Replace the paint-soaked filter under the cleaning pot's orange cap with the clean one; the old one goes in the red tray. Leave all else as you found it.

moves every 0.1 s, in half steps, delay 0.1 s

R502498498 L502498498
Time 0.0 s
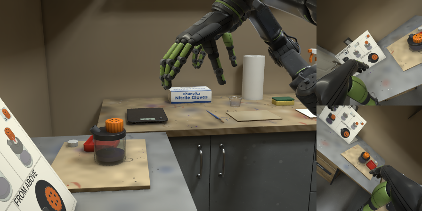C514 R541536515500600500402500482096t515488623i521606624m504606625r487607622l472604602e609532562 L513535422501600500598499520096t515512623i521394624m504394625r487393622l472396602e569507359

L502500498
Re496504503 Le498496500
R502500498e493506506 Le495490497
Re489506508 Le495486495
Re487506509 Le493484493
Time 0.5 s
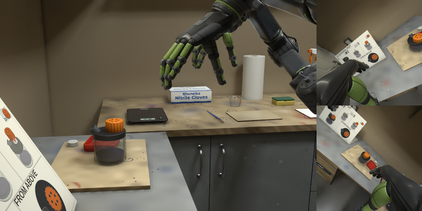C514 R541536515500600500402500481096t515488623i521606624m504606625r487607622l472604602e609532562 L514535422501600500598499520096t515512623i521394624m504394625r487393622l472396602e569506359

Re489504508 Le493480493
Re499494506 Le493478493
Re515482503 Le493478493
Re529470500 Le493476493
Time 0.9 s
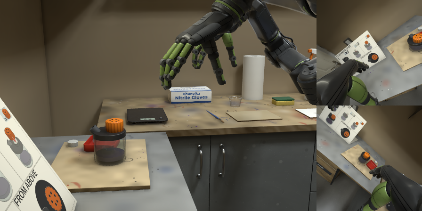C514 R541536515500600500402500482096t515488623i521606624m504606625r487607622l472604602e607532564 L513535422501600500598499520096t515512623i521394624m504394625r487393622l472396602e567502357

R503496495e536462499 Le493476493
Re536460499 Le491476496
Re532464497 L502498498e491478496
Re528468498 Le493480497
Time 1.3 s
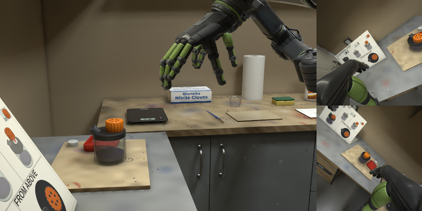C514 R541536515500600500402500482096t515488623i521606624m504606625r487607622l472604602e614525564 L513535422501600500598499520096t515512623i521394624m504394625r487393622l472396602e566497355

R502496500e522474498 Le496486499
Re516480499 Le496488499
L504496497
hold
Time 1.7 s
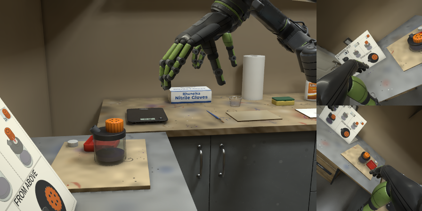C514 R541536515500600500402500482096t515488623i521606624m504606625r487607622l472604602e618519564 L513535422501600500598499520096t515512623i521394624m504394625r487393622l472396602e565493354

hold
hold
R494500491500510500500 L503504504507498503500
R484504483500522500500 L502512510513498505500
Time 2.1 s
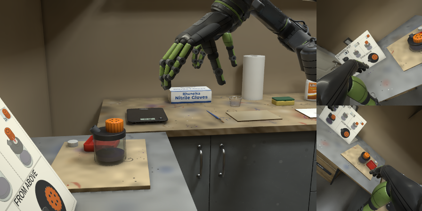C514 R541536515500600500402500482096t515488623i521606624m504606625r487607622l472604602e618519564 L513535422501600500598499520096t515512623i521394624m504394625r487393622l472396602e564493354

R472506473502534500500 L501522514520496508500
R465508468502542500500 L500528518526496509500
R470508473502536500500e356570493 L499526516524496507500
R480506482500528500500e368588482 L500518512517496505500
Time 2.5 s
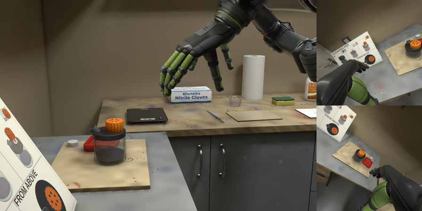C514 R535538510500600501400500505096t515488623i521606624m504606625r487607622l472604602e601521564 L513540426495599514597502522096t515512623i521394624m504394625r487393622l472396602e563498351

R485502487498522500500e410552478 L502514512513498503500e498506498
R489502486500520500500e445512483 L504516511513498505500e497516495
R491500486502520502500e460492486 L506514509513498505500e497512496
R486500482502520502500e467482486 L504514509515498505500e493522493
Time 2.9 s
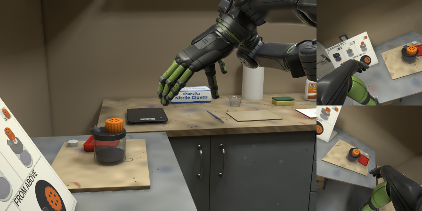C514 R530540507500600499403500524096t515488623i521606624m504606625r487607622l472604602e580532560 L512544430491596525597502525096t515512623i521394624m504394625r487393622l472396602e562501349

R482504481502522500500e473472487 L500516510518496507500e495518495
R480504482500524500500e477462488 L498522513517496505500e493528493
R482504481500524500500e479460486 L501520514517498505500
R480506482500528500500e476454481 L503522516520496506500
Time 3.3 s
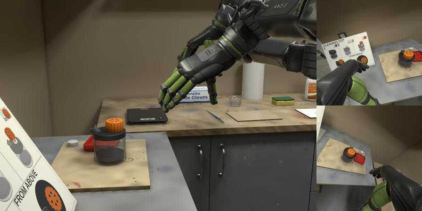C514 R526541504500600500409500541096t515488623i521606624m504606625r487607622l472604602e574526557 L512548433486592536596503528096t515512623i521394624m504394625r487393622l472396602e561505347

R475508477500536500500e468446474 L502528520524494509500
R470508472500540500500e462436463 L501534522529494510500
R463510469502546500500e455430452 L501540526533494512500
R461512467502552500500e449434441 L500544529535494513500
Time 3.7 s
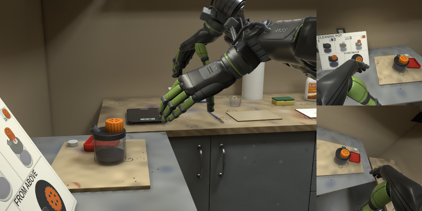C514 R520543499500600500422500562096t515488623i521606624m504606625r487607622l472604602e567514551 L512555438479583551595504532096t515512623i521394624m504394625r487393622l472396602e559514346

R458512466502554502500e448444435 L500548531537494513500
R458512466500554502500e451450428 L501548533537494513500
R460512465500554500500e452460426 L501546533537492513500
R460512463500552500500e454470424 L501546533537492513500e504612518
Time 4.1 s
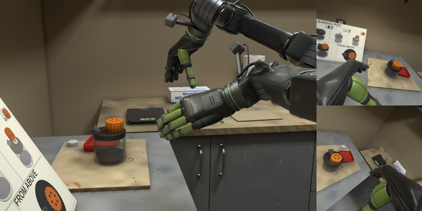C514 R510546492500600500453500588096t515488623i521606624m504606625r487607622l472604602e556501537 L510565446469564570593504537096t515512623i521394624m504394625r487393622l472396602e557532346

R460514463500552502500e455478421 L500544531535494511500e516626519
R460512465500550502500e460484423 L499540527533494512500e527624521
R468510472500542500500e470488435 L498530521526494509500e527598521
R477506478500532500500e481488447 L501524516520496506500e524572518
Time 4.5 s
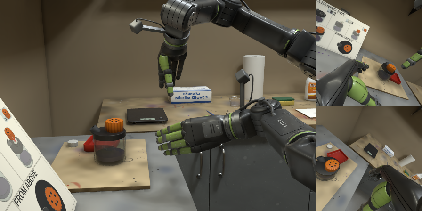C514 R501549484501600500491500600096t515488623i521606624m504606625r487607622l472604602e546496520 L510574454461541582591501542096t515512623i521394624m504394625r487393622l472396602e560557350

R489502488500516502500e491492467 L502512508511498506500e515540511
R499498494500506502500e497496486
L504498499
hold
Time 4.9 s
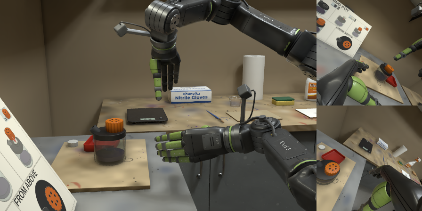C514 R497551481500600500507499600096t515488623i521606624m504606625r487607622l472604602e544494512 L509577456458532585590500544096t515512623i521394624m504394625r487393622l472396602e563567353

R502498500
hold
hold
R505494497 L504496497
hold
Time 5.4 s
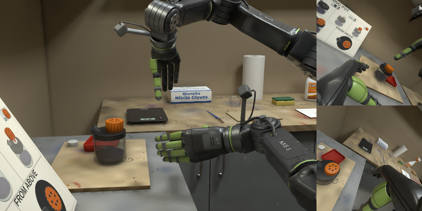C514 R497550482500600500507500600096t515488623i521606624m504606625r487607622l472604602e544494512 L510578456458532585590500544096t515512623i521394624m504394625r487393622l472396602e563567353

L504496497
hold
hold
B501498501
B505490506
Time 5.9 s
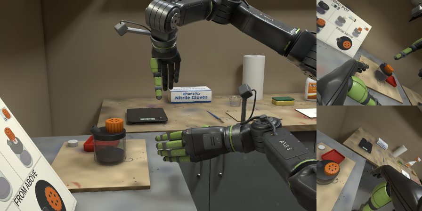C514 R497550481500600500507500600096t515488623i521606624m504606625r487607622l472604602e544493512 L510577456458532585590500544096t515512623i521394624m504394625r487393622l472396602e563567352

B511477513
B517465521
B522457526
B525452529
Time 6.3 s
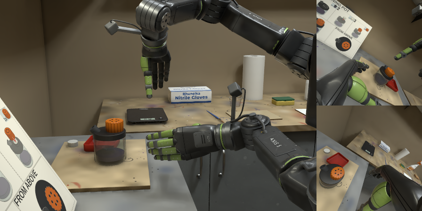C514 R488550484500600501502499600096t515488623i521606624m504606625r487607622l472604602e535494517 L502577460454532583587500548096t515512623i521394624m504394625r487393622l472396602e560567358

B525451529
R505496495 B523454527
B519462522
B514472517
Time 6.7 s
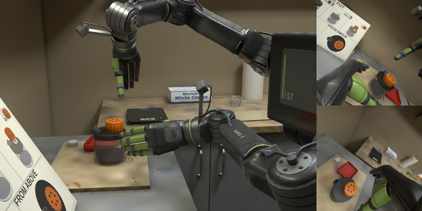C514 R468551492501600500494500600096t515488623i521606624m504606625r487607622l472604602e514494527 L484578468447532579583500556096t515512623i521394624m504394625r487393622l472396602e552567370

B508485509
hold
hold
hold
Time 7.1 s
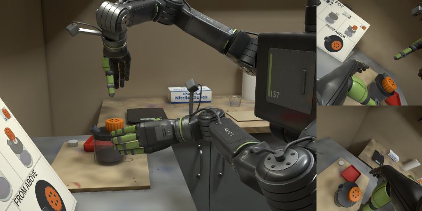C514 R464550492500600500492500600096t515488623i521606624m504606625r487607622l472604602e505493530 L480577469445532578582500557096t515512623i521394624m504394625r487393622l472396602e549567374

hold
hold
hold
hold
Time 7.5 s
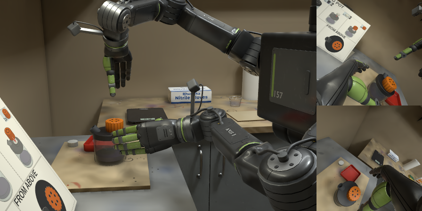C514 R464550492500600500492500600096t515488623i521606624m504606625r487607622l472604602e505494530 L480577469445532577582500558096t515512623i521394624m504394625r487393622l472396602e549567375

hold
hold
R504498499 Lt500501500i500498500
Lt500507497i500492496m500495498r500498499
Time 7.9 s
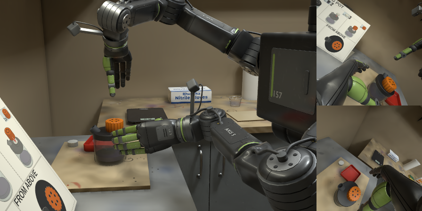C514 R464550492500600500491500600096t515488623i521606624m504606625r487607622l472604602e505493530 L480577469445532577582500558096t515512623i521394624m504394625r487393622l472396602e549567375

Lt498514492i500486492m500487492r500491495l500495497
Lt500520488i500480487m500484489r500488492l499491494
Lt500517487i500481485m500485488r500480486l498484486
R504496497 Lt500511490i500489490r500485489l498484484
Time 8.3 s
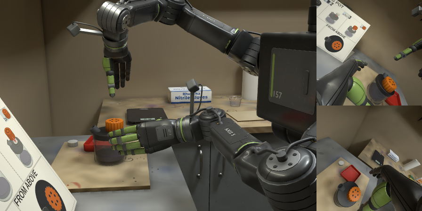C514 R464550492500600500492500600096t515488623i521606624m504606625r487607622l472604602e505494530 L480577469445532577582500558096t514529614i521379616m504380616r487383615l471390598e549567375

Lt500504495i500494494m500492494r500491492
Lt500502497m500495496r500496496
L502498500l499497496
Li500500499l499497496
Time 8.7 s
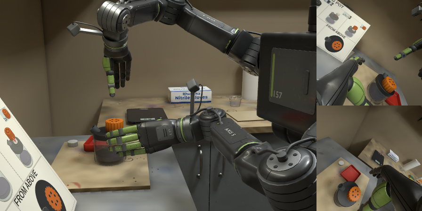C514 R464550492500600500492500600096t515488623i521606624m504606625r487607622l472604602e505494530 L480577469445532577582500558096t515536606i521370608m504370609r487370605l470378587e549567375

Ri501500500r500492501l500499501
Ri502500500m501500500r500462496l502480507
Ri502500500m502500500r502437471l505448498
Rr502447450l507438471
Rr502474452l505459452
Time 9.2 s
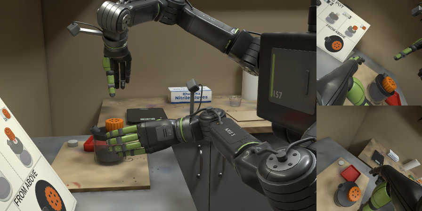C514 R464550492500600500492500600096t515488623i523605624m505606625r487566616l474580609e505494530 L480577469445532577582500558096t515537606i521370607m504370608r487369605l470377586e549567375

Rr501496473l502486462
Rl500500483
hold
R504508499500504500500t500511501i501485501m500488500r500500498l501501498 L496502503t500492508i500511510m500511510r500511509l502506506
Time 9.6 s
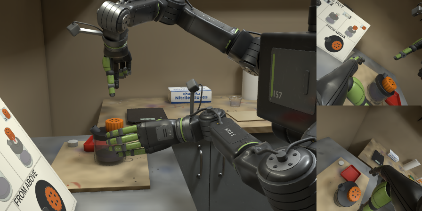C514 R464550492500600500492500600096t515488623i523606624m506606625r490540568l478538562e505494530 L480577469445532577582500558096t515537606i521370607m504370608r487369605l470377586e549567375

R504524499500510500500t500512501r500500499e497498486 L488508511t500490509i500504503m500502502r500506505l501502502e504524518
R502544500500516500500t500514501i500488500m500488500e494502481 L475516519t500492506i500504502m500502501r500505504l500501502e509544533
R502558498500522502500t500505500l500500499e486520482 L466522525t500499501i500505503m500505504r500504503l500501501e509546545
R504562497500524500500t500504500m500495500e481532486 L466524525500498502500t500501500i500503503m500505504
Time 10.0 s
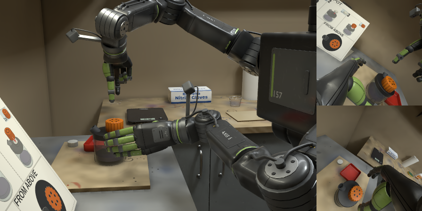C514 R464556492500600500499500600078t515500624i524591625m506594625r490540566l479539560e505494528 L477580472446532578582500557096t515528614i521376612m504374612r487376610l472382591e550572379

R504552499500520500500t500505500i500497500m500498500r500500499e485528489 L472520522t501500500m500505504
R504532499500512502500t500501500i500499500m501500500r500499500 L482512514t500498501i500502502m500503502
R504512499i500501500m500499500r500499500 L497504505t500497502
Rt500499500m500499500r500500501 L504498499m500501501
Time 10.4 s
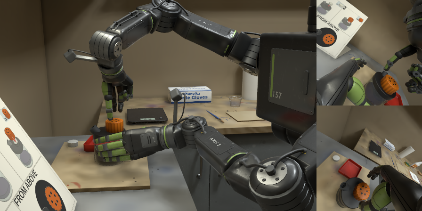C514 R463568492500600500513500599069t515505624i524588625m506591625r490540566l479539560e502499526 L470585477445532577582501558096t515528614i521380615m504380617r487380613l472384593e549576386

Ri500501500r500501500 Li500503502m500502501
Lt500489504i500507503m500504501
L496502509t500497502i500506504m500505504r500505503l500504504
L483508526502500500500t500497502i500504503m500504503
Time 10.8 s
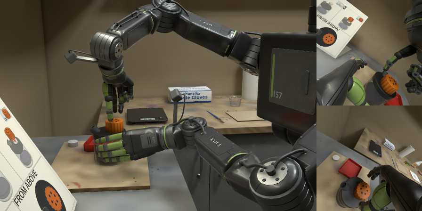C514 R464568492500600500513500599071t515504624i524590625m506590625r490540566l479539559e502499526 L470585477445532577581501558096t515523616i521384618m504383618r487380613l472384593e549576387

L475512536i500502502m500503503r500504503l500505504
L473514538t500499501i500505503m500505503r500504503l500505503
L475514538t500498501i500506503m500505503r500504503l500504503
L478512533t500497501i500506503m500506503r500505503l500505504
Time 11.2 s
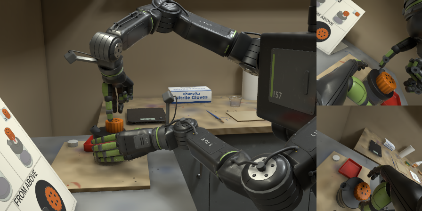C514 R464568492500600500513500599071t515504624i524590625m506590625r490540566l479539559e502499526 L465588484445531578582500558096t515520619i521389621m504388622r488385617l472390598e547577395

L481508526t500495503i500505502m500505502r500505503l500505504
L488506519i500504502m500505501r500505502l500505503
L494502511t500496502i500503501m500505500r500505501l500504503
L499500504t500493502i500498499m500505500r500505501
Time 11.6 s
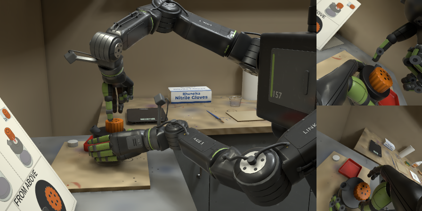C514 R464568492500600500513500599071t515504624i524590625m506590625r490540566l479539559e502499526 L460590491445531578582500558096t515516621i521395625m504395625r488392621l472396602e546578403

Lt500498501m500505500r500506500
Lm500505500r500506500l500504502
L502500502t500501500m500505500r500505500l500505502
L502502502m500505500r500506500l500505502
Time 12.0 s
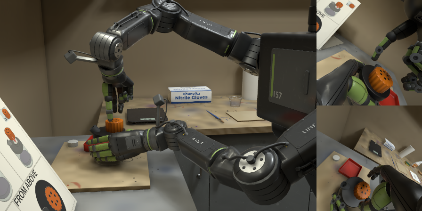C514 R464568492500600500513500599071t515504624i524590625m506590625r490540566l479539559e502499526 L459590491445531577581500558096t515515622i521395624m504401625r488399621l472401605e546578404

L502504502m500505500r500506500l500505502
L502506502t500496501i500501500m500501500r500503500l500504501
L502506502t500485504i500507502m500502500r500502500l499495498
Lt499474506i499512503m500505500r500503501
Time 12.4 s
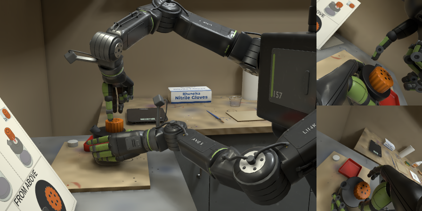C514 R464568492500600500513500599071t515504624i524590625m506590625r490540566l479539559e502499526 L459591491445531577581500558096t516516622i521395625m504405625r488405621l473410609e546578404

L504504501t499467505i499515503m500509500r500504501l499494498
hold
Lt498470504i500515503r500505500
R502504500t500505500i500495500m500495500 Lm500509500
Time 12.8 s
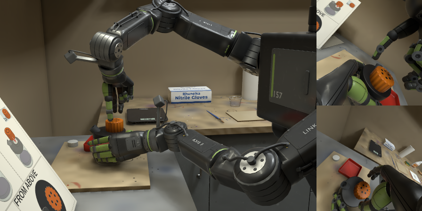C514 R464568492500600500513500599071t515504624i524590625m506590625r490540566l479539559e502499526 L460591491445531577581500558094t516510623i521398625m504405625r488405622l473405607e546578404

R502516500 Lt497472504
R502524500498502498500t500505500i500495500m500495500
R500526500t500504500i500495500m500495500 L502502502500500498500
R500522500500500500500t500504500i500495500m500495500
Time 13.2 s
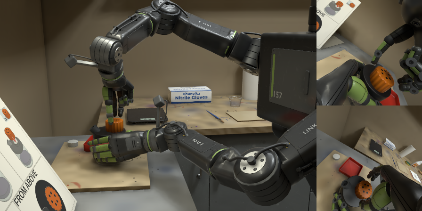C514 R464571492500600500514500599062t515508624i524585625m506585625r490540566l479539559e501501526 L459591491445531577581500558094t516511623i521399626m504406625r488406622l472405607e546578405

R502516500t500504500i500495500m500495500
R504508499t500504500i500495500m500495500
R504502499500498500500t500504500i500495500m500495500
Rt500504500i500495500m500495500
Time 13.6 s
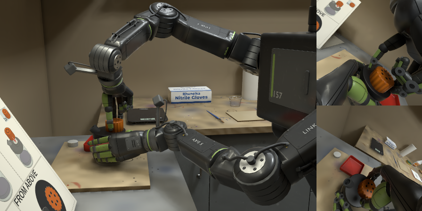C514 R463575492500600500514500599051t515513624i523579625m506579625r490540566l479539559e500503525 L459591491445531577581499558094t516511623i521399626m505406625r488406621l472405607e546578405

R502498500t500504500i500495500m500495500
R502498500500498500500t499500500i500499500m500499500
Rt501512498i500495499m500494498r500500499l500500499
R502498498498498502500t502524495i499490498m500489496r500500497l501500497 Lt497471504i500513503l500501500
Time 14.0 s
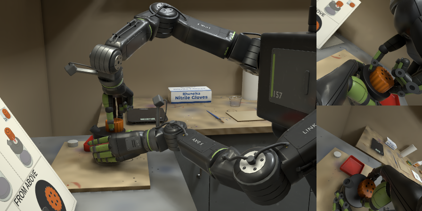C514 R463575493501600500512500599046t515515625i524575626m506576626r490540566l479539559e500503526 L459591491445531577581499558094t516511623i521399626m505406625r488406621l472405607e546578404

Rt503532492i499485497m500485495
R502496500500490500500r500500497l501501497
R502496500500474500500t503531491i498483496m500483495r500500497l501500497 Lt497472504l500498500
R500496500500450500500t502531491l500500498
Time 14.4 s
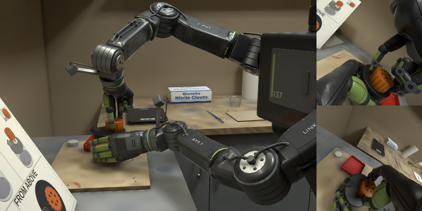C514 R464576492500600500508500600042t516518624i524575625m506575625r490540563l479539556e500503526 L460591491445531577581499558093t515510623i521399626m505405625r488405621l473406607e546578405

R500496500500418500500t499531491m500484495r500500497l500500498e516480538
R500496498500396500500
R501496496500390500500t496531491m501486495r500501497l500501498e523510583
R502496498498390500500e525540601 Lt496473504r500506501
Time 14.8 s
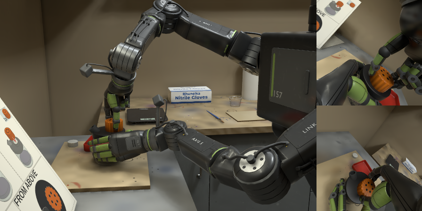C514 R463575493501600500455500589042t518518624i523575625m505574625r490540560l479540554e503500535 L459591491444531577581499559093t516510624i521399626m505405625r488405621l473406607e546578405

R504496497498390500500
R504496497498392500500m500484495r499501498l500501499
R504496497500392500500e548552596
R504494497500396500500
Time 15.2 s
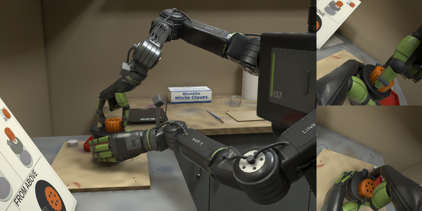C514 R463575493501600500404501527042t514518624i524575625m506575625r490541557l479541552e511508556 L459591491445531577581499558094t515511623i521399626m505405625r488405622l473406607e546578405

R504494499498404500500
R504494497498412500500r500502499l500501499
R504494497500418500500
R504494497500422500500e513508514
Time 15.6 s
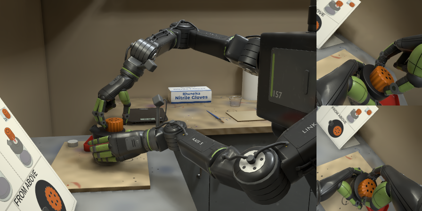C514 R463575493501600501411501455042t514518624i524574625m506575625r490542556l478542551e520517571 L459591491445531577581499558094t515511623i521399626m505405625r488405622l473406607e546578404

R502494498498424500500t504531491 Lt496473504i501512503
R502494498498424500500e491526498
R502492498500424500500e479536488
R504492497500422500500e471532477
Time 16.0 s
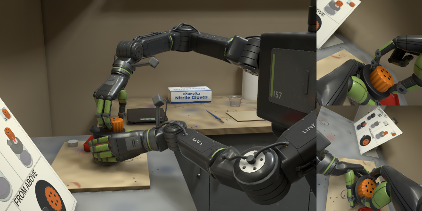C514 R463575493500600501450501414042t515517624i524574625m506574625r490543556l478542551e521521572 L459591491445531578581499558093t515511623i521399626m505405625r488405622l473406607e546578404

R504492497498422500500
R504492497498434500500
R504492497500464500500
hold
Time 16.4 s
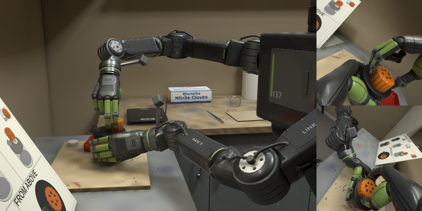C514 R463575493500600500502500400042t516517624i524574625m506574625r490543556l478542551e514526567 L459591491445531578581499558093t515511623i521399626m505405625r488405622l473406607e546578404

hold
R504498499
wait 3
Rt501530492i498485497m500486496
R504494497t500515497i499493499m500493498
R504492497t500499500i500501500m500501500
Rt500498500i500502500m500502500
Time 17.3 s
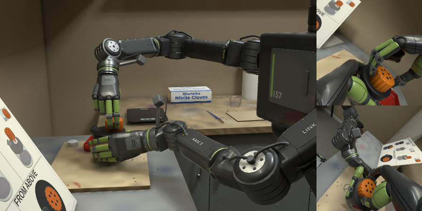C514 R463575493500600500507500400042t516517624i524574625m506574625r490543556l478542551e514526566 L459591491445531578581499558093t515511623i521399626m505405625r488405622l473406607e546578404

R504494497500506500500t500496500i500504500m500504500 Lt496475503i500511502m499510500
R504496499500528500500t500492500i500509500m500509500r500498502l500499502
R502498500500552500500i500507500m500507500r500499504l500499503
R502498500500570500500t500497500i500504500r500498507l500498503
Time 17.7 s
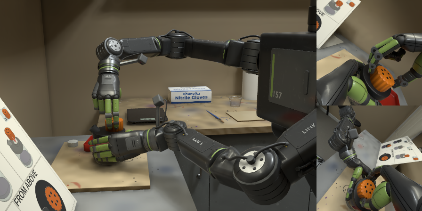C514 R463574492500600500497500400053t516511625i524579625m506579625r490543556l478542551e515525567 L459591491445531578582499558090t515509624i521401626m504405626r488405622l473406607e546578405

R504498499502576500500t499501500l501498505
R504498499502578500500r500500504l501499503
R504498497500580502500t500502500r500500502l500501503e512490510
R504498497500580502500t500501500r500500502l500500502
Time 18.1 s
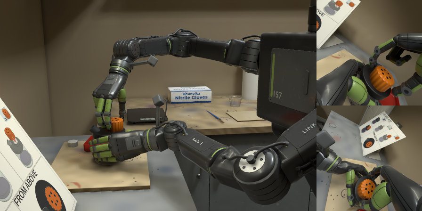C514 R463575493501600501445501416060t515509625i524583625m506583625r490541563l478540556e520525573 L460591491445531577582499558090t515509624i521402626m504405626r488405622l473406607e546578405

R502498500500584500500
R502498500500590500500
R502498498500594500500r500499501l501500501
R502498498500600500500l501500501
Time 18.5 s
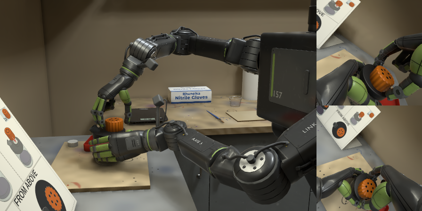C514 R464575493501600500406501465059t515510625i524583625m506583625r490541565l478540558e518522571 L459591491445531577582499558090t515509624i521402626m504405626r488405622l473406607e546578405

R502498498502606500500e442478424
R500498498502608500500
R502498500502608500500e446484407
R504498499504608499500e457474411
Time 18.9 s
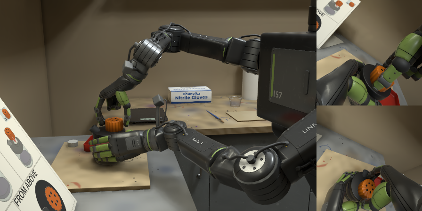C514 R463575492500600499409501541059t515510625i524583625m506583625r490540566l479540559e507519556 L460591491445531578582499558090t515509624i521402626m504405626r488405622l473406607e546578405

R504498499504608497500e469456406
R504498499502608498500e481442406
R504496499502602500500e489450417
R502496500502590500500e491476437
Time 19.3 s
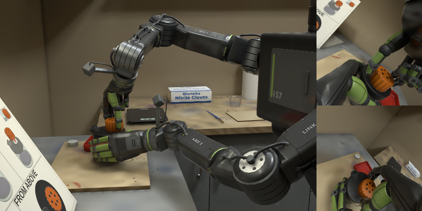C514 R463575493500600499468501595059t515510625i524583625m506583625r490540566l479540559e500510536 L459591491445531578582499558090t515509624i521402626m504405626r488405622l473406607e546578405

R502496500500568500500e495486454
R502496500500534500500
Lt495478503i501507502m499511500r500507501
R504498499
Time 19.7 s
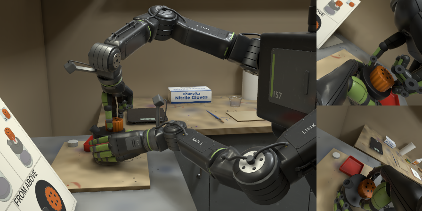C514 R463574493500600499517501599059t515510625i524583625m506583625r490540566l479540559e500505527 L460591491445531578582499558090t515509624i521402626m504405626r488405622l473406607e546578405

hold
hold
Rt500503500i500496500m500496500
Rt500505500i500495500m500495500
R502498498i500495500m500495500
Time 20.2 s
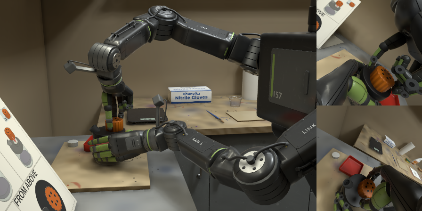C514 R463575493500600499517501599056t515511625i524581625m506581625r490540566l479540559e499505527 L459591491445531577581499558092t515510623i521399626m504405626r488405622l473406607e546578405

Rt500504500i500495500m500495500
Rt500504500i500495500m500495500
Rt500504500i500499500m500499500
Rt500504500i500501500m500501500
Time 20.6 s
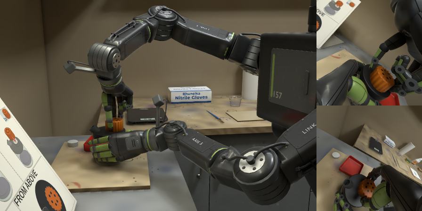C514 R463575493500600500517500599046t515516625i524577625m506577626r490540566l479540559e499506526 L459591491445531577581499558092t515510623i521399626m504405626r488405622l473406607e546578405

Ri500498499m500497499
Rt501513498i499491499m500490498r500500498l500500499
Rt502523495i498485498m500485496r500500497l500500497
R502496500500498500500t502527492i498484497m500484495
R502496498500478500500t502528492i498484497m499483495r500500497l501501498
R502496498500452500500r500500497l501501498
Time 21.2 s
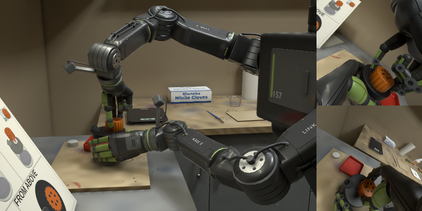C514 R463575493500600500514500599042t516519624i524575625m506576625r490540563l479540556e499505527 L459591491445531577581499558092t515510623i521399626m504405626r488405622l473406607e546578405

R502496500500426500500l501501498
R502496500500408500500i499484497r500500497l500500498e518484549
R502496500498398500500
R502498500498396500500t501529492i499485497m501485495r500501497l500500498e530496576
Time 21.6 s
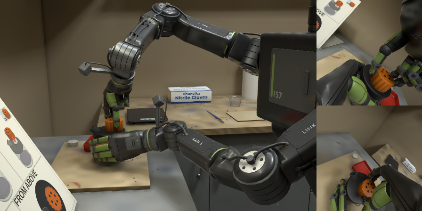C514 R463575492501600500456500590042t516518624i524574625m505575625r490540560l479541554e502503534 L459591491445531577581499558092t515510623i521399626m504405626r488405622l473406607e546578405

R502498500500396500500e531520590
R502496500500396500500
R502498500500396500500i498487497m500486496r500501499l500501498
R502498500498396500500
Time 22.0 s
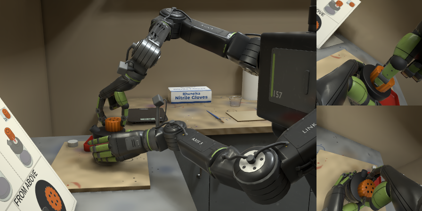C514 R463574493501600500405501531042t515517624i524573625m506574625r490541557l479541552e509506553 L459591491445531577581499558092t515510623i521399626m504405626r488405622l473406607e546578405

R502498500498400500500e549552580
R502498500500406500500r499501499
R500498500500412500500 Lt496478503m500510500r500506501
R500498500498420498500
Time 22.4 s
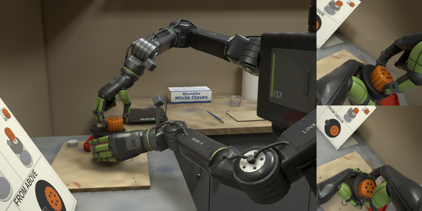C514 R463574493500600501409501459042t515517624i524574625m506575625r490542556l478542551e519515569 L459591491445531577581499558092t515510623i521399626m504405626r488405622l473406607e546578405

R500498502498424498500
R498498500498426498500
R498498500500428498500e489520494
R500496500500426500500e479532486
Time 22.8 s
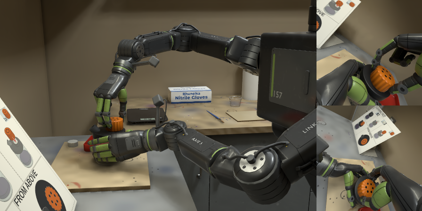C514 R463574493500600501446501416042t517517624i524574625m506574625r490542556l478542551e521519573 L459591491445531577581499558092t515510623i521399626m504405626r488405622l473406607e546578405

R500498498498426498500
R500498498498430498500
R500496498500454498500
R500496498500482498500t498530492i499486497r500501500 Lt497478503i500510502r500505500
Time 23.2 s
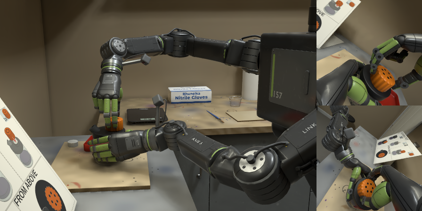C514 R463574493499600500496500400042t517518624i524574625m506574625r490542556l478542551e516524569 L459591491445531577581499558092t515510623i521399626m505405626r488405622l473406607e546578405

hold
hold
R502498500500500500500
Lm499512500r500507501
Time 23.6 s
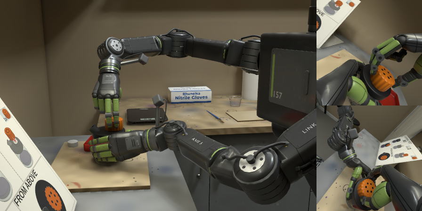C514 R463574493499600500500500400042t516518624i525574625m507575625r490543556l478542551e515525567 L459591492445531577581499558091t515509624i521401626m505405626r488405622l473406607e546578405

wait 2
R500498498500502498500t499527493i498488497m499487496
R499498496502504498500t499512498i499494499m500494499
R500498498502504498500t500499500i500501500m500501500
R500498498500508498500t500498500i500503500m500503500
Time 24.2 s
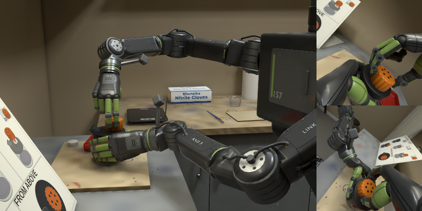C514 R463574493499600501499501400042t516517624i525574625m506575625r490543556l478542551e515525567 L459591492445531577581499558091t515509624i521401626m504405626r488405622l473406607e546578405

R500498498500528498500t500496500i500504500m500504500
R502498498500552498500t499492500i499509500m500509500r500499502l500499501
R504498497500566498500i499509500m500506500r500500504l500498505
R506498499500574500500t499497500i499504500r500499505l500499504
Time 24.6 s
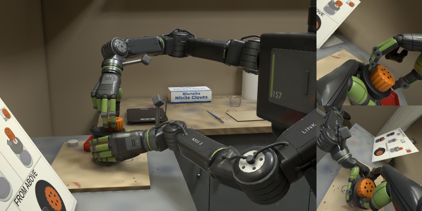C514 R463574493500600501479500402052t516512625i525580625m507580626r490543557l478541551e517524570 L459591491445531577581499558091t515509624i521402626m504405626r488405622l473406607e546578405

R506498499500576500500r500499503l501499506
R504496497500578500500r500497504e507488505
R502498498502578500500t500501500r500498504l501499504
R502498498500582500500l500500502
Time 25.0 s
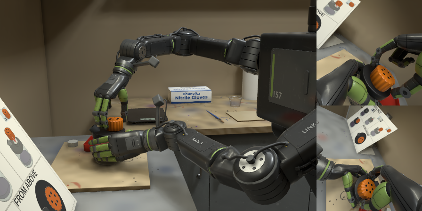C514 R463574493500600500429501430060t515509625i524584625m507584626r490541562l479539557e521523573 L459591491445531577581500558091t515509624i521402626m504405626r488405622l473406607e546578405

R502498498500588500500r500500502
R502498498500594500500
R502498498502598500500
R502498498502602500500
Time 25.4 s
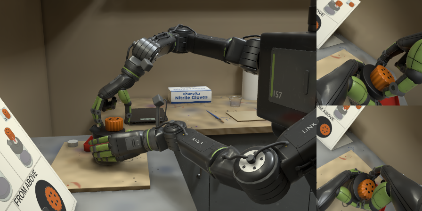C514 R463574493501600499401501487059t515510625i524584625m507584626r490540565l478539559e516520567 L459591491445531577581500558091t515509624i521402626m504405626r488405622l473406607e546578405

R502498498502604500500e446476415
R504500497502602500500
R504498499504602499500e460476414
R504500499504602497500e471454410
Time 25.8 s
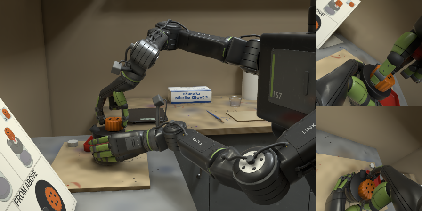C514 R463575493500600499420501559059t515510625i524584625m507584626r490540565l478539559e505516551 L459591491445531577582500558091t515509624i521402626m504405626r488405622l473406607e546578405

R504498497502602498500e479452408 Lt497478504i501506502r500506501
R504496497502594500500e487468427
R504496499502580500500e489490445
R502496500500554500500e493498467
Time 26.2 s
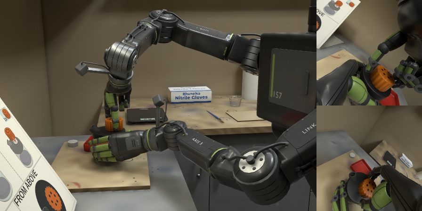C514 R463575492500600499482501598059t515510625i524584625m507584626r490540565l478539559e500508533 L460591491445531578582500558093t515510624i521399626m504405626r488405623l473406607e546578405

R502498500500524500500 Lt497478504m500511500r500505501
hold
hold
Rt500505500i500495500m500495500
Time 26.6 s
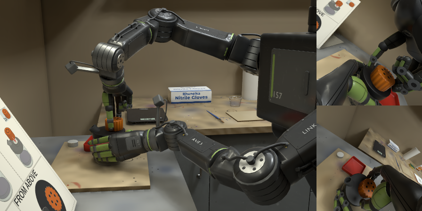C514 R463575493500600500507500600059t515510625i524584625m507584626r490540565l478539559e499507529 L460591491445531578582499558094t515511623i521399626m505404626r488404623l473406607e546578405

hold
R502498500i500495500m500494500
Rt500504500i500495500m500494500
R504498501t500504500i500495500m500499500
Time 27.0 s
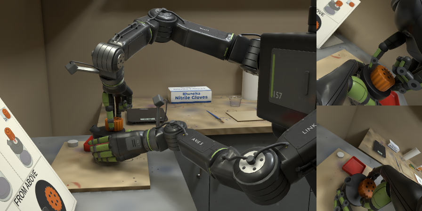C514 R463575493500600500506500600049t515514625i524579625m507578626r490540565l478539559e499507529 L460591491445531578582499558094t515511623i521399626m505404626r488404623l473406607e546578405

R504498499t500504500i500495500
Rt500499500i500499500m500498499
Rt500511498i499495499m500493498r500501499l501500499
Rt501521496i499489498m499488497r500500497l501500497
Rt502528493i498485497m499485496
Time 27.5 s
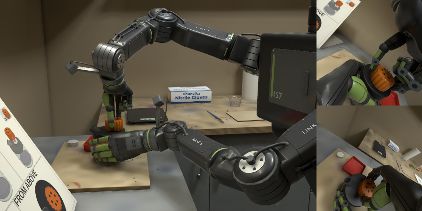C514 R463575493500600500506500600044t515518624i524576625m507576625r490540565l479539559e499507529 L460591491445531578582499558094t515511623i521399626m505404626r488404623l473406607e546578405

R504498497500494500500r500500497
R504496499500472500500t502528493i498485497m500484496r500500497l501500498
R504496499500446500500i499484497l501501498 Lt498478504r500504500
R504496499500422500500r500500497l500500498e517484541
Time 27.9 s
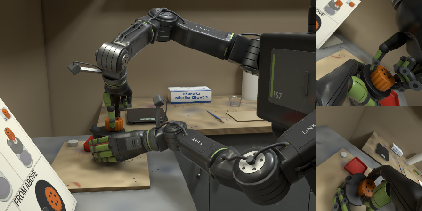C514 R463575493500600500491500600042t516519624i524575625m506575625r490540561l479539556e500507530 L460591491445531578582499558094t515511623i522399626m505404626r488404623l473406607e546578405

R504496499500406500500t501528492r500501497l500500498
R504496499500400500500
R504496501498400500500i498486497r500501498l500501498e533504581 Lm499512500r500505501
R504496501498398500500
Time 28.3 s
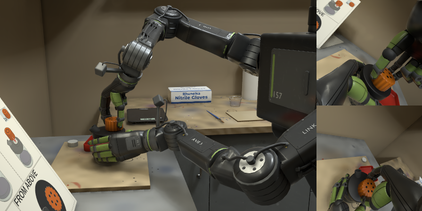C514 R463575493501600500429500570042t516518624i525575625m507575626r490540558l479540553e504505542 L460591491445531578582499558094t515510624i522399626m505404626r488404623l473406607e546578405

R506496499500398500500
R504496499500398500500t500528492r500501499l500501499
R504496501498400498500
R504496501498406498500
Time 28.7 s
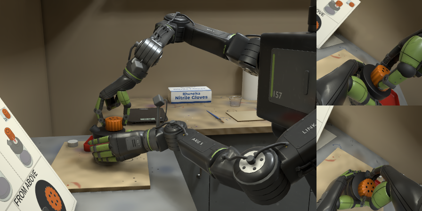C514 R463575493501600501400501500042t516519624i524575625m506575626r490541557l478541552e513510561 L460591492445531578582500558094t515510624i522399626m505404626r488404623l473406607e546578405

R504496501498410500500i498485497m499484495r499501499
R504496501498416500500
R502494502498422498500
R502494502498424498500
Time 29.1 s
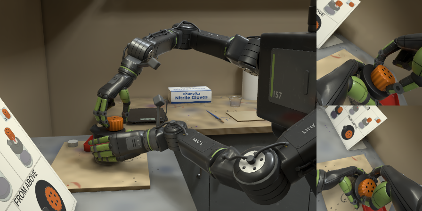C514 R464574493500600501421501439041t516519624i524575625m506576626r490542556l478542551e521517572 L460591492445531578582500558094t515511623i522399626m505405626r488404623l473406607e546578405

R502494502498426500500e494526499
R502494500500426500500e482532490
R502494500500426498500
R500494500500426498500
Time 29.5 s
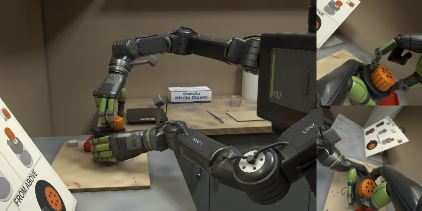C514 R464574493499600501467501406041t516519624i524575625m506575626r490542556l478542551e520522572 L460591492445531577582500558094t515511623i521399626m505405626r488404623l473406607e546578405

R502494500498442498500
R502494500498472500500t499528493r500501500
R502494500500492500500
hold
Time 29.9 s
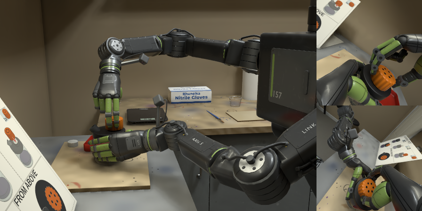C514 R464574494499600500500500400042t515519624i524575625m506575626r490543556l478542551e516524568 L460591492445531578582500558094t516511624i522399626m505405626r488404623l473406607e546578405

hold
Rt500516497i499492499m500491498
R502494500502502500500t500502500i500499500m500499500
Rt500498500i500502500m500502500
R502496500500506500500t500496500i500504500m500504500
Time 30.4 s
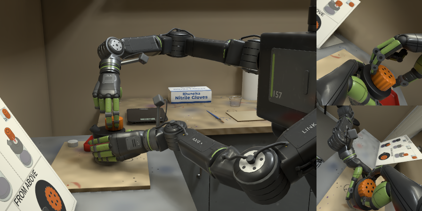C514 R464574494500600500499500400044t515517625i524576626m506576626r490543556l478542551e515524568 L460591492445531578582500558094t516511624i522399626m505405626r488404623l473406607e546578405

R502496500500530500500t500491499i500509499m500508499r500499502l500499501
R502498500500554500500i500509499m500508499r500497503
R504498497500568502500t500496500i500504500m500503500r500498506l501498505
R504498497500576502500r500500504l500500504
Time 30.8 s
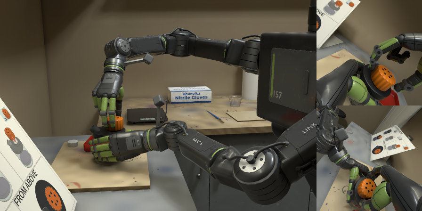C514 R463574494500600500471501404061t515509624i524585625m506585625r490541558l478541552e518524571 L460591492445531578582500558094t516511624i522399626m505405627r488404623l473406607e546578405

R504498497500580500500r500500503l501499503
R502498498500580500500t500501500i500499500r500500502l500500502
R502498498500580500500r500500502
R501498496500584500500r500500502l500500502
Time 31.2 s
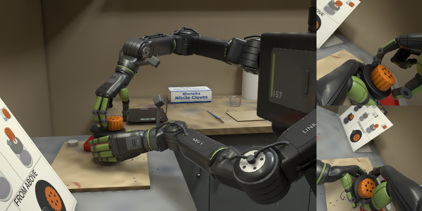C514 R463574494500600500422500437059t515510624i524584625m506583626r490541563l478540557e522523574 L460591492445531578582500558094t516511624i522399626m505405627r488404623l473406607e546578405

R502498498502590500500r500500502
R502498498502596500500r500500502
R500498498500602500500l501500501e448476435
R499498496500606500500
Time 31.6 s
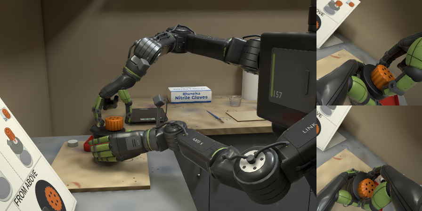C514 R463574493501600500400501501059t515510624i524584625m506583626r490541565l478539558e515520567 L460591492445531578582500558094t516511624i522399626m505405627r488404623l473406607e546578405

R502498498502608500500
R502500498504608499500e449484408
R502500498504608497500e461468408
R504498497502604498500e473454408
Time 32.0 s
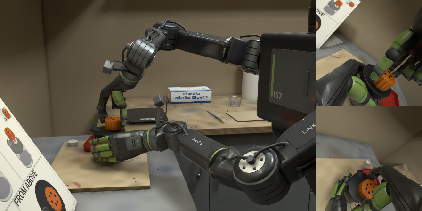C514 R463574493500600499432501573059t515510624i524584625m506583626r490541566l479539559e504516549 L460591492445531578582500558094t516511624i522399626m505405627r488404623l473406607e546578405

R504496499502592500500e486452421
R504496499502568500500
R502496500502534500500
R502498500
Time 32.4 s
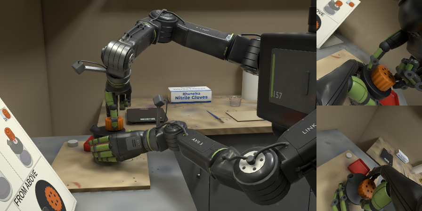C514 R463574493500600500485500599059t515510624i524584625m506583626r490541566l479539559e500508533 L460591492445531578582500558094t516511624i522399626m505405627r488404623l473406607e546578405

hold
R504498497500500500500
hold
hold
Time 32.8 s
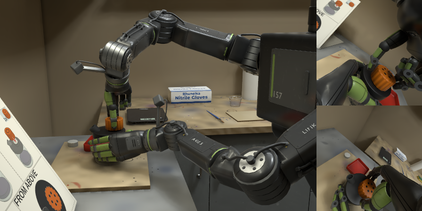C514 R463574493500600500487500599059t515510624i524584625m506583626r490541566l479539559e500508532 L460591492445531578582500558094t516510624i522399626m505405627r488404623l473406607e546578405

Rt500505500i500495500m501495499 Lt496478504i500510503r499504500
hold
R504498499t500505500i500495500m500495500
Rt500504500i500495500m500495500
Rt500504500i500495500m500495500 Lm500510499
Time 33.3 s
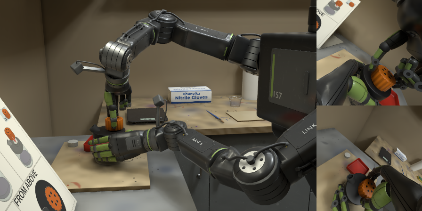C514 R463574493500600500487500599049t515514624i524579625m506579625r490541566l479539559e500508532 L460591492445531578582500558095t515512623i521399626m505405627r488405623l473406607e546578405

Rt500504500i500495500m500500499
Rt500507499m500497499
Rt501518497i499492499m500491498r500500497l500500498
Rt502528493i498487497m499486496
Ri498486497m499486496r500500497l501500497
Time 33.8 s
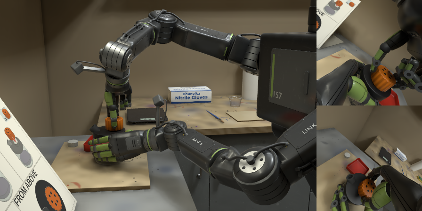C514 R463574493500600500487500599043t515518624i524576626m506577625r490541564l479539558e500508532 L460591492445531578582499558095t515512623i521399626m505405626r488405623l473406607e546578405

R502496500500490500500t502528493i498484497m500484496r500500497
R502496500500464500500l501501498e508490517
R504496499498436500500m500485496r500500497l500500498
R504496499498412500500t502529492i498486497l500500498
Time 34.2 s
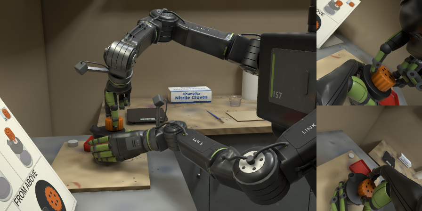C514 R463574493500600500468500595042t515518624i524574626m506575625r490541561l479540555e500507534 L460591492445531578582499558095t515512623i521399626m505405626r488405623l473406607e546578405

R502496500500400500500t501526493i499487497m500487496r500501497l500500498e531496573
R502496500500394500500t501529492i499486497m500486496l500501498
R502496500500392500500r500501497l500501498e546516593
R502496502498394500500
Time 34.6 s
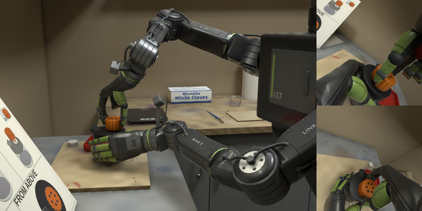C514 R463574493501600500411501546042t515518624i525574625m506575625r490541558l479540553e507507550 L460591492445531578582499558095t515512623i521399626m505405626r488405623l473406607e546578405

R502496502498396500500r500501498l500501499
R502496500498402500500e552534573
R502496500498408500500
R502494500500416500500 Lt498476504i501509502m499510500r500504500
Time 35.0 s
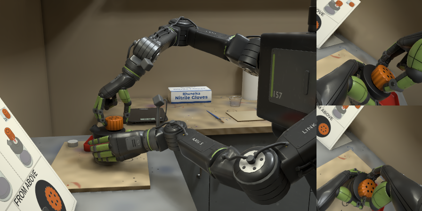C514 R463574493500600501404501471042t515518624i525574625m506575625r490542556l478542551e517514567 L460591492445531578581499558095t515512623i521399626m505405626r488405623l473406607e546578405

R500494500498424500500
R500494500498426498500
R500494500498426498500 Lt498477504i500510503r500505501
R500494500498426500500e487532495
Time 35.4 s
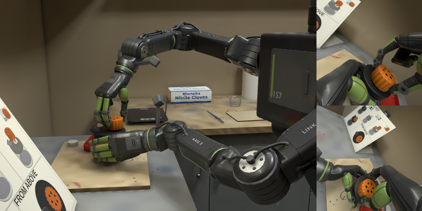C514 R463574493500600501437501422042t515518624i525574625m506575625r490542556l478542551e522518573 L459591492445531577581499558093t515510623i522399626m505406627r488405622l473406607e546578405

R500494500500426500500
R500494500500426498500
R502494498498432498500
R502496498498458498500
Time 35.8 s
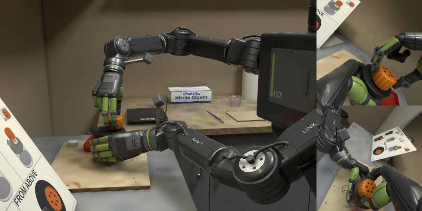C514 R463573494499600501487501401042t515518624i525574625m506575625r490542556l478542551e518523570 L460591492445531577581500558092t516510624i521400626m505405627r488405623l473406607e546578405

hold
hold
R502496498
R502488498t502526494i497488498m500487497r499501500 Lm499512500r500504500
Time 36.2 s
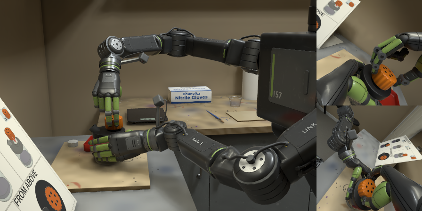C514 R463573494499600500499500400042t515518624i525574625m506575625r490542556l478542551e515524568 L460591492445531578582500558092t516510624i521400626m505405627r488405623l473406607e546578405

R502480500t501521496i498490498m500490498
R504474499
R502470498 Lt497478504r500505501
R487466484
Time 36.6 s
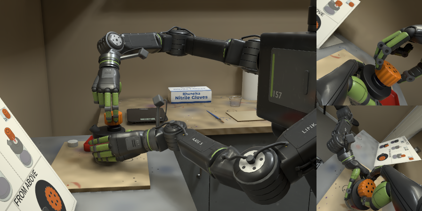C514 R463569494500600500499500400043t515517624i524574625m507576626r489543556l478542551e515523568 L460591492445531578582500558092t516510624i521400626m504405627r488405623l473406607e546578405

R467466470
R443476450502500500500
R426490436502502500500 Lt497477504i501508502m499512499r501504500
R420512431t503523495m500489497
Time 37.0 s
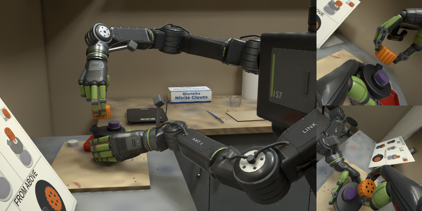C514 R453564486500600500499500400043t514517624i524574625m507576626r489543556l478542551e509520559 L460591492445531578582500558094t515511623i521400626m504404627r488404623l473406607e546578405

R426538436t503525494i498488497m499487496
R438564447500502500500t503528493i498486497m499486496e459532410
R450584457t503530492e472540422
R465596470m500486496e477550435 Li500510502r500505501
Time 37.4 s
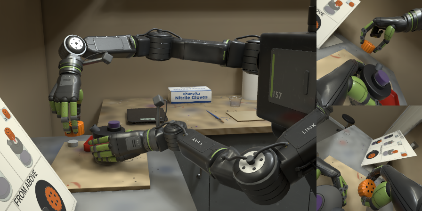C514 R438574473501600501498501400042t515518624i524574625m506575625r489543556l478542551e498524538 L460591492445531578582500558093t515510624i522399626m504405627r489404623l473406607e546578405

R478600480e488554451
R490588490
R499566496
R502538498t502526494i498487498m500487497
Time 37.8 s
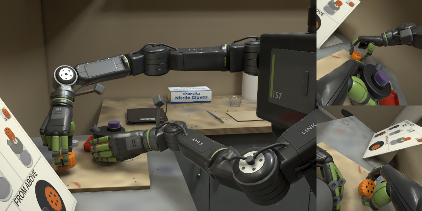C514 R433594469501600501498501400042t515518624i524574625m506575625r489543556l478542551e495534527 L460591492445531578582500558092t515510624i521401626m504404627r488404623l473406607e546578405

R502516500t502521495i498490498m500490497l500500499
Rt502521496
R504498499
hold
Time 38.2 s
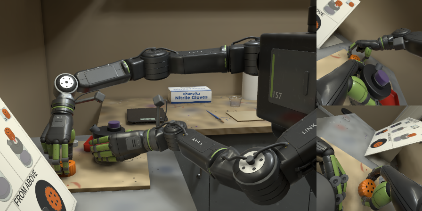C514 R433598469501600501497501400043t515518624i523575625m506576625r489543556l478542551e495538527 L460591492445531578582500558092t515510624i521401626m504404627r488404623l473406607e546578405

hold
Rt502524494i499489497m500489497
Rt502527493i499487497m500487497
Rt502530492i499486497m500486496
hold
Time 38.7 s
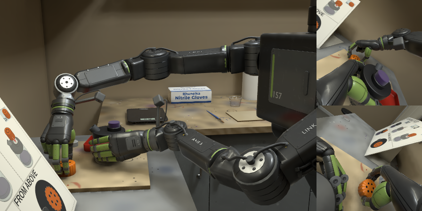C514 R433598469500600501497501400042t515518624i524574625m506575625r489543556l478542550e495538527 L460591492445531578582500558092t515510624i521401626m504404627r488404623l473406607e546578405

hold
R506498499500502500500t501515497i499493499m500493498
Rt501500500i499500500m500499500
Rt500498500i500502500m500502500
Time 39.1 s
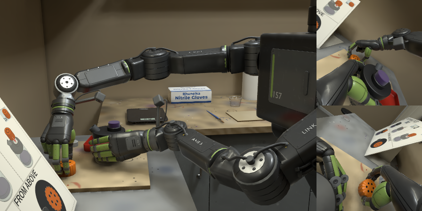C514 R433598469501600501497501400042t515518624i524574625m506576625r489543556l478542550e495538527 L460591492445531578582500558092t515510624i521401626m504404627r488404623l473406607e546578405

R502496500t500496500i500504500m500504500
R502490500t500493500i500508500m500508500r500499502l500499501
R502482498i500507500m500507500r500498505l501498505
R502476498t500497500m500504500r500499504l501499504
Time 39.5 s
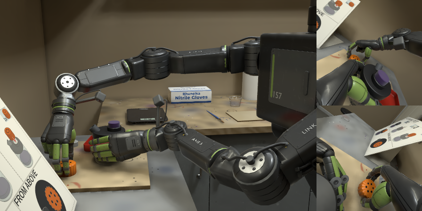C514 R433598469501600501497501400052t515513624i524579625m506580625r489543556l478541551e495537527 L460591492445531578582500558092t515510624i521401626m504404627r488404623l473406607e546578405

R504470499i500501500r501497504l501498504
R506462507m500499500r501498504l501499504
R507452515500502500500
R515440534500504500500r500500502l500501503e510466541
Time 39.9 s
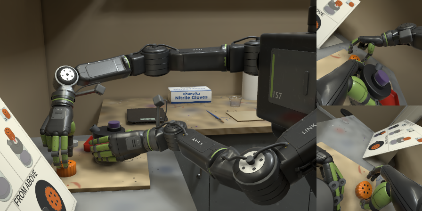C514 R433592470501600501497501400059t515510624i524583625m506584625r490540562l479539556e495534529 L460591492445531578582500558092t515510624i521401626m504404627r488404623l473406607e546578405

R523434552500506500500r500500502l500500502e517460562
R535436562500506500500e528468578
R548442564500506500500e535472583
R559446557498508500500r500501501
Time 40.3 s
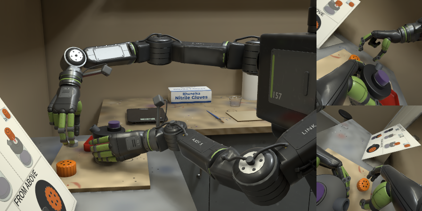C514 R437579480500600501493501400059t515510624i524583625m506583625r491539565l479539559e499527543 L460591492445531578582500558092t515510624i521401626m504404627r488404623l473406607e546578405

R572458551500508498500
R579464539500506498500
R583472528500506500500
R570488514
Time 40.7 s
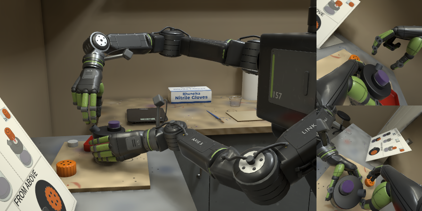C514 R452569492500600500487499401059t515510624i524583625m506583625r491540566l479539559e511523562 L460591492445531578582500558092t515510624i521401626m504404627r488404623l473406607e546578405

R554498503500502498500e529498531
R528502498
hold
hold
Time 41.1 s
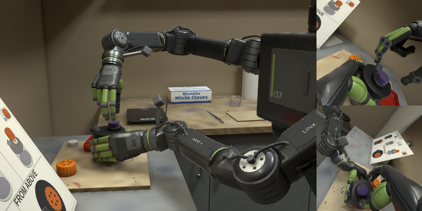C514 R463568494500600499485499401059t515510624i524583625m506583625r491540566l479539559e517523570 L460591492445531578582500558092t515510624i521401626m504404627r488404623l473406607e546578405

hold
R504508497t500505500i500495500m500495500
R504520497502500502500
R502524498t500505500i500495500m500495500
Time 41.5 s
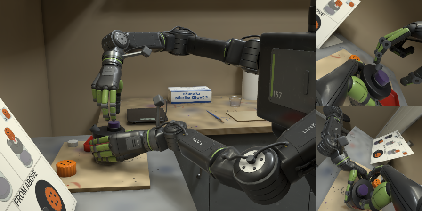C514 R463569493500600499485499401057t515511624i524582625m506582625r491540566l479539559e517523570 L460591492445531578582500558092t515510624i521401626m504404627r488404623l473406607e546578405

R502522498t500504500i500495500m500495500
R502518498t500504500i500495500m500495500 Li502507502r499505501
R502512500t500504500i500495500m500495500
Rt500504500i500495500m500495500
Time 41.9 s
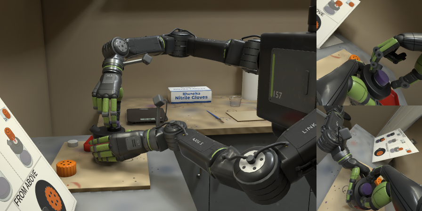C514 R463575493500600500485500401044t515517624i524575625m506575625r491540566l479539559e517524570 L460591492445531578582500558092t515510624i521400626m504404627r488404623l473406607e546578405

Rt500504500i500495500m500495500 Li501510502r500504500
Rt500504500i500495500m500495500
Rt500504500i500495500m500495500
Rt500505500i500495500m500495500
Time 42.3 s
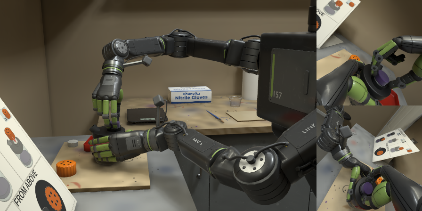C514 R463575493500600500485500401033t515521624i524569625m506569625r491540566l479539559e517525570 L460591492445531578582500558092t515510624i522401626m504404627r488404623l473406607e546578405

R504496497t500505500i500495500m500499500
R504488499t500501500i499499500m500498499
R500476502t500505499i499497499m500496498r499500499l500500499 Lr500505501
R493472516500504500500t501510497i499495498m500494498r500500497l501500498
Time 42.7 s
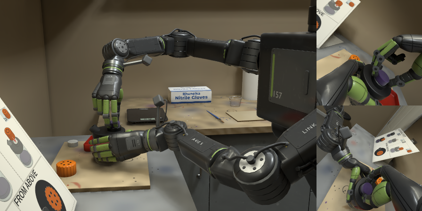C514 R463574493500600500485500401029t515524625i524566626m506568626r491540566l479539559e517525570 L460591492445531578582500558092t515510624i522401626m504404627r488404623l473406607e546578405

R486478533500508500500t501512497i499494498l501500497
R475494556500512500500r500500497
R466510574500514500500t501512498i499494499m500494499r500500497l501500497
R465532579502516500500
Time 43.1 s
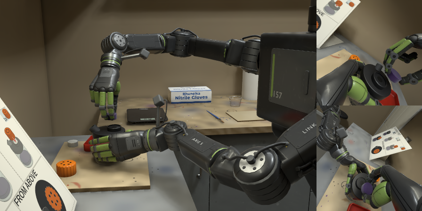C514 R460571501500600500479500402027t515525624i524566625m506567625r490540563l479539557e519525572 L460591492445531578582500558092t515510624i522401626m504404627r488404623l473406607e546578405

R466548572502518500500m500494498r500500497l500501498e515512513
R473564559500518500500i499493498r500500497l500500498e512510510
R482574542500516502500
R491566524500514502500t501512497m500495498r500501497l500501498
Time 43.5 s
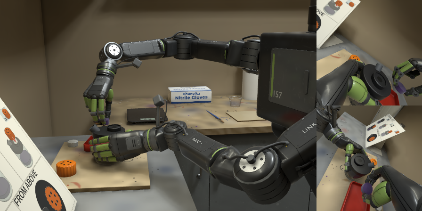C514 R452581517501600500467500406026t515525625i524566626m506566626r491540560l479539554e523527575 L460591492445531578582500558092t515510624i522401626m504404627r488404623l473406607e546578405

R498550509500510500500
R500526500
Rr499501499l500501499
R504496497500502502500
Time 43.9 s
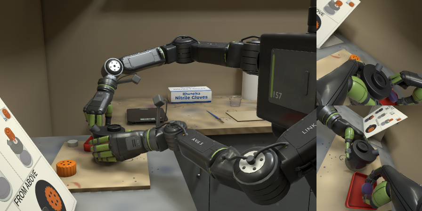C514 R450593520501600500460500408026t515524624i524565625m506566625r491541557l479540552e523530575 L460591492445531578582500558092t515510624i522401626m504404627r488404623l473406607e546578404

R504496499
Rr500502499l500501499
R502500498t500509498i500496499m500496499r500501499l500501500
R502516498500498500500t500503500i500499500m500499500r500499500l500500501
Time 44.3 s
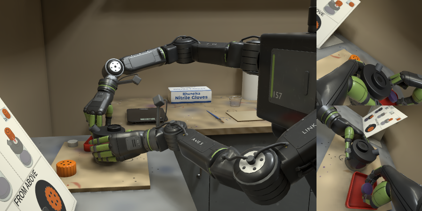C514 R450593520500600500459500409026t515524624i524565625m506566625r490542556l478541551e523530576 L460591492445531578582500558092t515510624i522401626m504404627r488404623l473406607e546578404

R502532498t500499500i500501500m500501500r500499501l500499501
R504528499t500497500i500503500m500503500
R504512499t500495500i500505500m500505500
R504496499t500487500i500516500m500515500r500499502l500500502
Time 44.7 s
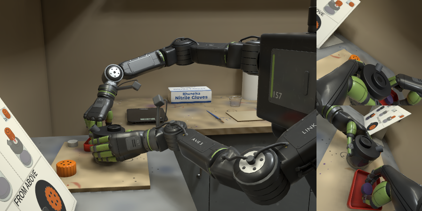C514 R450598520500600500460500408030t515522625i524567626m506568626r490542557l478541552e522532575 L460591492445531578582499558092t515510624i522401626m504404627r488404623l473406607e546578404

R502482498t500490500i500513500m500513500r500499506l501497503
R502470498t500494500m500508500l501499505
R500466500
R488466500r500500502l500500503
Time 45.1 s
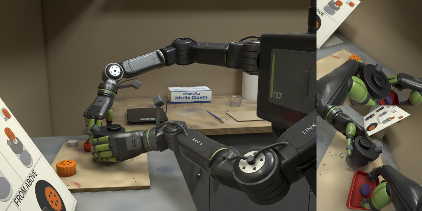C514 R450596520500600500460500408054t515512625i524581626m506581626r490540562l478539555e523531575 L460591492445531578582500558092t515510624i522401626m504404627r488404623l473406607e546578404

R472470502r500500502l500500502
R448480505r500500502l500500502
R427488511r500500502e446498448
R418496511500498500500e437504433
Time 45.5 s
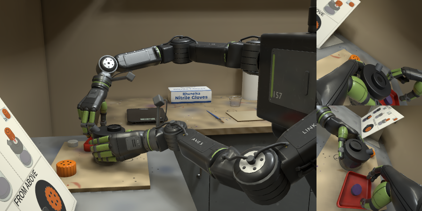C514 R443590521500600500460500408055t515512625i524581626m506581626r490540564l478539558e519530572 L460591492445531578582500558092t515510624i522401626m504404627r488404623l473406607e546578404

R422504510e437512423 Li500507502m500512500
R440514508
R462518506
R482510504
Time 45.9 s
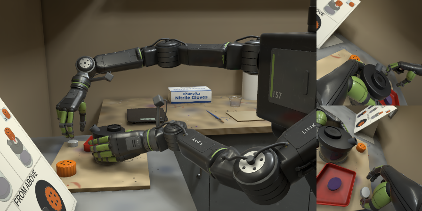C514 R427591523501600500461500408055t515512625i524581626m506581626r490540566l478539559e506532556 L460591492445531578582499558093t515510624i522399626m505404627r488404623l473406607e546578404

Lr500503500
hold
R504498499
R504500499t500505500i500495500m500494500
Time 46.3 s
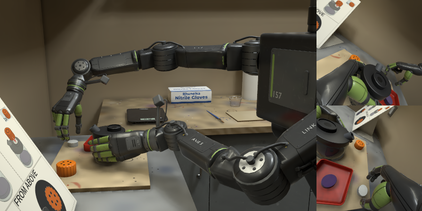C514 R424593524500600500461500408055t515512625i524581626m506581626r490540566l478539559e504534553 L460591492445531577581499558093t515510624i522399626m505405627r488404623l473406607e546578405

R504508499 Lr500505500
R504518499i500495500m500494500
R504524499t500504500i500494500m500494500
R502522500t500505500i500494500m500494500
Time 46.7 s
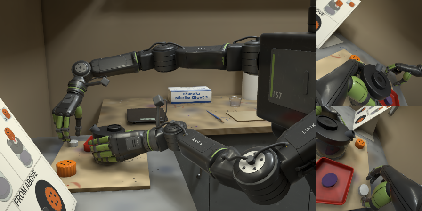C514 R424596524500600500461500408045t515516625i524577626m506576626r490540566l478539559e504535553 L460591492445531578581499558093t515510624i522399626m505405627r488404623l473406607e546578405

R504516499i500494500m500494500
R504510497500498502500t500505500i500494500m500494500
R504504499t500505500i500494500m500494500
Rt500506500i500494500m500494500
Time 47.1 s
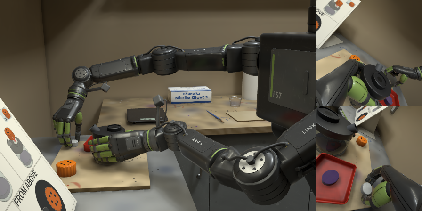C514 R424600524500600500461500408033t515521625i524569626m506568626r490540566l478539559e504538552 L460591492445531578582499558093t515510624i522399626m505405627r488404623l473406607e546578405

Rt500501499i500494499m500496499
Rt500505498i499498499
Rt501510498i499497499m500496498r500500498l501500499
Rt501516497i499496499m500495498r500500497l501500497
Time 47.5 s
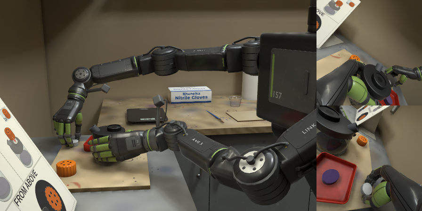C514 R424600524499600500461500408028t515522625i524565625m506564626r490540566l478539559e504538552 L460591492445531578582499558093t515510624i522399626m505405627r488404623l473406607e546578405

R504490499t501514498
R504480497500498500500i499494498m500494497r500500497
R509462492500496500500i499493498r500500497l501500498
R519444484502494500500t501512497l501501498
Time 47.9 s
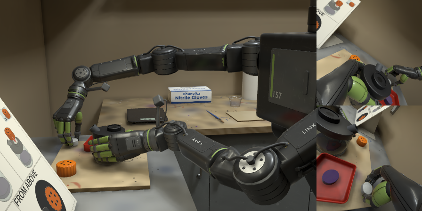C514 R424599524499600500462500408026t515524625i524566626m506565626r490540562l479540556e504537552 L460591492445531578582499558093t515510624i522399626m505405627r488404623l473406607e546578405

R539428472500492500500r500500497l500500498e521458534 Le498498502
R559424457500488500500t501513497m500494498l500500498
R571428447500488500500r500501497l500500498
R576436442500488500500
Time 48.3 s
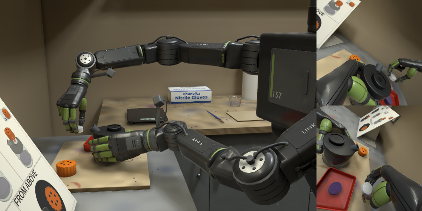C514 R432585518499600501468500405026t515524624i524565625m506564625r490540559l479540554e509529560 L460591492445531578582499558093t515510624i522399626m505405627r488404623l473406607e546578404

R579444439500488498500
R581452436500488498500r499501499l500501499
R582460434500486498500e518484517
R580472434500488498500e512482510
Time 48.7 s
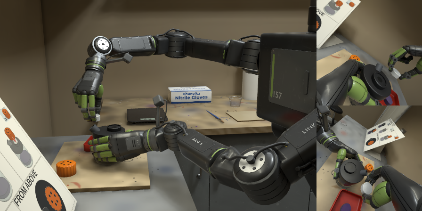C514 R448573505499600501477501403026t515524624i524565625m507565625r490541557l479540552e515524567 L460591492445531578582499558093t515510624i522399626m505405627r488404623l473406607e546578404

R567492447500490500500r500501499l500501499
R548512464500492500500
R525516481 Lt498478503i500511502m498512499
R509512494
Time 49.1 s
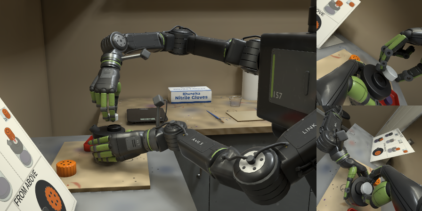C514 R462571494499600501484501401026t515524624i524565625m507565625r490542556l478542551e517522569 L460591492445531578582499558093t515510624i522399626m505405627r488404623l473406607e546578405

R502506500
R502504500 Lt498478504i500507502r500506501
hold
hold
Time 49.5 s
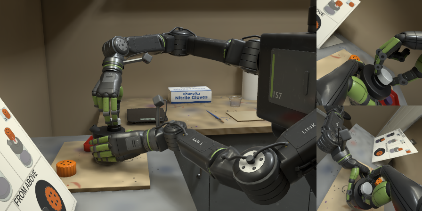C514 R463573493499600501485501401026t515524624i524565625m507565625r490542556l478542551e517523569 L459591492445531578582500558091t515509624i521402626m504405627r488405623l473406607e546578405

Lt498478504m499511500r500504500
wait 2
R502502498
R499504496
R499504496
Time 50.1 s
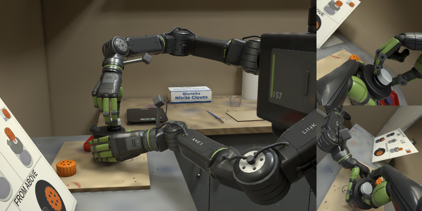C514 R463574493499600501485501401026t515524624i524565625m507565625r490542556l478542551e517523569 L460591492445531578582500558094t515511623i521399626m504405627r488404623l473406607e546578404

R502504498
R502504500
R502504500
hold
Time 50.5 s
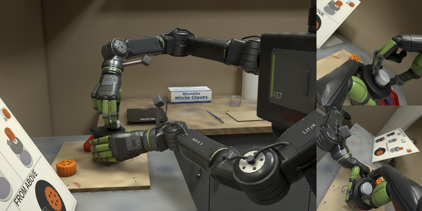C514 R463575493499600501485500401026t515524625i524565625m507564625r490542556l478542551e517524569 L460591492445531578582500558094t515511623i521399626m504405627r488405623l473406607e546578404

hold
R502498500500500500500
hold
hold
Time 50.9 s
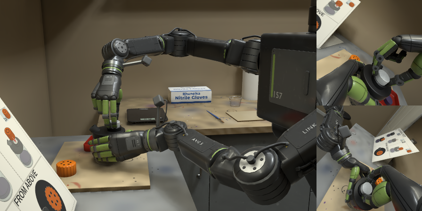C514 R463575493499600500485500401026t515524625i524565625m507564625r490542556l478542551e517524569 L460591492445531578582500558094t515511623i521399626m504405627r488404623l473406607e546578405

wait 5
Ri499494499m499495499r500501500
R502500500t501506499i499497499m500498499
R504502499t500499500i500501500m501500500r500499500
R502504500t500497500i500502500m500502500r500499500
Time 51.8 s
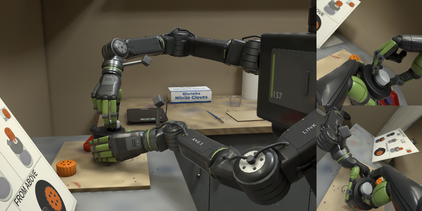C514 R463575493499600500485500401027t515523625i524566625m506565625r490543556l478542551e517524569 L460591492445531578582500558094t515511623i521399626m504405627r488404623l473406607e546578404

R502502500t500496500i500504500m500505500
R504496499t500490500i500512500m500515501r500499502l500499502
R504488499t500479499i500522500m500526501r500499504l500499503
R502478498t500485500m500526500l501498506
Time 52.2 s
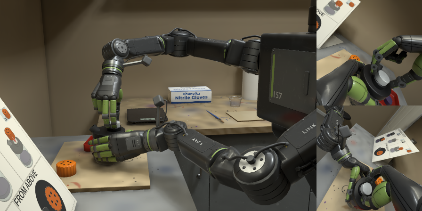C514 R463575493499600500485500401044t515516625i524574626m507574625r490541557l478541552e517524569 L460591492445531578582500558094t515511623i521399626m504405627r488404623l473406607e546578404

R498472498m500513500r500499506l500499504
R481474498500498500500t500499500m500502500l500500503
R460480496500496498500m500497500r500500504l500500502
R434502485502494498500r500500502
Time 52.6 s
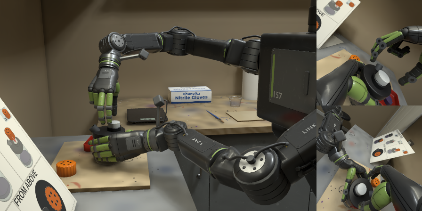C514 R459570493499600500486500401072t515503625i524589626m507591625r490540564l478540557e516523568 L460591492445531578582500558094t515511624i521399626m504405627r488404623l473406607e546578404

R416526470500492500500r500500502
R417544452500492500500l501500501e438512409
R427552442500492502500
R443554430500492502500
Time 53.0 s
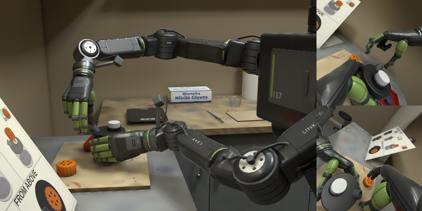C514 R442577485501600500491500400071t515504624i524589626m507590625r490540566l479540558e504524553 L460591492445531578582500558094t515511623i521399626m504405627r488405623l473406607e546578404

R458556427500492502500l500499501
R475552436500494502500
R488542451500496502500
R497524474
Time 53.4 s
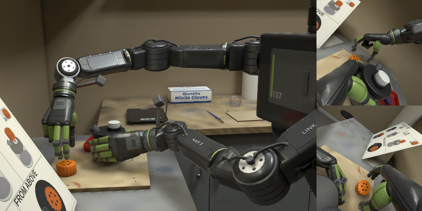C514 R433589471501600500497500400071t515504624i524589626m507590625r490540566l479539559e496531532 L460591492445531578582500558094t515511623i521399626m504405627r488405623l473406607e546578405

hold
hold
R502496500498500500500
hold
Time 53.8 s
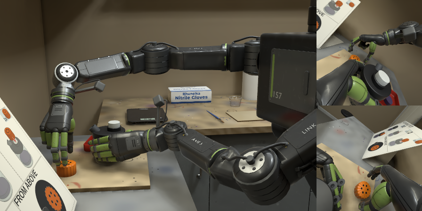C514 R433591469500600500497500400071t515504624i524589626m507590625r490540566l479539560e495533528 L460591492445531578582500558094t515511623i521399626m504405627r488405623l473406607e546578405

hold
R504510497t500505500i500495500m500495500
R504522497
R502528498m500495500
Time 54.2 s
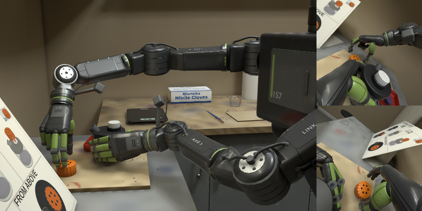C514 R433592469501600500497500400067t515506624i524587626m507587625r490540566l479539560e495534528 L460591492445531578582500558094t515511623i521399626m504405627r488405623l473406607e546578405

R502528498502500502500t500504500i500495500m500495500
R504522497t500504500i500495500m500495500 Lt497477503i501511502m500511499
R504514497t500504500i500495500m500495500
R502504498t500504500i500495500m500495500
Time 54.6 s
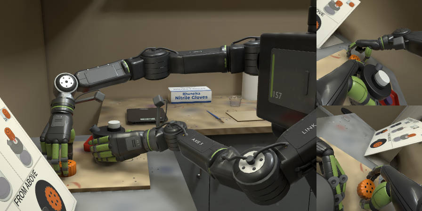C514 R432598469500600501497501400055t515511624i524581626m506581625r490540566l479539560e495537527 L460591492445531578582500558091t515509624i521401626m505405627r488405623l473406607e546578405

R504500497500498500500t500504500i500495500m500495500 Lt497478503i501507502m499512499r500506501
Rt500504500i500495500m500495500
R504496499500502500500t500504500i500495500m500495500
Rt500499500i500499500m500495500 Li500510502m499511499r500504500
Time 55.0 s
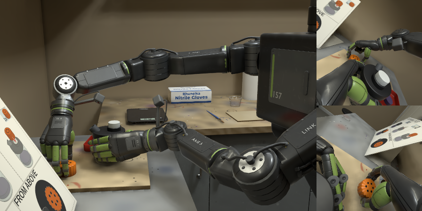C514 R432599468500600501498501400047t515514625i524576626m506575625r490540566l479539560e495538526 L459591492445531578581500558092t515509624i522399626m505405627r488405623l473406607e546578405

R502496502500498502500t500506499i499497499m500498499
R504490499t501518497i499492498m500494498r500500498l500501498e496492493
R504480497500500500500t502529494i498487497m499490496r500500497l501500497
R504458499t502530493i498486497m499488496l501501497 Lm499511500r500505501
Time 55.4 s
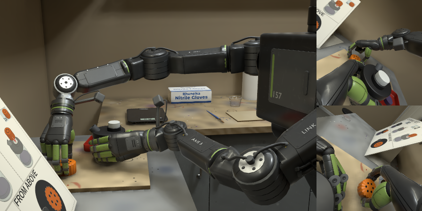C514 R432598469500600501498501400044t515515624i524574625m506574625r490540565l478539558e495537526 L459591492445531578582500558091t515509624i521402626m505405626r488405623l473406607e546578405

R509440502i498484497m499486496r500500497l501501497
R514414507t502529493m500486496r500500497
R522398516r500500497l500500498e509444533
R536398525r500500497l500500498
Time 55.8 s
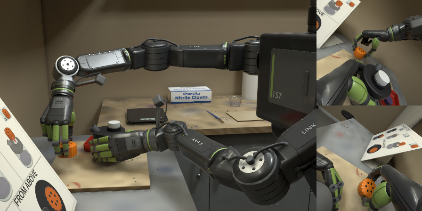C514 R434583470500600500498500400042t515516624i523574625m506573625r490540561l479540555e496531530 L460591492445531578582500558091t515509624i521402626m505405627r488405623l473406607e546578405

R550406537
R565426550t502527494i499486497m500488497r500501497l500501498
R578448560500498498500t502530493i499484497m500487496l500501498
R585474564e551492592
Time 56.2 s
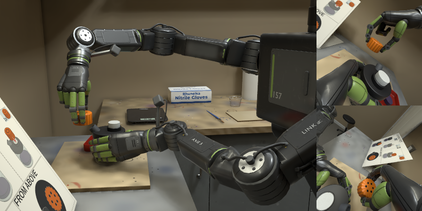C514 R446565479499600500498500400042t515516624i524574625m506573625r490541558l479541553e501520545 L460591492445531578582500558091t515509624i521402626m505405627r488405623l473406607e546578405

R585496564r499501499l500501499e557502588
R570516551e546512566
R548526535
R524524516r500501499
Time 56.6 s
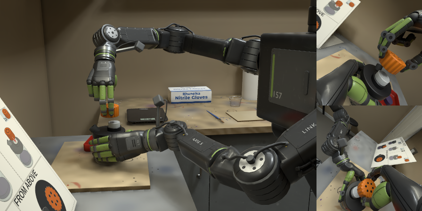C514 R462565492500600500499500400042t515516624i524574626m506573625r490542557l478542551e513520564 L460591492445531577581500558091t515509624i521402626m505405627r488405623l473406607e546578405

R509514502t501522495i498488497m500490497
Rt501521496i498489497m500491497r500501499
R502500500
hold
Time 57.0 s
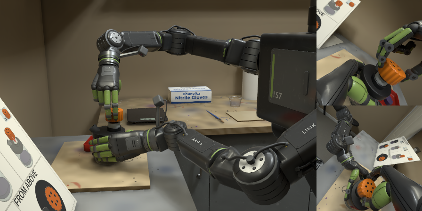C514 R463568493500600500499500400043t515516624i524574625m506573625r490542556l478542551e515522567 L460591492445531578582500558091t515509624i521402626m505405627r488405623l473406607e546578404

hold
R502498498t502526495i499487498m500489497
R501502496t502529493i498485497m500488496
R501508496t502530493m500487496
R504514497t502526494i498486497m500488496
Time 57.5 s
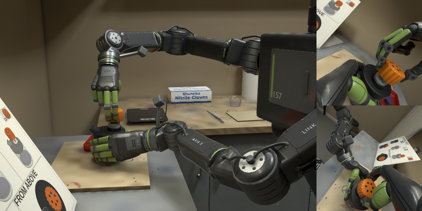C514 R463569493500600500499500400042t515516624i524574625m506573625r490543556l478542551e515522567 L460591492445531578582500558091t515509624i521402626m505405627r488405623l473406607e546578405

R504516499t501521496i499489498m500491498
R502512500
hold
hold
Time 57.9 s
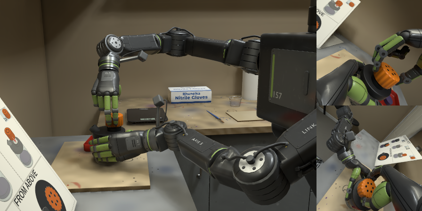C514 R463572493500600500499500400043t515516624i524574626m506574625r490543556l478542551e515523567 L460591492445531578582500558091t515509624i521402626m505405627r488405623l473406607e546578405

R504498497
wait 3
R502500500
R502502500
R502504500
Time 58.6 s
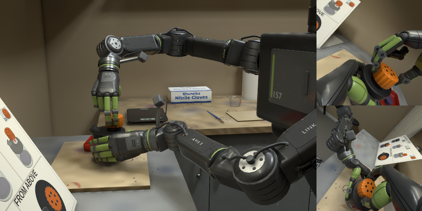C514 R463573493500600500499500400043t515516624i524574626m506574625r490543556l478542551e515524567 L460591492445531578582500558091t515509624i521402626m505405627r488405623l473406607e546578405

R502504500
R502504500
R504504499
hold
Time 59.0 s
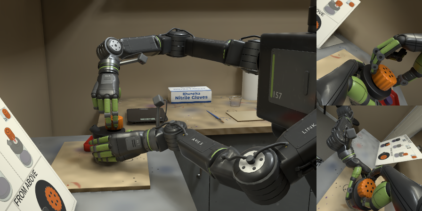C514 R463574493500600500499500400043t515516624i524574626m506574626r490543556l478542551e515524567 L460591492445531578582500558091t515509624i521402626m505405627r488405623l473406607e546578405

Rt503521496m499490497
Rt503524495i498487497m499488496
Rt503527494i498485497m500487496
R502500500500502500500t503529492i498484496m500486495
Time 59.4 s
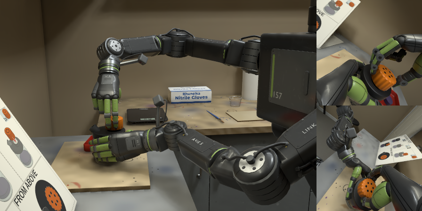C514 R463575493500600500499500400043t515516624i524574625m506573625r490543556l478542551e515524567 L460591492445531578582500558091t515509624i521402626m505405627r488405623l473406607e546578405

R502500498500516500500t503529493
R504500499502534502500
R504500499502554502500m500487496e525486523
R502500500500570500500
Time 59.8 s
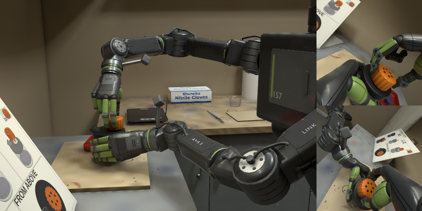C514 R463575493500600501481501402042t515516624i524574625m506573625r490543556l478542551e517524569 L460591492445531578582500558091t515509624i521402626m505405627r488405623l473406607e546578405

R502500500500576500500
R504500499500576500500
R504500497500576500500
R504500497500578500500
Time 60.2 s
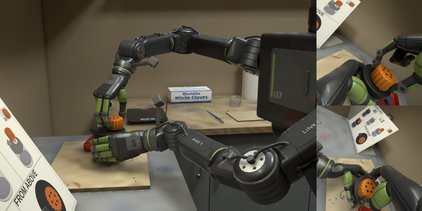C514 R463575493500600500432501427042t514516624i524573625m506573625r490543556l478542551e521522573 L460591492445531578582500558091t515509624i521402626m505405627r488405623l473406607e546578405

R504500497502582500500
R504500497502586500500t505530493
R503502495502596500500
R503502495502606500500
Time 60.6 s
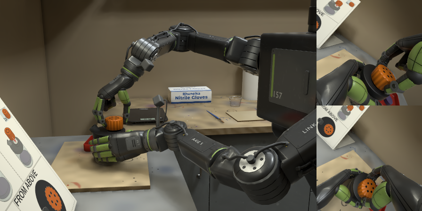C514 R463575493501600500402501482042t514516624i524573625m506573625r490543556l478542551e518519569 L460591492445531578582500558091t515509624i521402626m505405627r488405623l473406607e546578404

R503500495502608500500e442474416
R503500495502610500500
R503500495502608500500
R503502493502608500500e460478404
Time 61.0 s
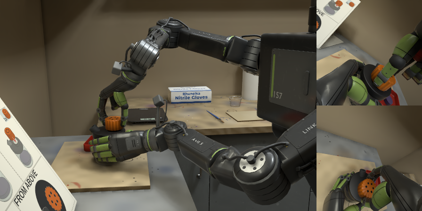C514 R463575493500600499420501560042t514516624i524573625m506573625r490543556l478542551e506514553 L460591491445531578582499558091t515509624i521402626m505405627r488405623l473406607e546578404

R503502493502610500500e472462404
R501500494502610500500e480468412
R501500494502598498500e487478427
R501500494500582498500
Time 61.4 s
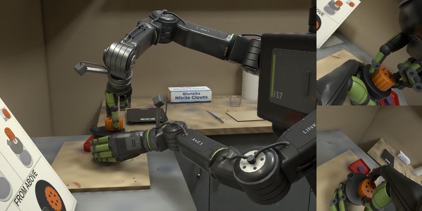C514 R463575493500600500489500599042t513516624i524573625m506573625r490543556l478542551e500508534 L460591491445531578582499558090t515509624i521402626m505405627r488405623l473406607e546578404

R501500496500552500500e494502471
R501500496500522500500t507529493
hold
hold
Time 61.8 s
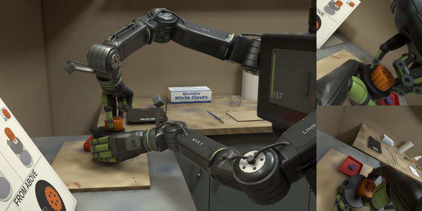C514 R463575493499600500521500598042t514516624i524574625m506574625r490543556l478542551e499507527 L459591491445531578582500558090t515509624i521401626m505404627r488404623l473406607e546578404

R502498500500500500500
hold
hold
hold
R499500496500498498500t504521496i499489498m500490497
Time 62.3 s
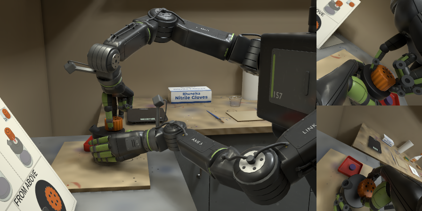C514 R463575493499600500521500598042t515516624i524574625m506573625r490543556l478542551e499507527 L459591491445531578582500558090t515509624i521401626m505404627r488404623l473406607e546578405

Rt501506499i500497499m500497499
R501500496500498498500t500499500i500501500m500501500
R501500496500492498500t500496500i500503500m500503500
R501500496500470498500t500495500i500505500m500505500r500500501
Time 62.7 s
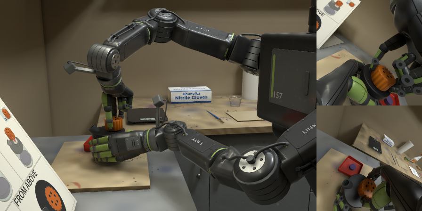C514 R463575493500600500519500598046t515515624i524576625m506575625r490543556l478542551e499507527 L459591491445531578581500558090t515509624i521401626m505404627r488404623l473406607e546578405

R502498498498446500500t500493500i500509500m500509500r500497503l500500503
R504496499498420500500t500496500i500506500m500509500r500498506l501498505
R504496499500400500500t500499500m500505500r500499504l501497504e521482553
R504496499500394500500m500501500r500500503l501498504
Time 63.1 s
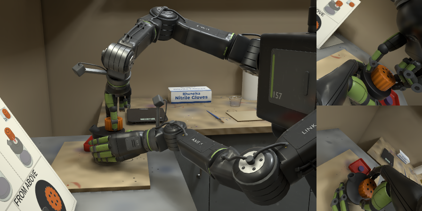C514 R463575493500600499471501596060t515509624i524584625m506585625r490540560l479541555e501506532 L459591491445531578582500558090t515509624i521401626m505404627r488404623l473406607e546578405

R504496499500394500500m500498500r500500502l500500503
R504496499500392500500r500500502
R504498499500394500500r500500502l500500502
R502498500500394500500r500500502
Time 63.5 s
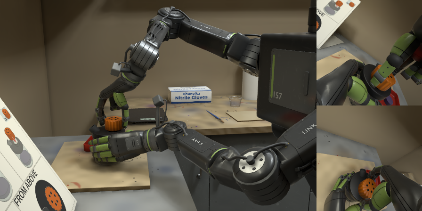C514 R463575493501600500410500544059t515510624i524584625m506584625r490540563l478540558e507506549 L459591491445531577581500558090t515509624i521401626m505404627r488404623l473406607e546578405

R502496500498394500500r500500502
R502496500498404500500r500500502
R502496500498412500500
R500496500500418498500
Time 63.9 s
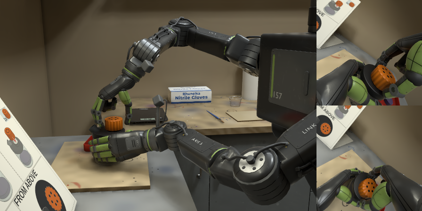C514 R463575493500600501405500470059t515510624i524584625m506584625r490540566l479539559e517514567 L459591491445531577581500558090t515509624i521401626m505404627r488404623l473406607e546578404

R500498500500422498500
R500498500498426498500
R500496500498426500500
R502496500498424500500e487532495
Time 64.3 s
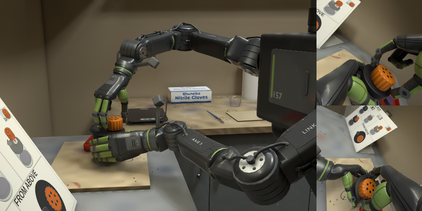C514 R463575493501600501438501422059t515510624i524584625m506584625r490540566l479539559e521519572 L459591491445531578581500558090t515509624i521401626m505404627r488404623l473406607e546578404

R502498498498422500500e477544486
R502498500498424500500 Lt498479503i501508502m499512499r500504500
R502498500500426500500
R504496497500450500500
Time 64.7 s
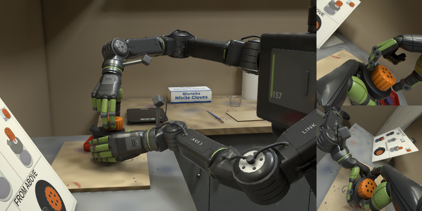C514 R463575493500600500490500400059t515510624i524584625m506584625r490540566l479539559e517525569 L459591491445531577581500558091t515509624i522400626m505405627r488404623l473406607e546578404

R504498497500480500500
hold
hold
Rt500504500i500496500m500496500
Rt500505500i500495500m500495500
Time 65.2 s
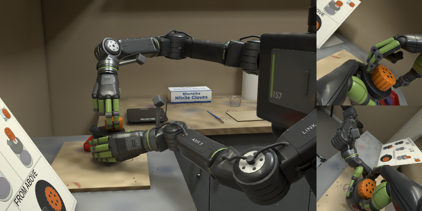C514 R463575493500600500506500400059t515510624i524584625m506584625r490540566l479539559e514526566 L459591491445531577581500558091t515509624i522400626m505405627r488404623l473406607e546578404

R502496500t500505500i500495500m500495500
Rt500504500i500495500m500495500
R502498500t500504500i500495500m500495500
Rt500504500i500495500m500495500
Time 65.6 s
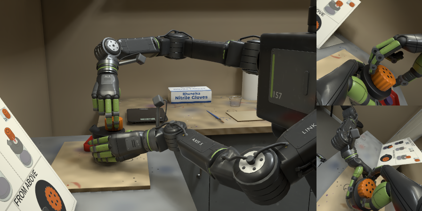C514 R463575493500600501506500400048t515515624i524578625m506578625r490540566l479539559e514526566 L459591491445531578581500558091t515509624i522400626m505405627r488404623l473406607e546578404

R502498500t500502500i499499500m500499500
Rt501513498i499494499m500494498r500500498l500500499
Rt502524495i499489498m500489496r500500497l500500497
Rt502528493i499486497m500486495l501500497
Rm500487496r500500497
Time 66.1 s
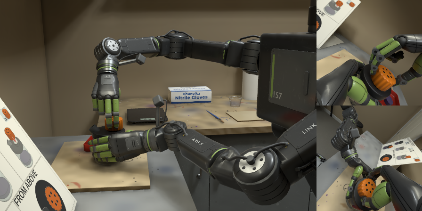C514 R463575493500600501506501400043t515518624i524576625m506575625r490540564l478539557e514526566 L459591491445531578581500558091t515509624i522400626m505405627r488404623l473406607e546578404

R504498499500520500500t502528493i498484497m500485496r500500497l501501498
R504498499500548500500l500500498
R504498499500566502500r500500497l500500498
R502498500500576502500l500500498
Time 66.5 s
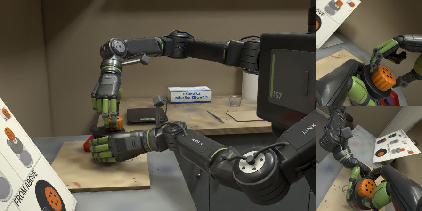C514 R463575493500600501482501402042t514518624i524575625m506575625r490540561l479540555e516526569 L459591491445531578581500558091t515509624i522400626m505405627r488404623l473406607e546578404

R502498500500580500500i498485497r500501497l500501498
R504498499500580500500
R504498499500578500500
R504498499500582500500t505529493r500501498l500501498
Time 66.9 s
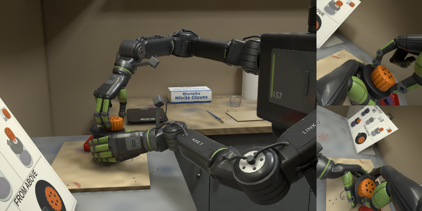C514 R463575493500600500430500429042t513518624i524575625m506575625r490541558l479541553e521525573 L459591491445531578581500558091t515509624i522400626m505405627r488404623l473406607e546578405

R504498497502586500500
R504498497502590500500
R504498497500596500500r499502499
R504498497500604500500e445476432
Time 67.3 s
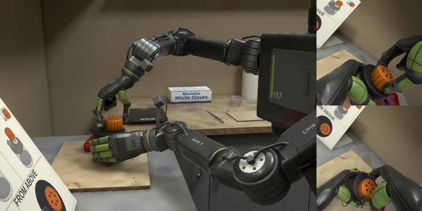C514 R463575493501600500401501487042t514518624i524575625m506575625r490542556l478542551e517523569 L460591491445531578582500558091t515509624i522400626m505405627r488405623l473406607e546578404

R502498498502606500500
R502498498504606499500
R504498497502606498500e450488408
R504500497502608498500e463464408
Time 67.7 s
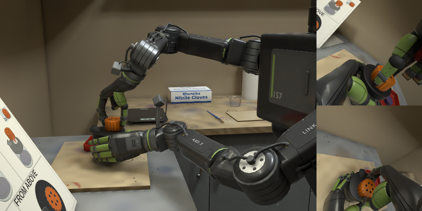C514 R463575493500600499421501561042t514518624i524575625m506575625r490543556l478542551e506519553 L460591491445531578582499558091t515509624i522400626m505405627r488405623l473406607e546578404

R504500497502606500500e477438407
R504498499504604499500e486442411
R502498500502594498500e491460424
R502498500500574498500
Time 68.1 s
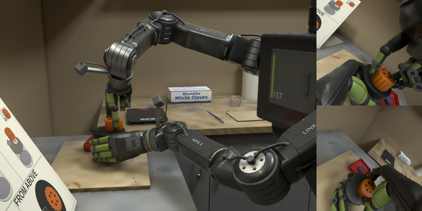C514 R463575493500600500487500599042t514518624i524575625m506575625r490543556l478542551e500509535 L460591491445531578582499558091t515509624i522400626m505405627r488405623l473406607e546578405

R502498500500540500500e495498475
R504498499500514498500
Rt506529492
hold
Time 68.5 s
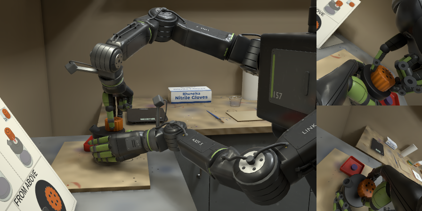C514 R463575493500600499513501599042t514518624i524575625m506575625r490543556l478542551e499507528 L459591491445531578582500558091t515509624i522400626m505405627r488405623l473406607e546578405

Rt504521495i499490498m500490497
Rt501506499i500497499m500497499
R502498498502498500500t499499500i500501500m500501500
Rt499497500i500503500m500504500
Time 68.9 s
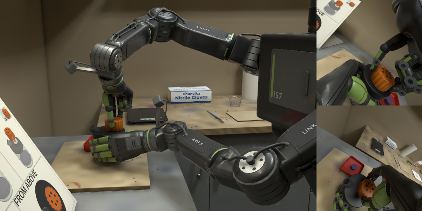C514 R463575493500600499513501599044t515516624i525575625m506575625r490543556l478542551e499507528 L459591491445531578582500558091t515509624i522400626m505405627r488405623l473406607e546578405

R502496498500492500500t500495500i500505500m500505500
R502496500500472500500t500492500i499509500m500509500r500499502l500499501
R502498500500446500500t501495500i499506500m500506500r500498506l500498505
R504498499498422500500t501498500m500503500r500498504l500499504e514488540
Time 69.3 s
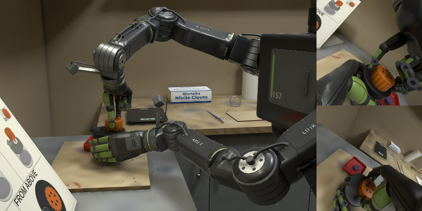C514 R463575493501600500497500600058t514510624i524583625m506583625r490542557l478541551e500506529 L459591491445531578582500558091t515509624i522400626m505405627r488405623l473406607e546578405

R504496499498406500500r500499507l501499506
R504496499500400500500t500501500i500499500m500499500r500499505e525490564
R502498500500400500500r500499505l501499504
R504498497500400500500r500500502
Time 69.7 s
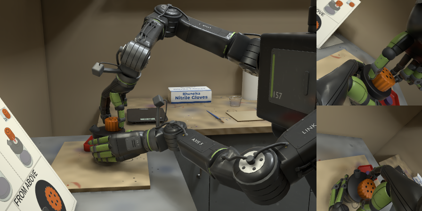C514 R463575493501600500432501574059t515510624i524584625m506584625r490540564l479539558e504504541 L459591491445531578581500558091t515509624i522400626m505405627r488405623l473406607e546578405

R504498499498400500500e539538592
R502496500498400500500
R502498500498402500500
R502496498498404500500
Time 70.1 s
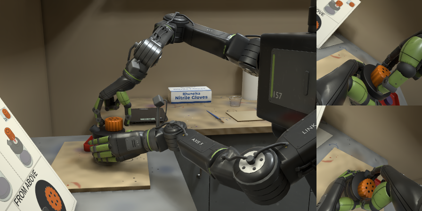C514 R463575493501600500400501507058t515510624i524583625m506583625r490540566l479539559e512510560 L459591491445531578581500558091t515509624i522400626m505405627r488405623l473406607e546578405

R502498500500408500500
R500498500498416500500e529520533
R500496500498422500500 Lt499478503r500505501
R500496500498424500500
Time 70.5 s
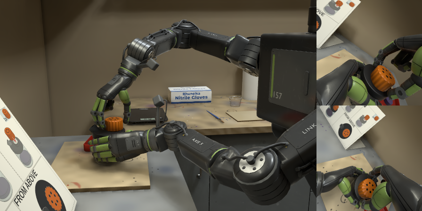C514 R463575493500600501418501442058t515510624i524583625m506583625r490540566l479539559e521516571 L460591491445531578582500558091t515509624i522400626m505405627r488405623l473406607e546578404

R502498498498426498500e494528501
R500498498498426500500e485542495
R502498500500426500500
R502498500500428500500
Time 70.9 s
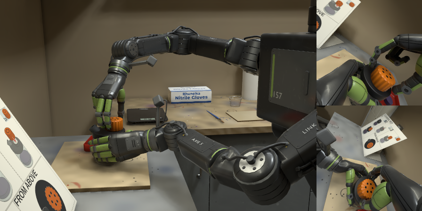C514 R463575493500600500462501408058t515510624i524583625m506583625r490540566l479539559e520522572 L459591491445531578581500558091t516509624i522400626m505405627r488405623l473406607e546578404

R504496497498444500500
R504498497498472500500
L504502497r500503500
hold
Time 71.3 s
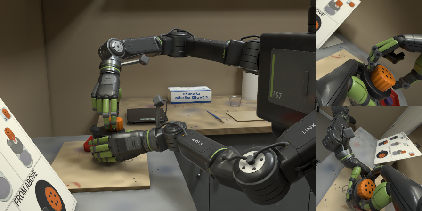C514 R463575493500600500493500400058t515510624i524583625m506583625r490540566l479539559e516524568 L459591491445531578582500558091t516509624i522400626m505405627r488405623l473406607e546578404

hold
Rt500505500i500495500m500495500
R502496502
Rt500505500i500495500m500495500
Rt500504500i500495500m500495500
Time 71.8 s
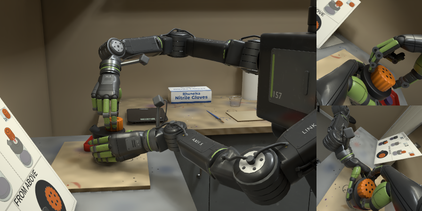C514 R463575493500600500493500400050t515514624i524579625m506579625r490540566l479539559e516524568 L459591491445531578582500558091t516509624i522400626m505405627r488405623l473406607e546578404

R504498499t500504500i500495500m500495500
Rt500504500i500501500m500499500
R504498499502500500500t500505500i500498500m500498499
Rt501516498i499492499m500492498r500500498l500501498
Rt502525494i499486497m500486496r500500497l501500497
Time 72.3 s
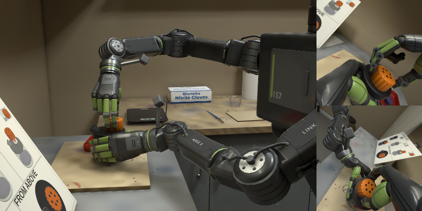C514 R463575493500600500493500400046t515517624i524578625m506577626r490540566l479539559e516524568 L460591491445531578581500558091t516509624i522400626m505405627r488405623l473406607e546578404

Rt503527493i499485497m500486496l501500497
R502498500500514500500t503529492i499484497m500484496r500500497l501501498
R504498499500538502500r500500497l501500498
R504498499500558502500l500500498
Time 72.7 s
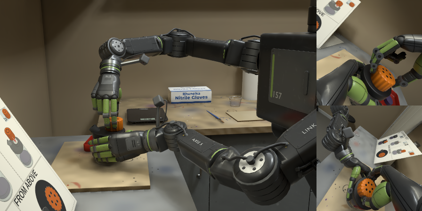C514 R463575493500600500489501401042t515519624i524576625m506575625r490540563l479539556e516524569 L460591491445531578582500558091t516509624i522400626m505405627r488405623l473406607e546578404

R502498500500572500500r500500497l500500498
R502500500500576500500
R502500500500578500500r500501497l500501498
R502500500500578500500
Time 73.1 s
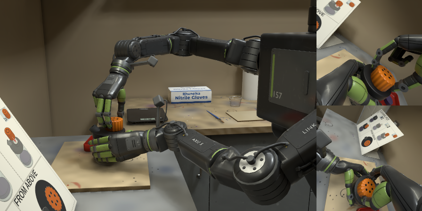C514 R463575493500600500442500418042t514518624i525576625m507575625r490540559l479540554e521524573 L460591491445531578582500558091t516509624i522400626m505405627r488405623l473406607e546578404

R502500500502582500500
R502500500502588500500t504529492r500501498l500501499
R502500498500592500500
R502500498500598500500e451476443
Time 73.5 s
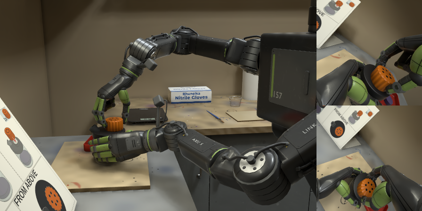C514 R463575494500600500406501467042t515518624i525575625m507575625r490541557l478541552e519522571 L460591491445531578582500558091t516509624i522400626m505405627r488405623l473406607e546578404

R502500500502602500500r500502499l500501499
R500500500502602500500 Lt497478503i500510502r500504500
R500500500502602500500e450480416
R502500500502602498500e458476413
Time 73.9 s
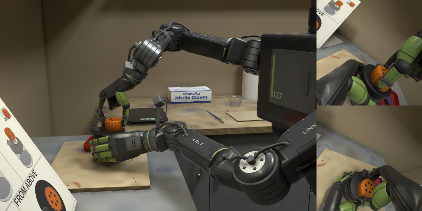C514 R463575494500600499409500540042t515517624i524574625m507574625r490543556l478542551e508518557 L460591491445531578582500558091t516509624i522400626m505405627r488405623l473406607e546578405

R502502498502604498500e467462411 Li500508502r500505501
R502502500502604500500e476460413
R502500500502600500500e484466422
R502500500502588498500t507530492i498487497m499487496e488484439
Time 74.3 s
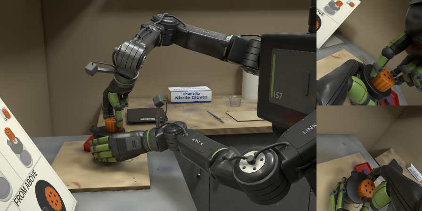C514 R463575494500600499463501593042t513517624i524574625m506574625r490543556l478542551e501510538 L460591491445531578582500558092t515509624i522400626m505405627r488405623l473406607e546578405

R502500500500572498500e492488453
R502500500500542500500 Lr500503500
hold
hold
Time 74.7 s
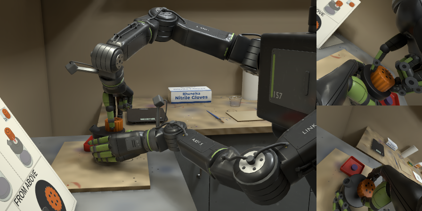C514 R463575493500600500512500599042t514517624i524574625m505574625r490543556l478542551e499507528 L459591491445531578582500558092t516509624i522400626m505405627r488405623l473406607e546578405

R502498500500500500500
hold
hold
hold
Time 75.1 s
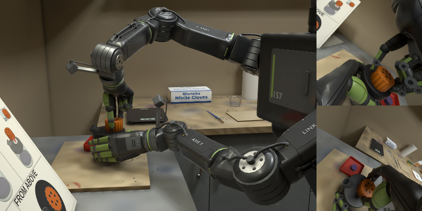C514 R463575493499600500513500599042t515517624i524575625m505574625r490543556l478542551e499507528 L459591492445531578581500558092t515509624i522400626m505405627r488405623l473406607e546578405

Rt504525495i498489498m500490497
R500500500500500498500t502510499i499496499m500496499
Rt500499500i500501500m500501500
R502500500500494498500t500497500i501503500m500503500
R502500498498474498500t501496500i501505500m500505500
R502500498498450498500t501493500i500509500m500509500r500499502l500499501
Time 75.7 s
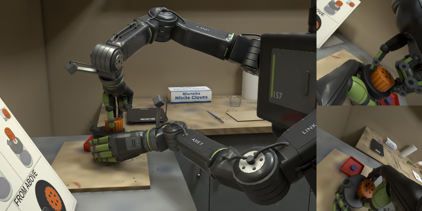C514 R463575494500600500511500599047t514514624i523576625m505576625r490543556l478542551e499507529 L459591491445531578581500558092t515509624i522400626m505405627r488405623l473406607e546578405

R504498499500428500500t501495500i500506500m501507500r500498506l501497503
R504496499500412500500t500498500m501504500r500498504l501498506e518488547
R504498499500406500500r500498507l500499504
R502498498500404500500t500501500l500500502e528496568
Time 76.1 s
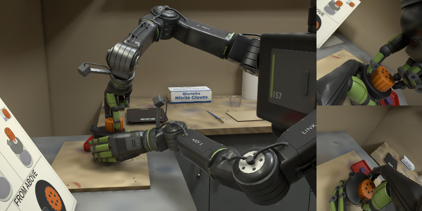C514 R463575494500600500461500592060t515509625i524583625m506584625r490541560l479540554e502505536 L460591491445531578581500558092t515509624i522400626m505405627r488405623l473406607e546578405

R504498497500404500500r500499505l500500502e531514579
R504496497500406500500
R502498500498406500500
R502498500498404498500l500500502
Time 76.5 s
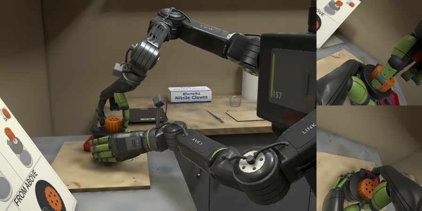C514 R463575494501600500409500542059t515510624i524583625m506584625r490540566l478540557e509507553 L459591492445531578581500558092t515509624i521400626m505405627r488405623l473406607e546578405

R504498499500402498500
R502496498498406500500l501499502
R502496498498412500500
R502498500498420500500
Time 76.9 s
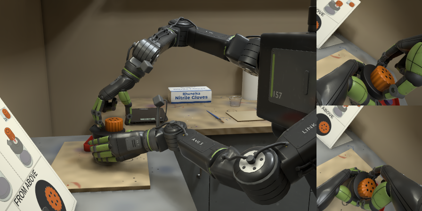C514 R463575493501600501404501471059t515510624i524583625m506584625r490540566l478539559e518515569 L460591491445531578581500558092t515509624i521400626m505405627r488405623l473406607e546578405

R500498500498424500500e513512514
R500496498498426498500e504518507
R502496498498428498500e492534500
R502498500498428500500
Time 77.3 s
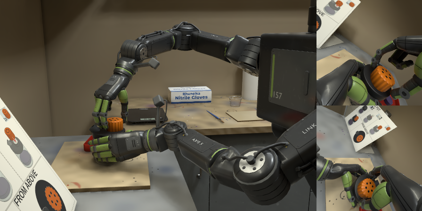C514 R463575493500600501437501422059t515510624i524583625m506584625r490540566l479539560e521519573 L460591491445531578582500558092t515509624i521400626m505405627r488405623l473406607e546578404

R502498500498434500500
R502496498500456500500
hold
hold
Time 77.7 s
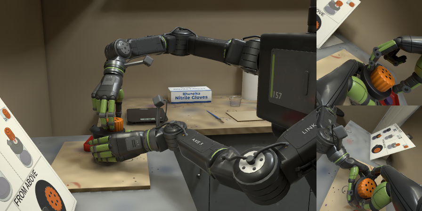C514 R463575493500600500478500403059t515510624i524583625m506584625r490540566l479539560e518523570 L459591491445531578582500558092t515509624i521400626m505405627r488405623l473406607e546578404

hold
R504498499t500505500i500495500m500495500
hold
R504498499t500505500i500495500m500495500
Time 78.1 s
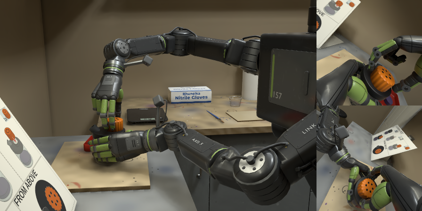C514 R463575493500600500479501402054t515512625i524581625m506581626r490540566l479539560e518523570 L460591491445531578582500558092t515509624i521400626m505405627r488405623l473406607e546578404

Rt500504500i500495500m500495500
Rt500504500i500495500m500495500
Rt500504500i499500500m500499500
Rt499500500i500499500m500499500
Rt500511498i499494499m500494498r500501499l500500499
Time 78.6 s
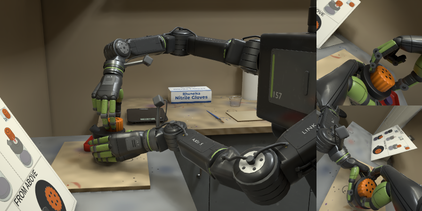C514 R463575493500600500479501402046t515516625i524577625m506577626r490540566l479539560e518523570 L460591491445531578582500558092t515509624i521400626m505405627r488405623l473406607e546578404

Rt501522495i499488498m500487496r500500497l500500497
Rt503531492i499483497m500483495
R504498499500512500500r500500497l501500497
R504498499500538500500t503531491i498483496m499483495r500500497l501501497
R504498499500560502500
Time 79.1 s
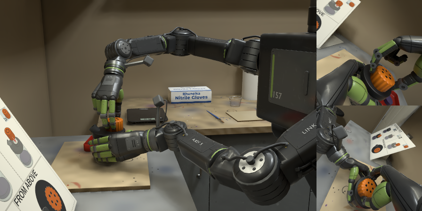C514 R463575493501600500471501404042t514518624i525575625m507575625r491540563l479539556e518523571 L460591491445531578582500558092t515509624i521400626m505405627r488405623l473406607e546578404

R504498499500570502500r500500497l500500498
R502498500500574500500r499500497l500500498e509486506
R502500500500578500500
R502500500502582500500r500501498l500501498
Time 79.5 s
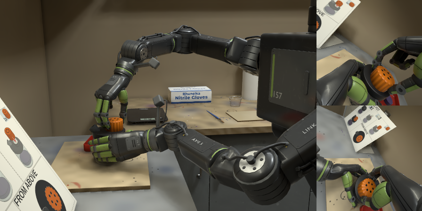C514 R463575494500600500426500432042t515519624i524576625m505575625r490540559l479540553e522521574 L460591492445531578582500558092t515509624i521400626m505405627r488405623l473406607e546578404

R502500500502584500500
R502500500500592500500
R502500500500600500500r499501499l500501499
R502500498502604500500
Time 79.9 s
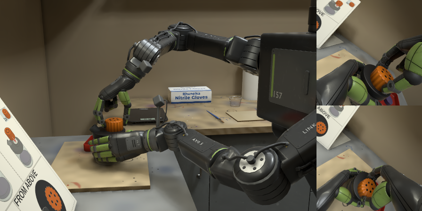C514 R463575494501600500400501492042t515519624i524575625m505575625r491541558l479541552e517518568 L460591492445531578582500558092t515509624i521400626m505405627r488405623l473406607e546578405

R502500498502606500500e443474414
R502500498502608500500m500485495r500501499l500501499
R504500497502606500500
R504500497502580500500e471494437
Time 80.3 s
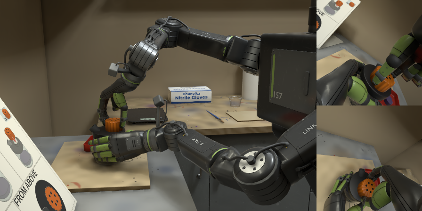C514 R463576493500600499425501566042t515518624i523575625m505574625r490542556l478542551e505514551 L460591492445531578582500558092t515509624i521400626m505405627r488405623l473406607e546578405

R504500499502550500500e485488458
R504498499500536500500
R502500500500532500500e492490473
R502500500500532498500e494484469
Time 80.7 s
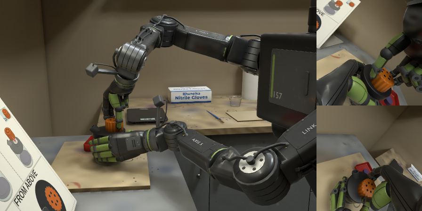C514 R463576493500600499456500590042t513518624i524575625m506575625r490542556l478542551e501512540 L460591492445531578582500558092t515509624i521400626m505405627r488405623l473406607e546578405

R504498499500534500500
R504500499502534500500t507532491i498484497m500484495r500501500e494492471
R504500499502532500500e496486470
R504498499500524500500
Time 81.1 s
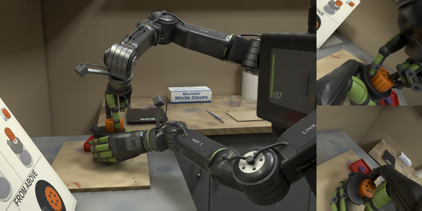C514 R463576493500600500479500598041t511518624i524574625m507575625r490542556l478542551e500509535 L460591492445531578582500558092t515509624i522400626m505405627r488405623l473406607e546578405

R504498499500516500500t510532491
R504500499500514500500
R504500497500514500500
R504500497500512500500t512532491
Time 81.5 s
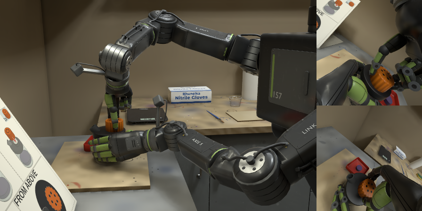C514 R463576493500600500491500600041t511518624i525574625m507575625r490543556l478542551e500508532 L460591492446531578582499557092t515509624i522400626m505405627r488405623l473406607e546578404

R504500497500512500500e498498490
R504500497500512500500
R502498500500500500500 L502498498500500500500
hold
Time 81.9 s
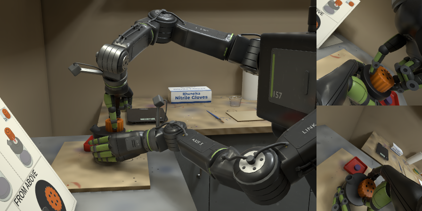C514 R463576493500600500498500600041t511518624i525574625m507575625r490543556l478542551e499508531 L460591492446531578582499557092t515509624i522400626m505405627r488405623l473406607e546578404

Rt513532491
hold
R502498498
Rt512530492 Lt499479504m499510500r500504500
Rt506515498i498493499m499492499 L504496497t500490502i500504501m500505500r500502500l500499500
Rt500499500i500501500m500500501 L504494499t500499500i500499500m500499500r500499500
Rt500498500i500502500m500502500 Lt500501500i500498499m500497500r500497500l500498499
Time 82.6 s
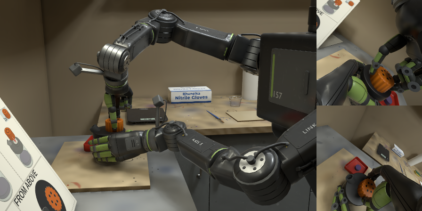C514 R463576493500600499495501600042t513518624i525574625m507575625r490543556l478542551e500508531 L460591492446531579582499557093t514510623i521400626m505405627r488405623l473405607e546578404

Rt501496500i500504500m500504499 L504492499t500503499i500493497m500495500r500495500l500496498
R504486499t502489500i500511500m500511499r500499502l500499502 L511486492t501507497i500485493m500485496r500486497l499488493
R506468499t503484500i499516500m500518499r500497504l500499503e510472498 L518480478t501514491i500479487m500481492r500482493l500484490
R510444500t502489500i499511500m500511500r500498506l501498506e516456497 L529476461t501513492i501481486r500486494
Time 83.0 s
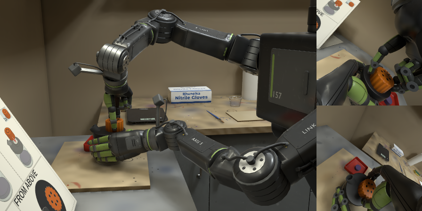C514 R463575493500600500496500600053t513512624i525580625m507581625r490543557l478542551e500508531 L460590491446531578582499557096t515514622i521395624m505398626r488398622l473400604e546578403

R515426501t501496500m500504500r500499504l500499503e519456502 L538472445t499506495i500492494m500491494r500491495l499490493
R522418506e526448505 L541464441t500500499i500501501r499495497
R526418509r500500502l500500502e530444508 L539456443t500499501
R528428508e530448506 L537448450r500498499
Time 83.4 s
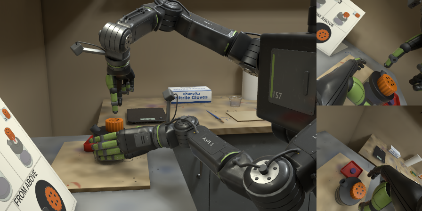C514 R466560494500600499496501600074t514502624i524591625m507592625r490540562l478540556e504497532 L467584480445531578582499558096t515526615i521378614m505382618r488383615l472385594e549578391

R524444507r500500502e525460503 L533442452t500500501
R515464505r500500502l500500502 L528448459
Rr500500502 L522456469t500499500
L512470481e500484480
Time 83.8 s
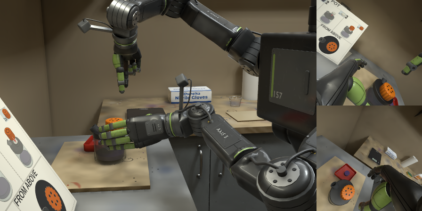C514 R470548496500600499496501600074t514502624i524591625m507591625r490540564l478540558e510488534 L474573470446531578582499557096t515525616i521381616m505382617r488381614l472385594e551573379

Rr500500501l501499501 L507488494e498488490
L504496499
hold
hold
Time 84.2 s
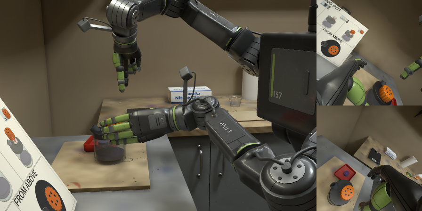C514 R470548496500600499496501600074t514502624i524591625m507591625r490540566l479539560e510488534 L476569468446531578582499557096t515524616i521381616m505382617r488381614l472385594e550571377

hold
hold
hold
hold
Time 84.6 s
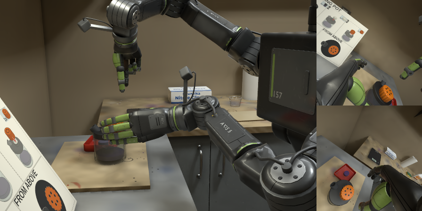C514 R470548496500600499496501600074t514502624i524591625m507591625r490540566l479539560e510488534 L476569468446531578582499557096t515524616i521381616m505382617r488381614l472385594e551571377

hold
hold
hold
hold
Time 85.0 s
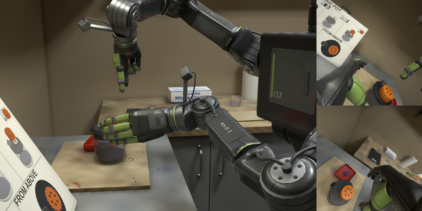C514 R470548496500600499496501600074t514502624i524591625m507591625r490540566l479539560e510488534 L476569468446531578582499557096t515524616i521381616m505382617r488381614l472385594e551571377

done
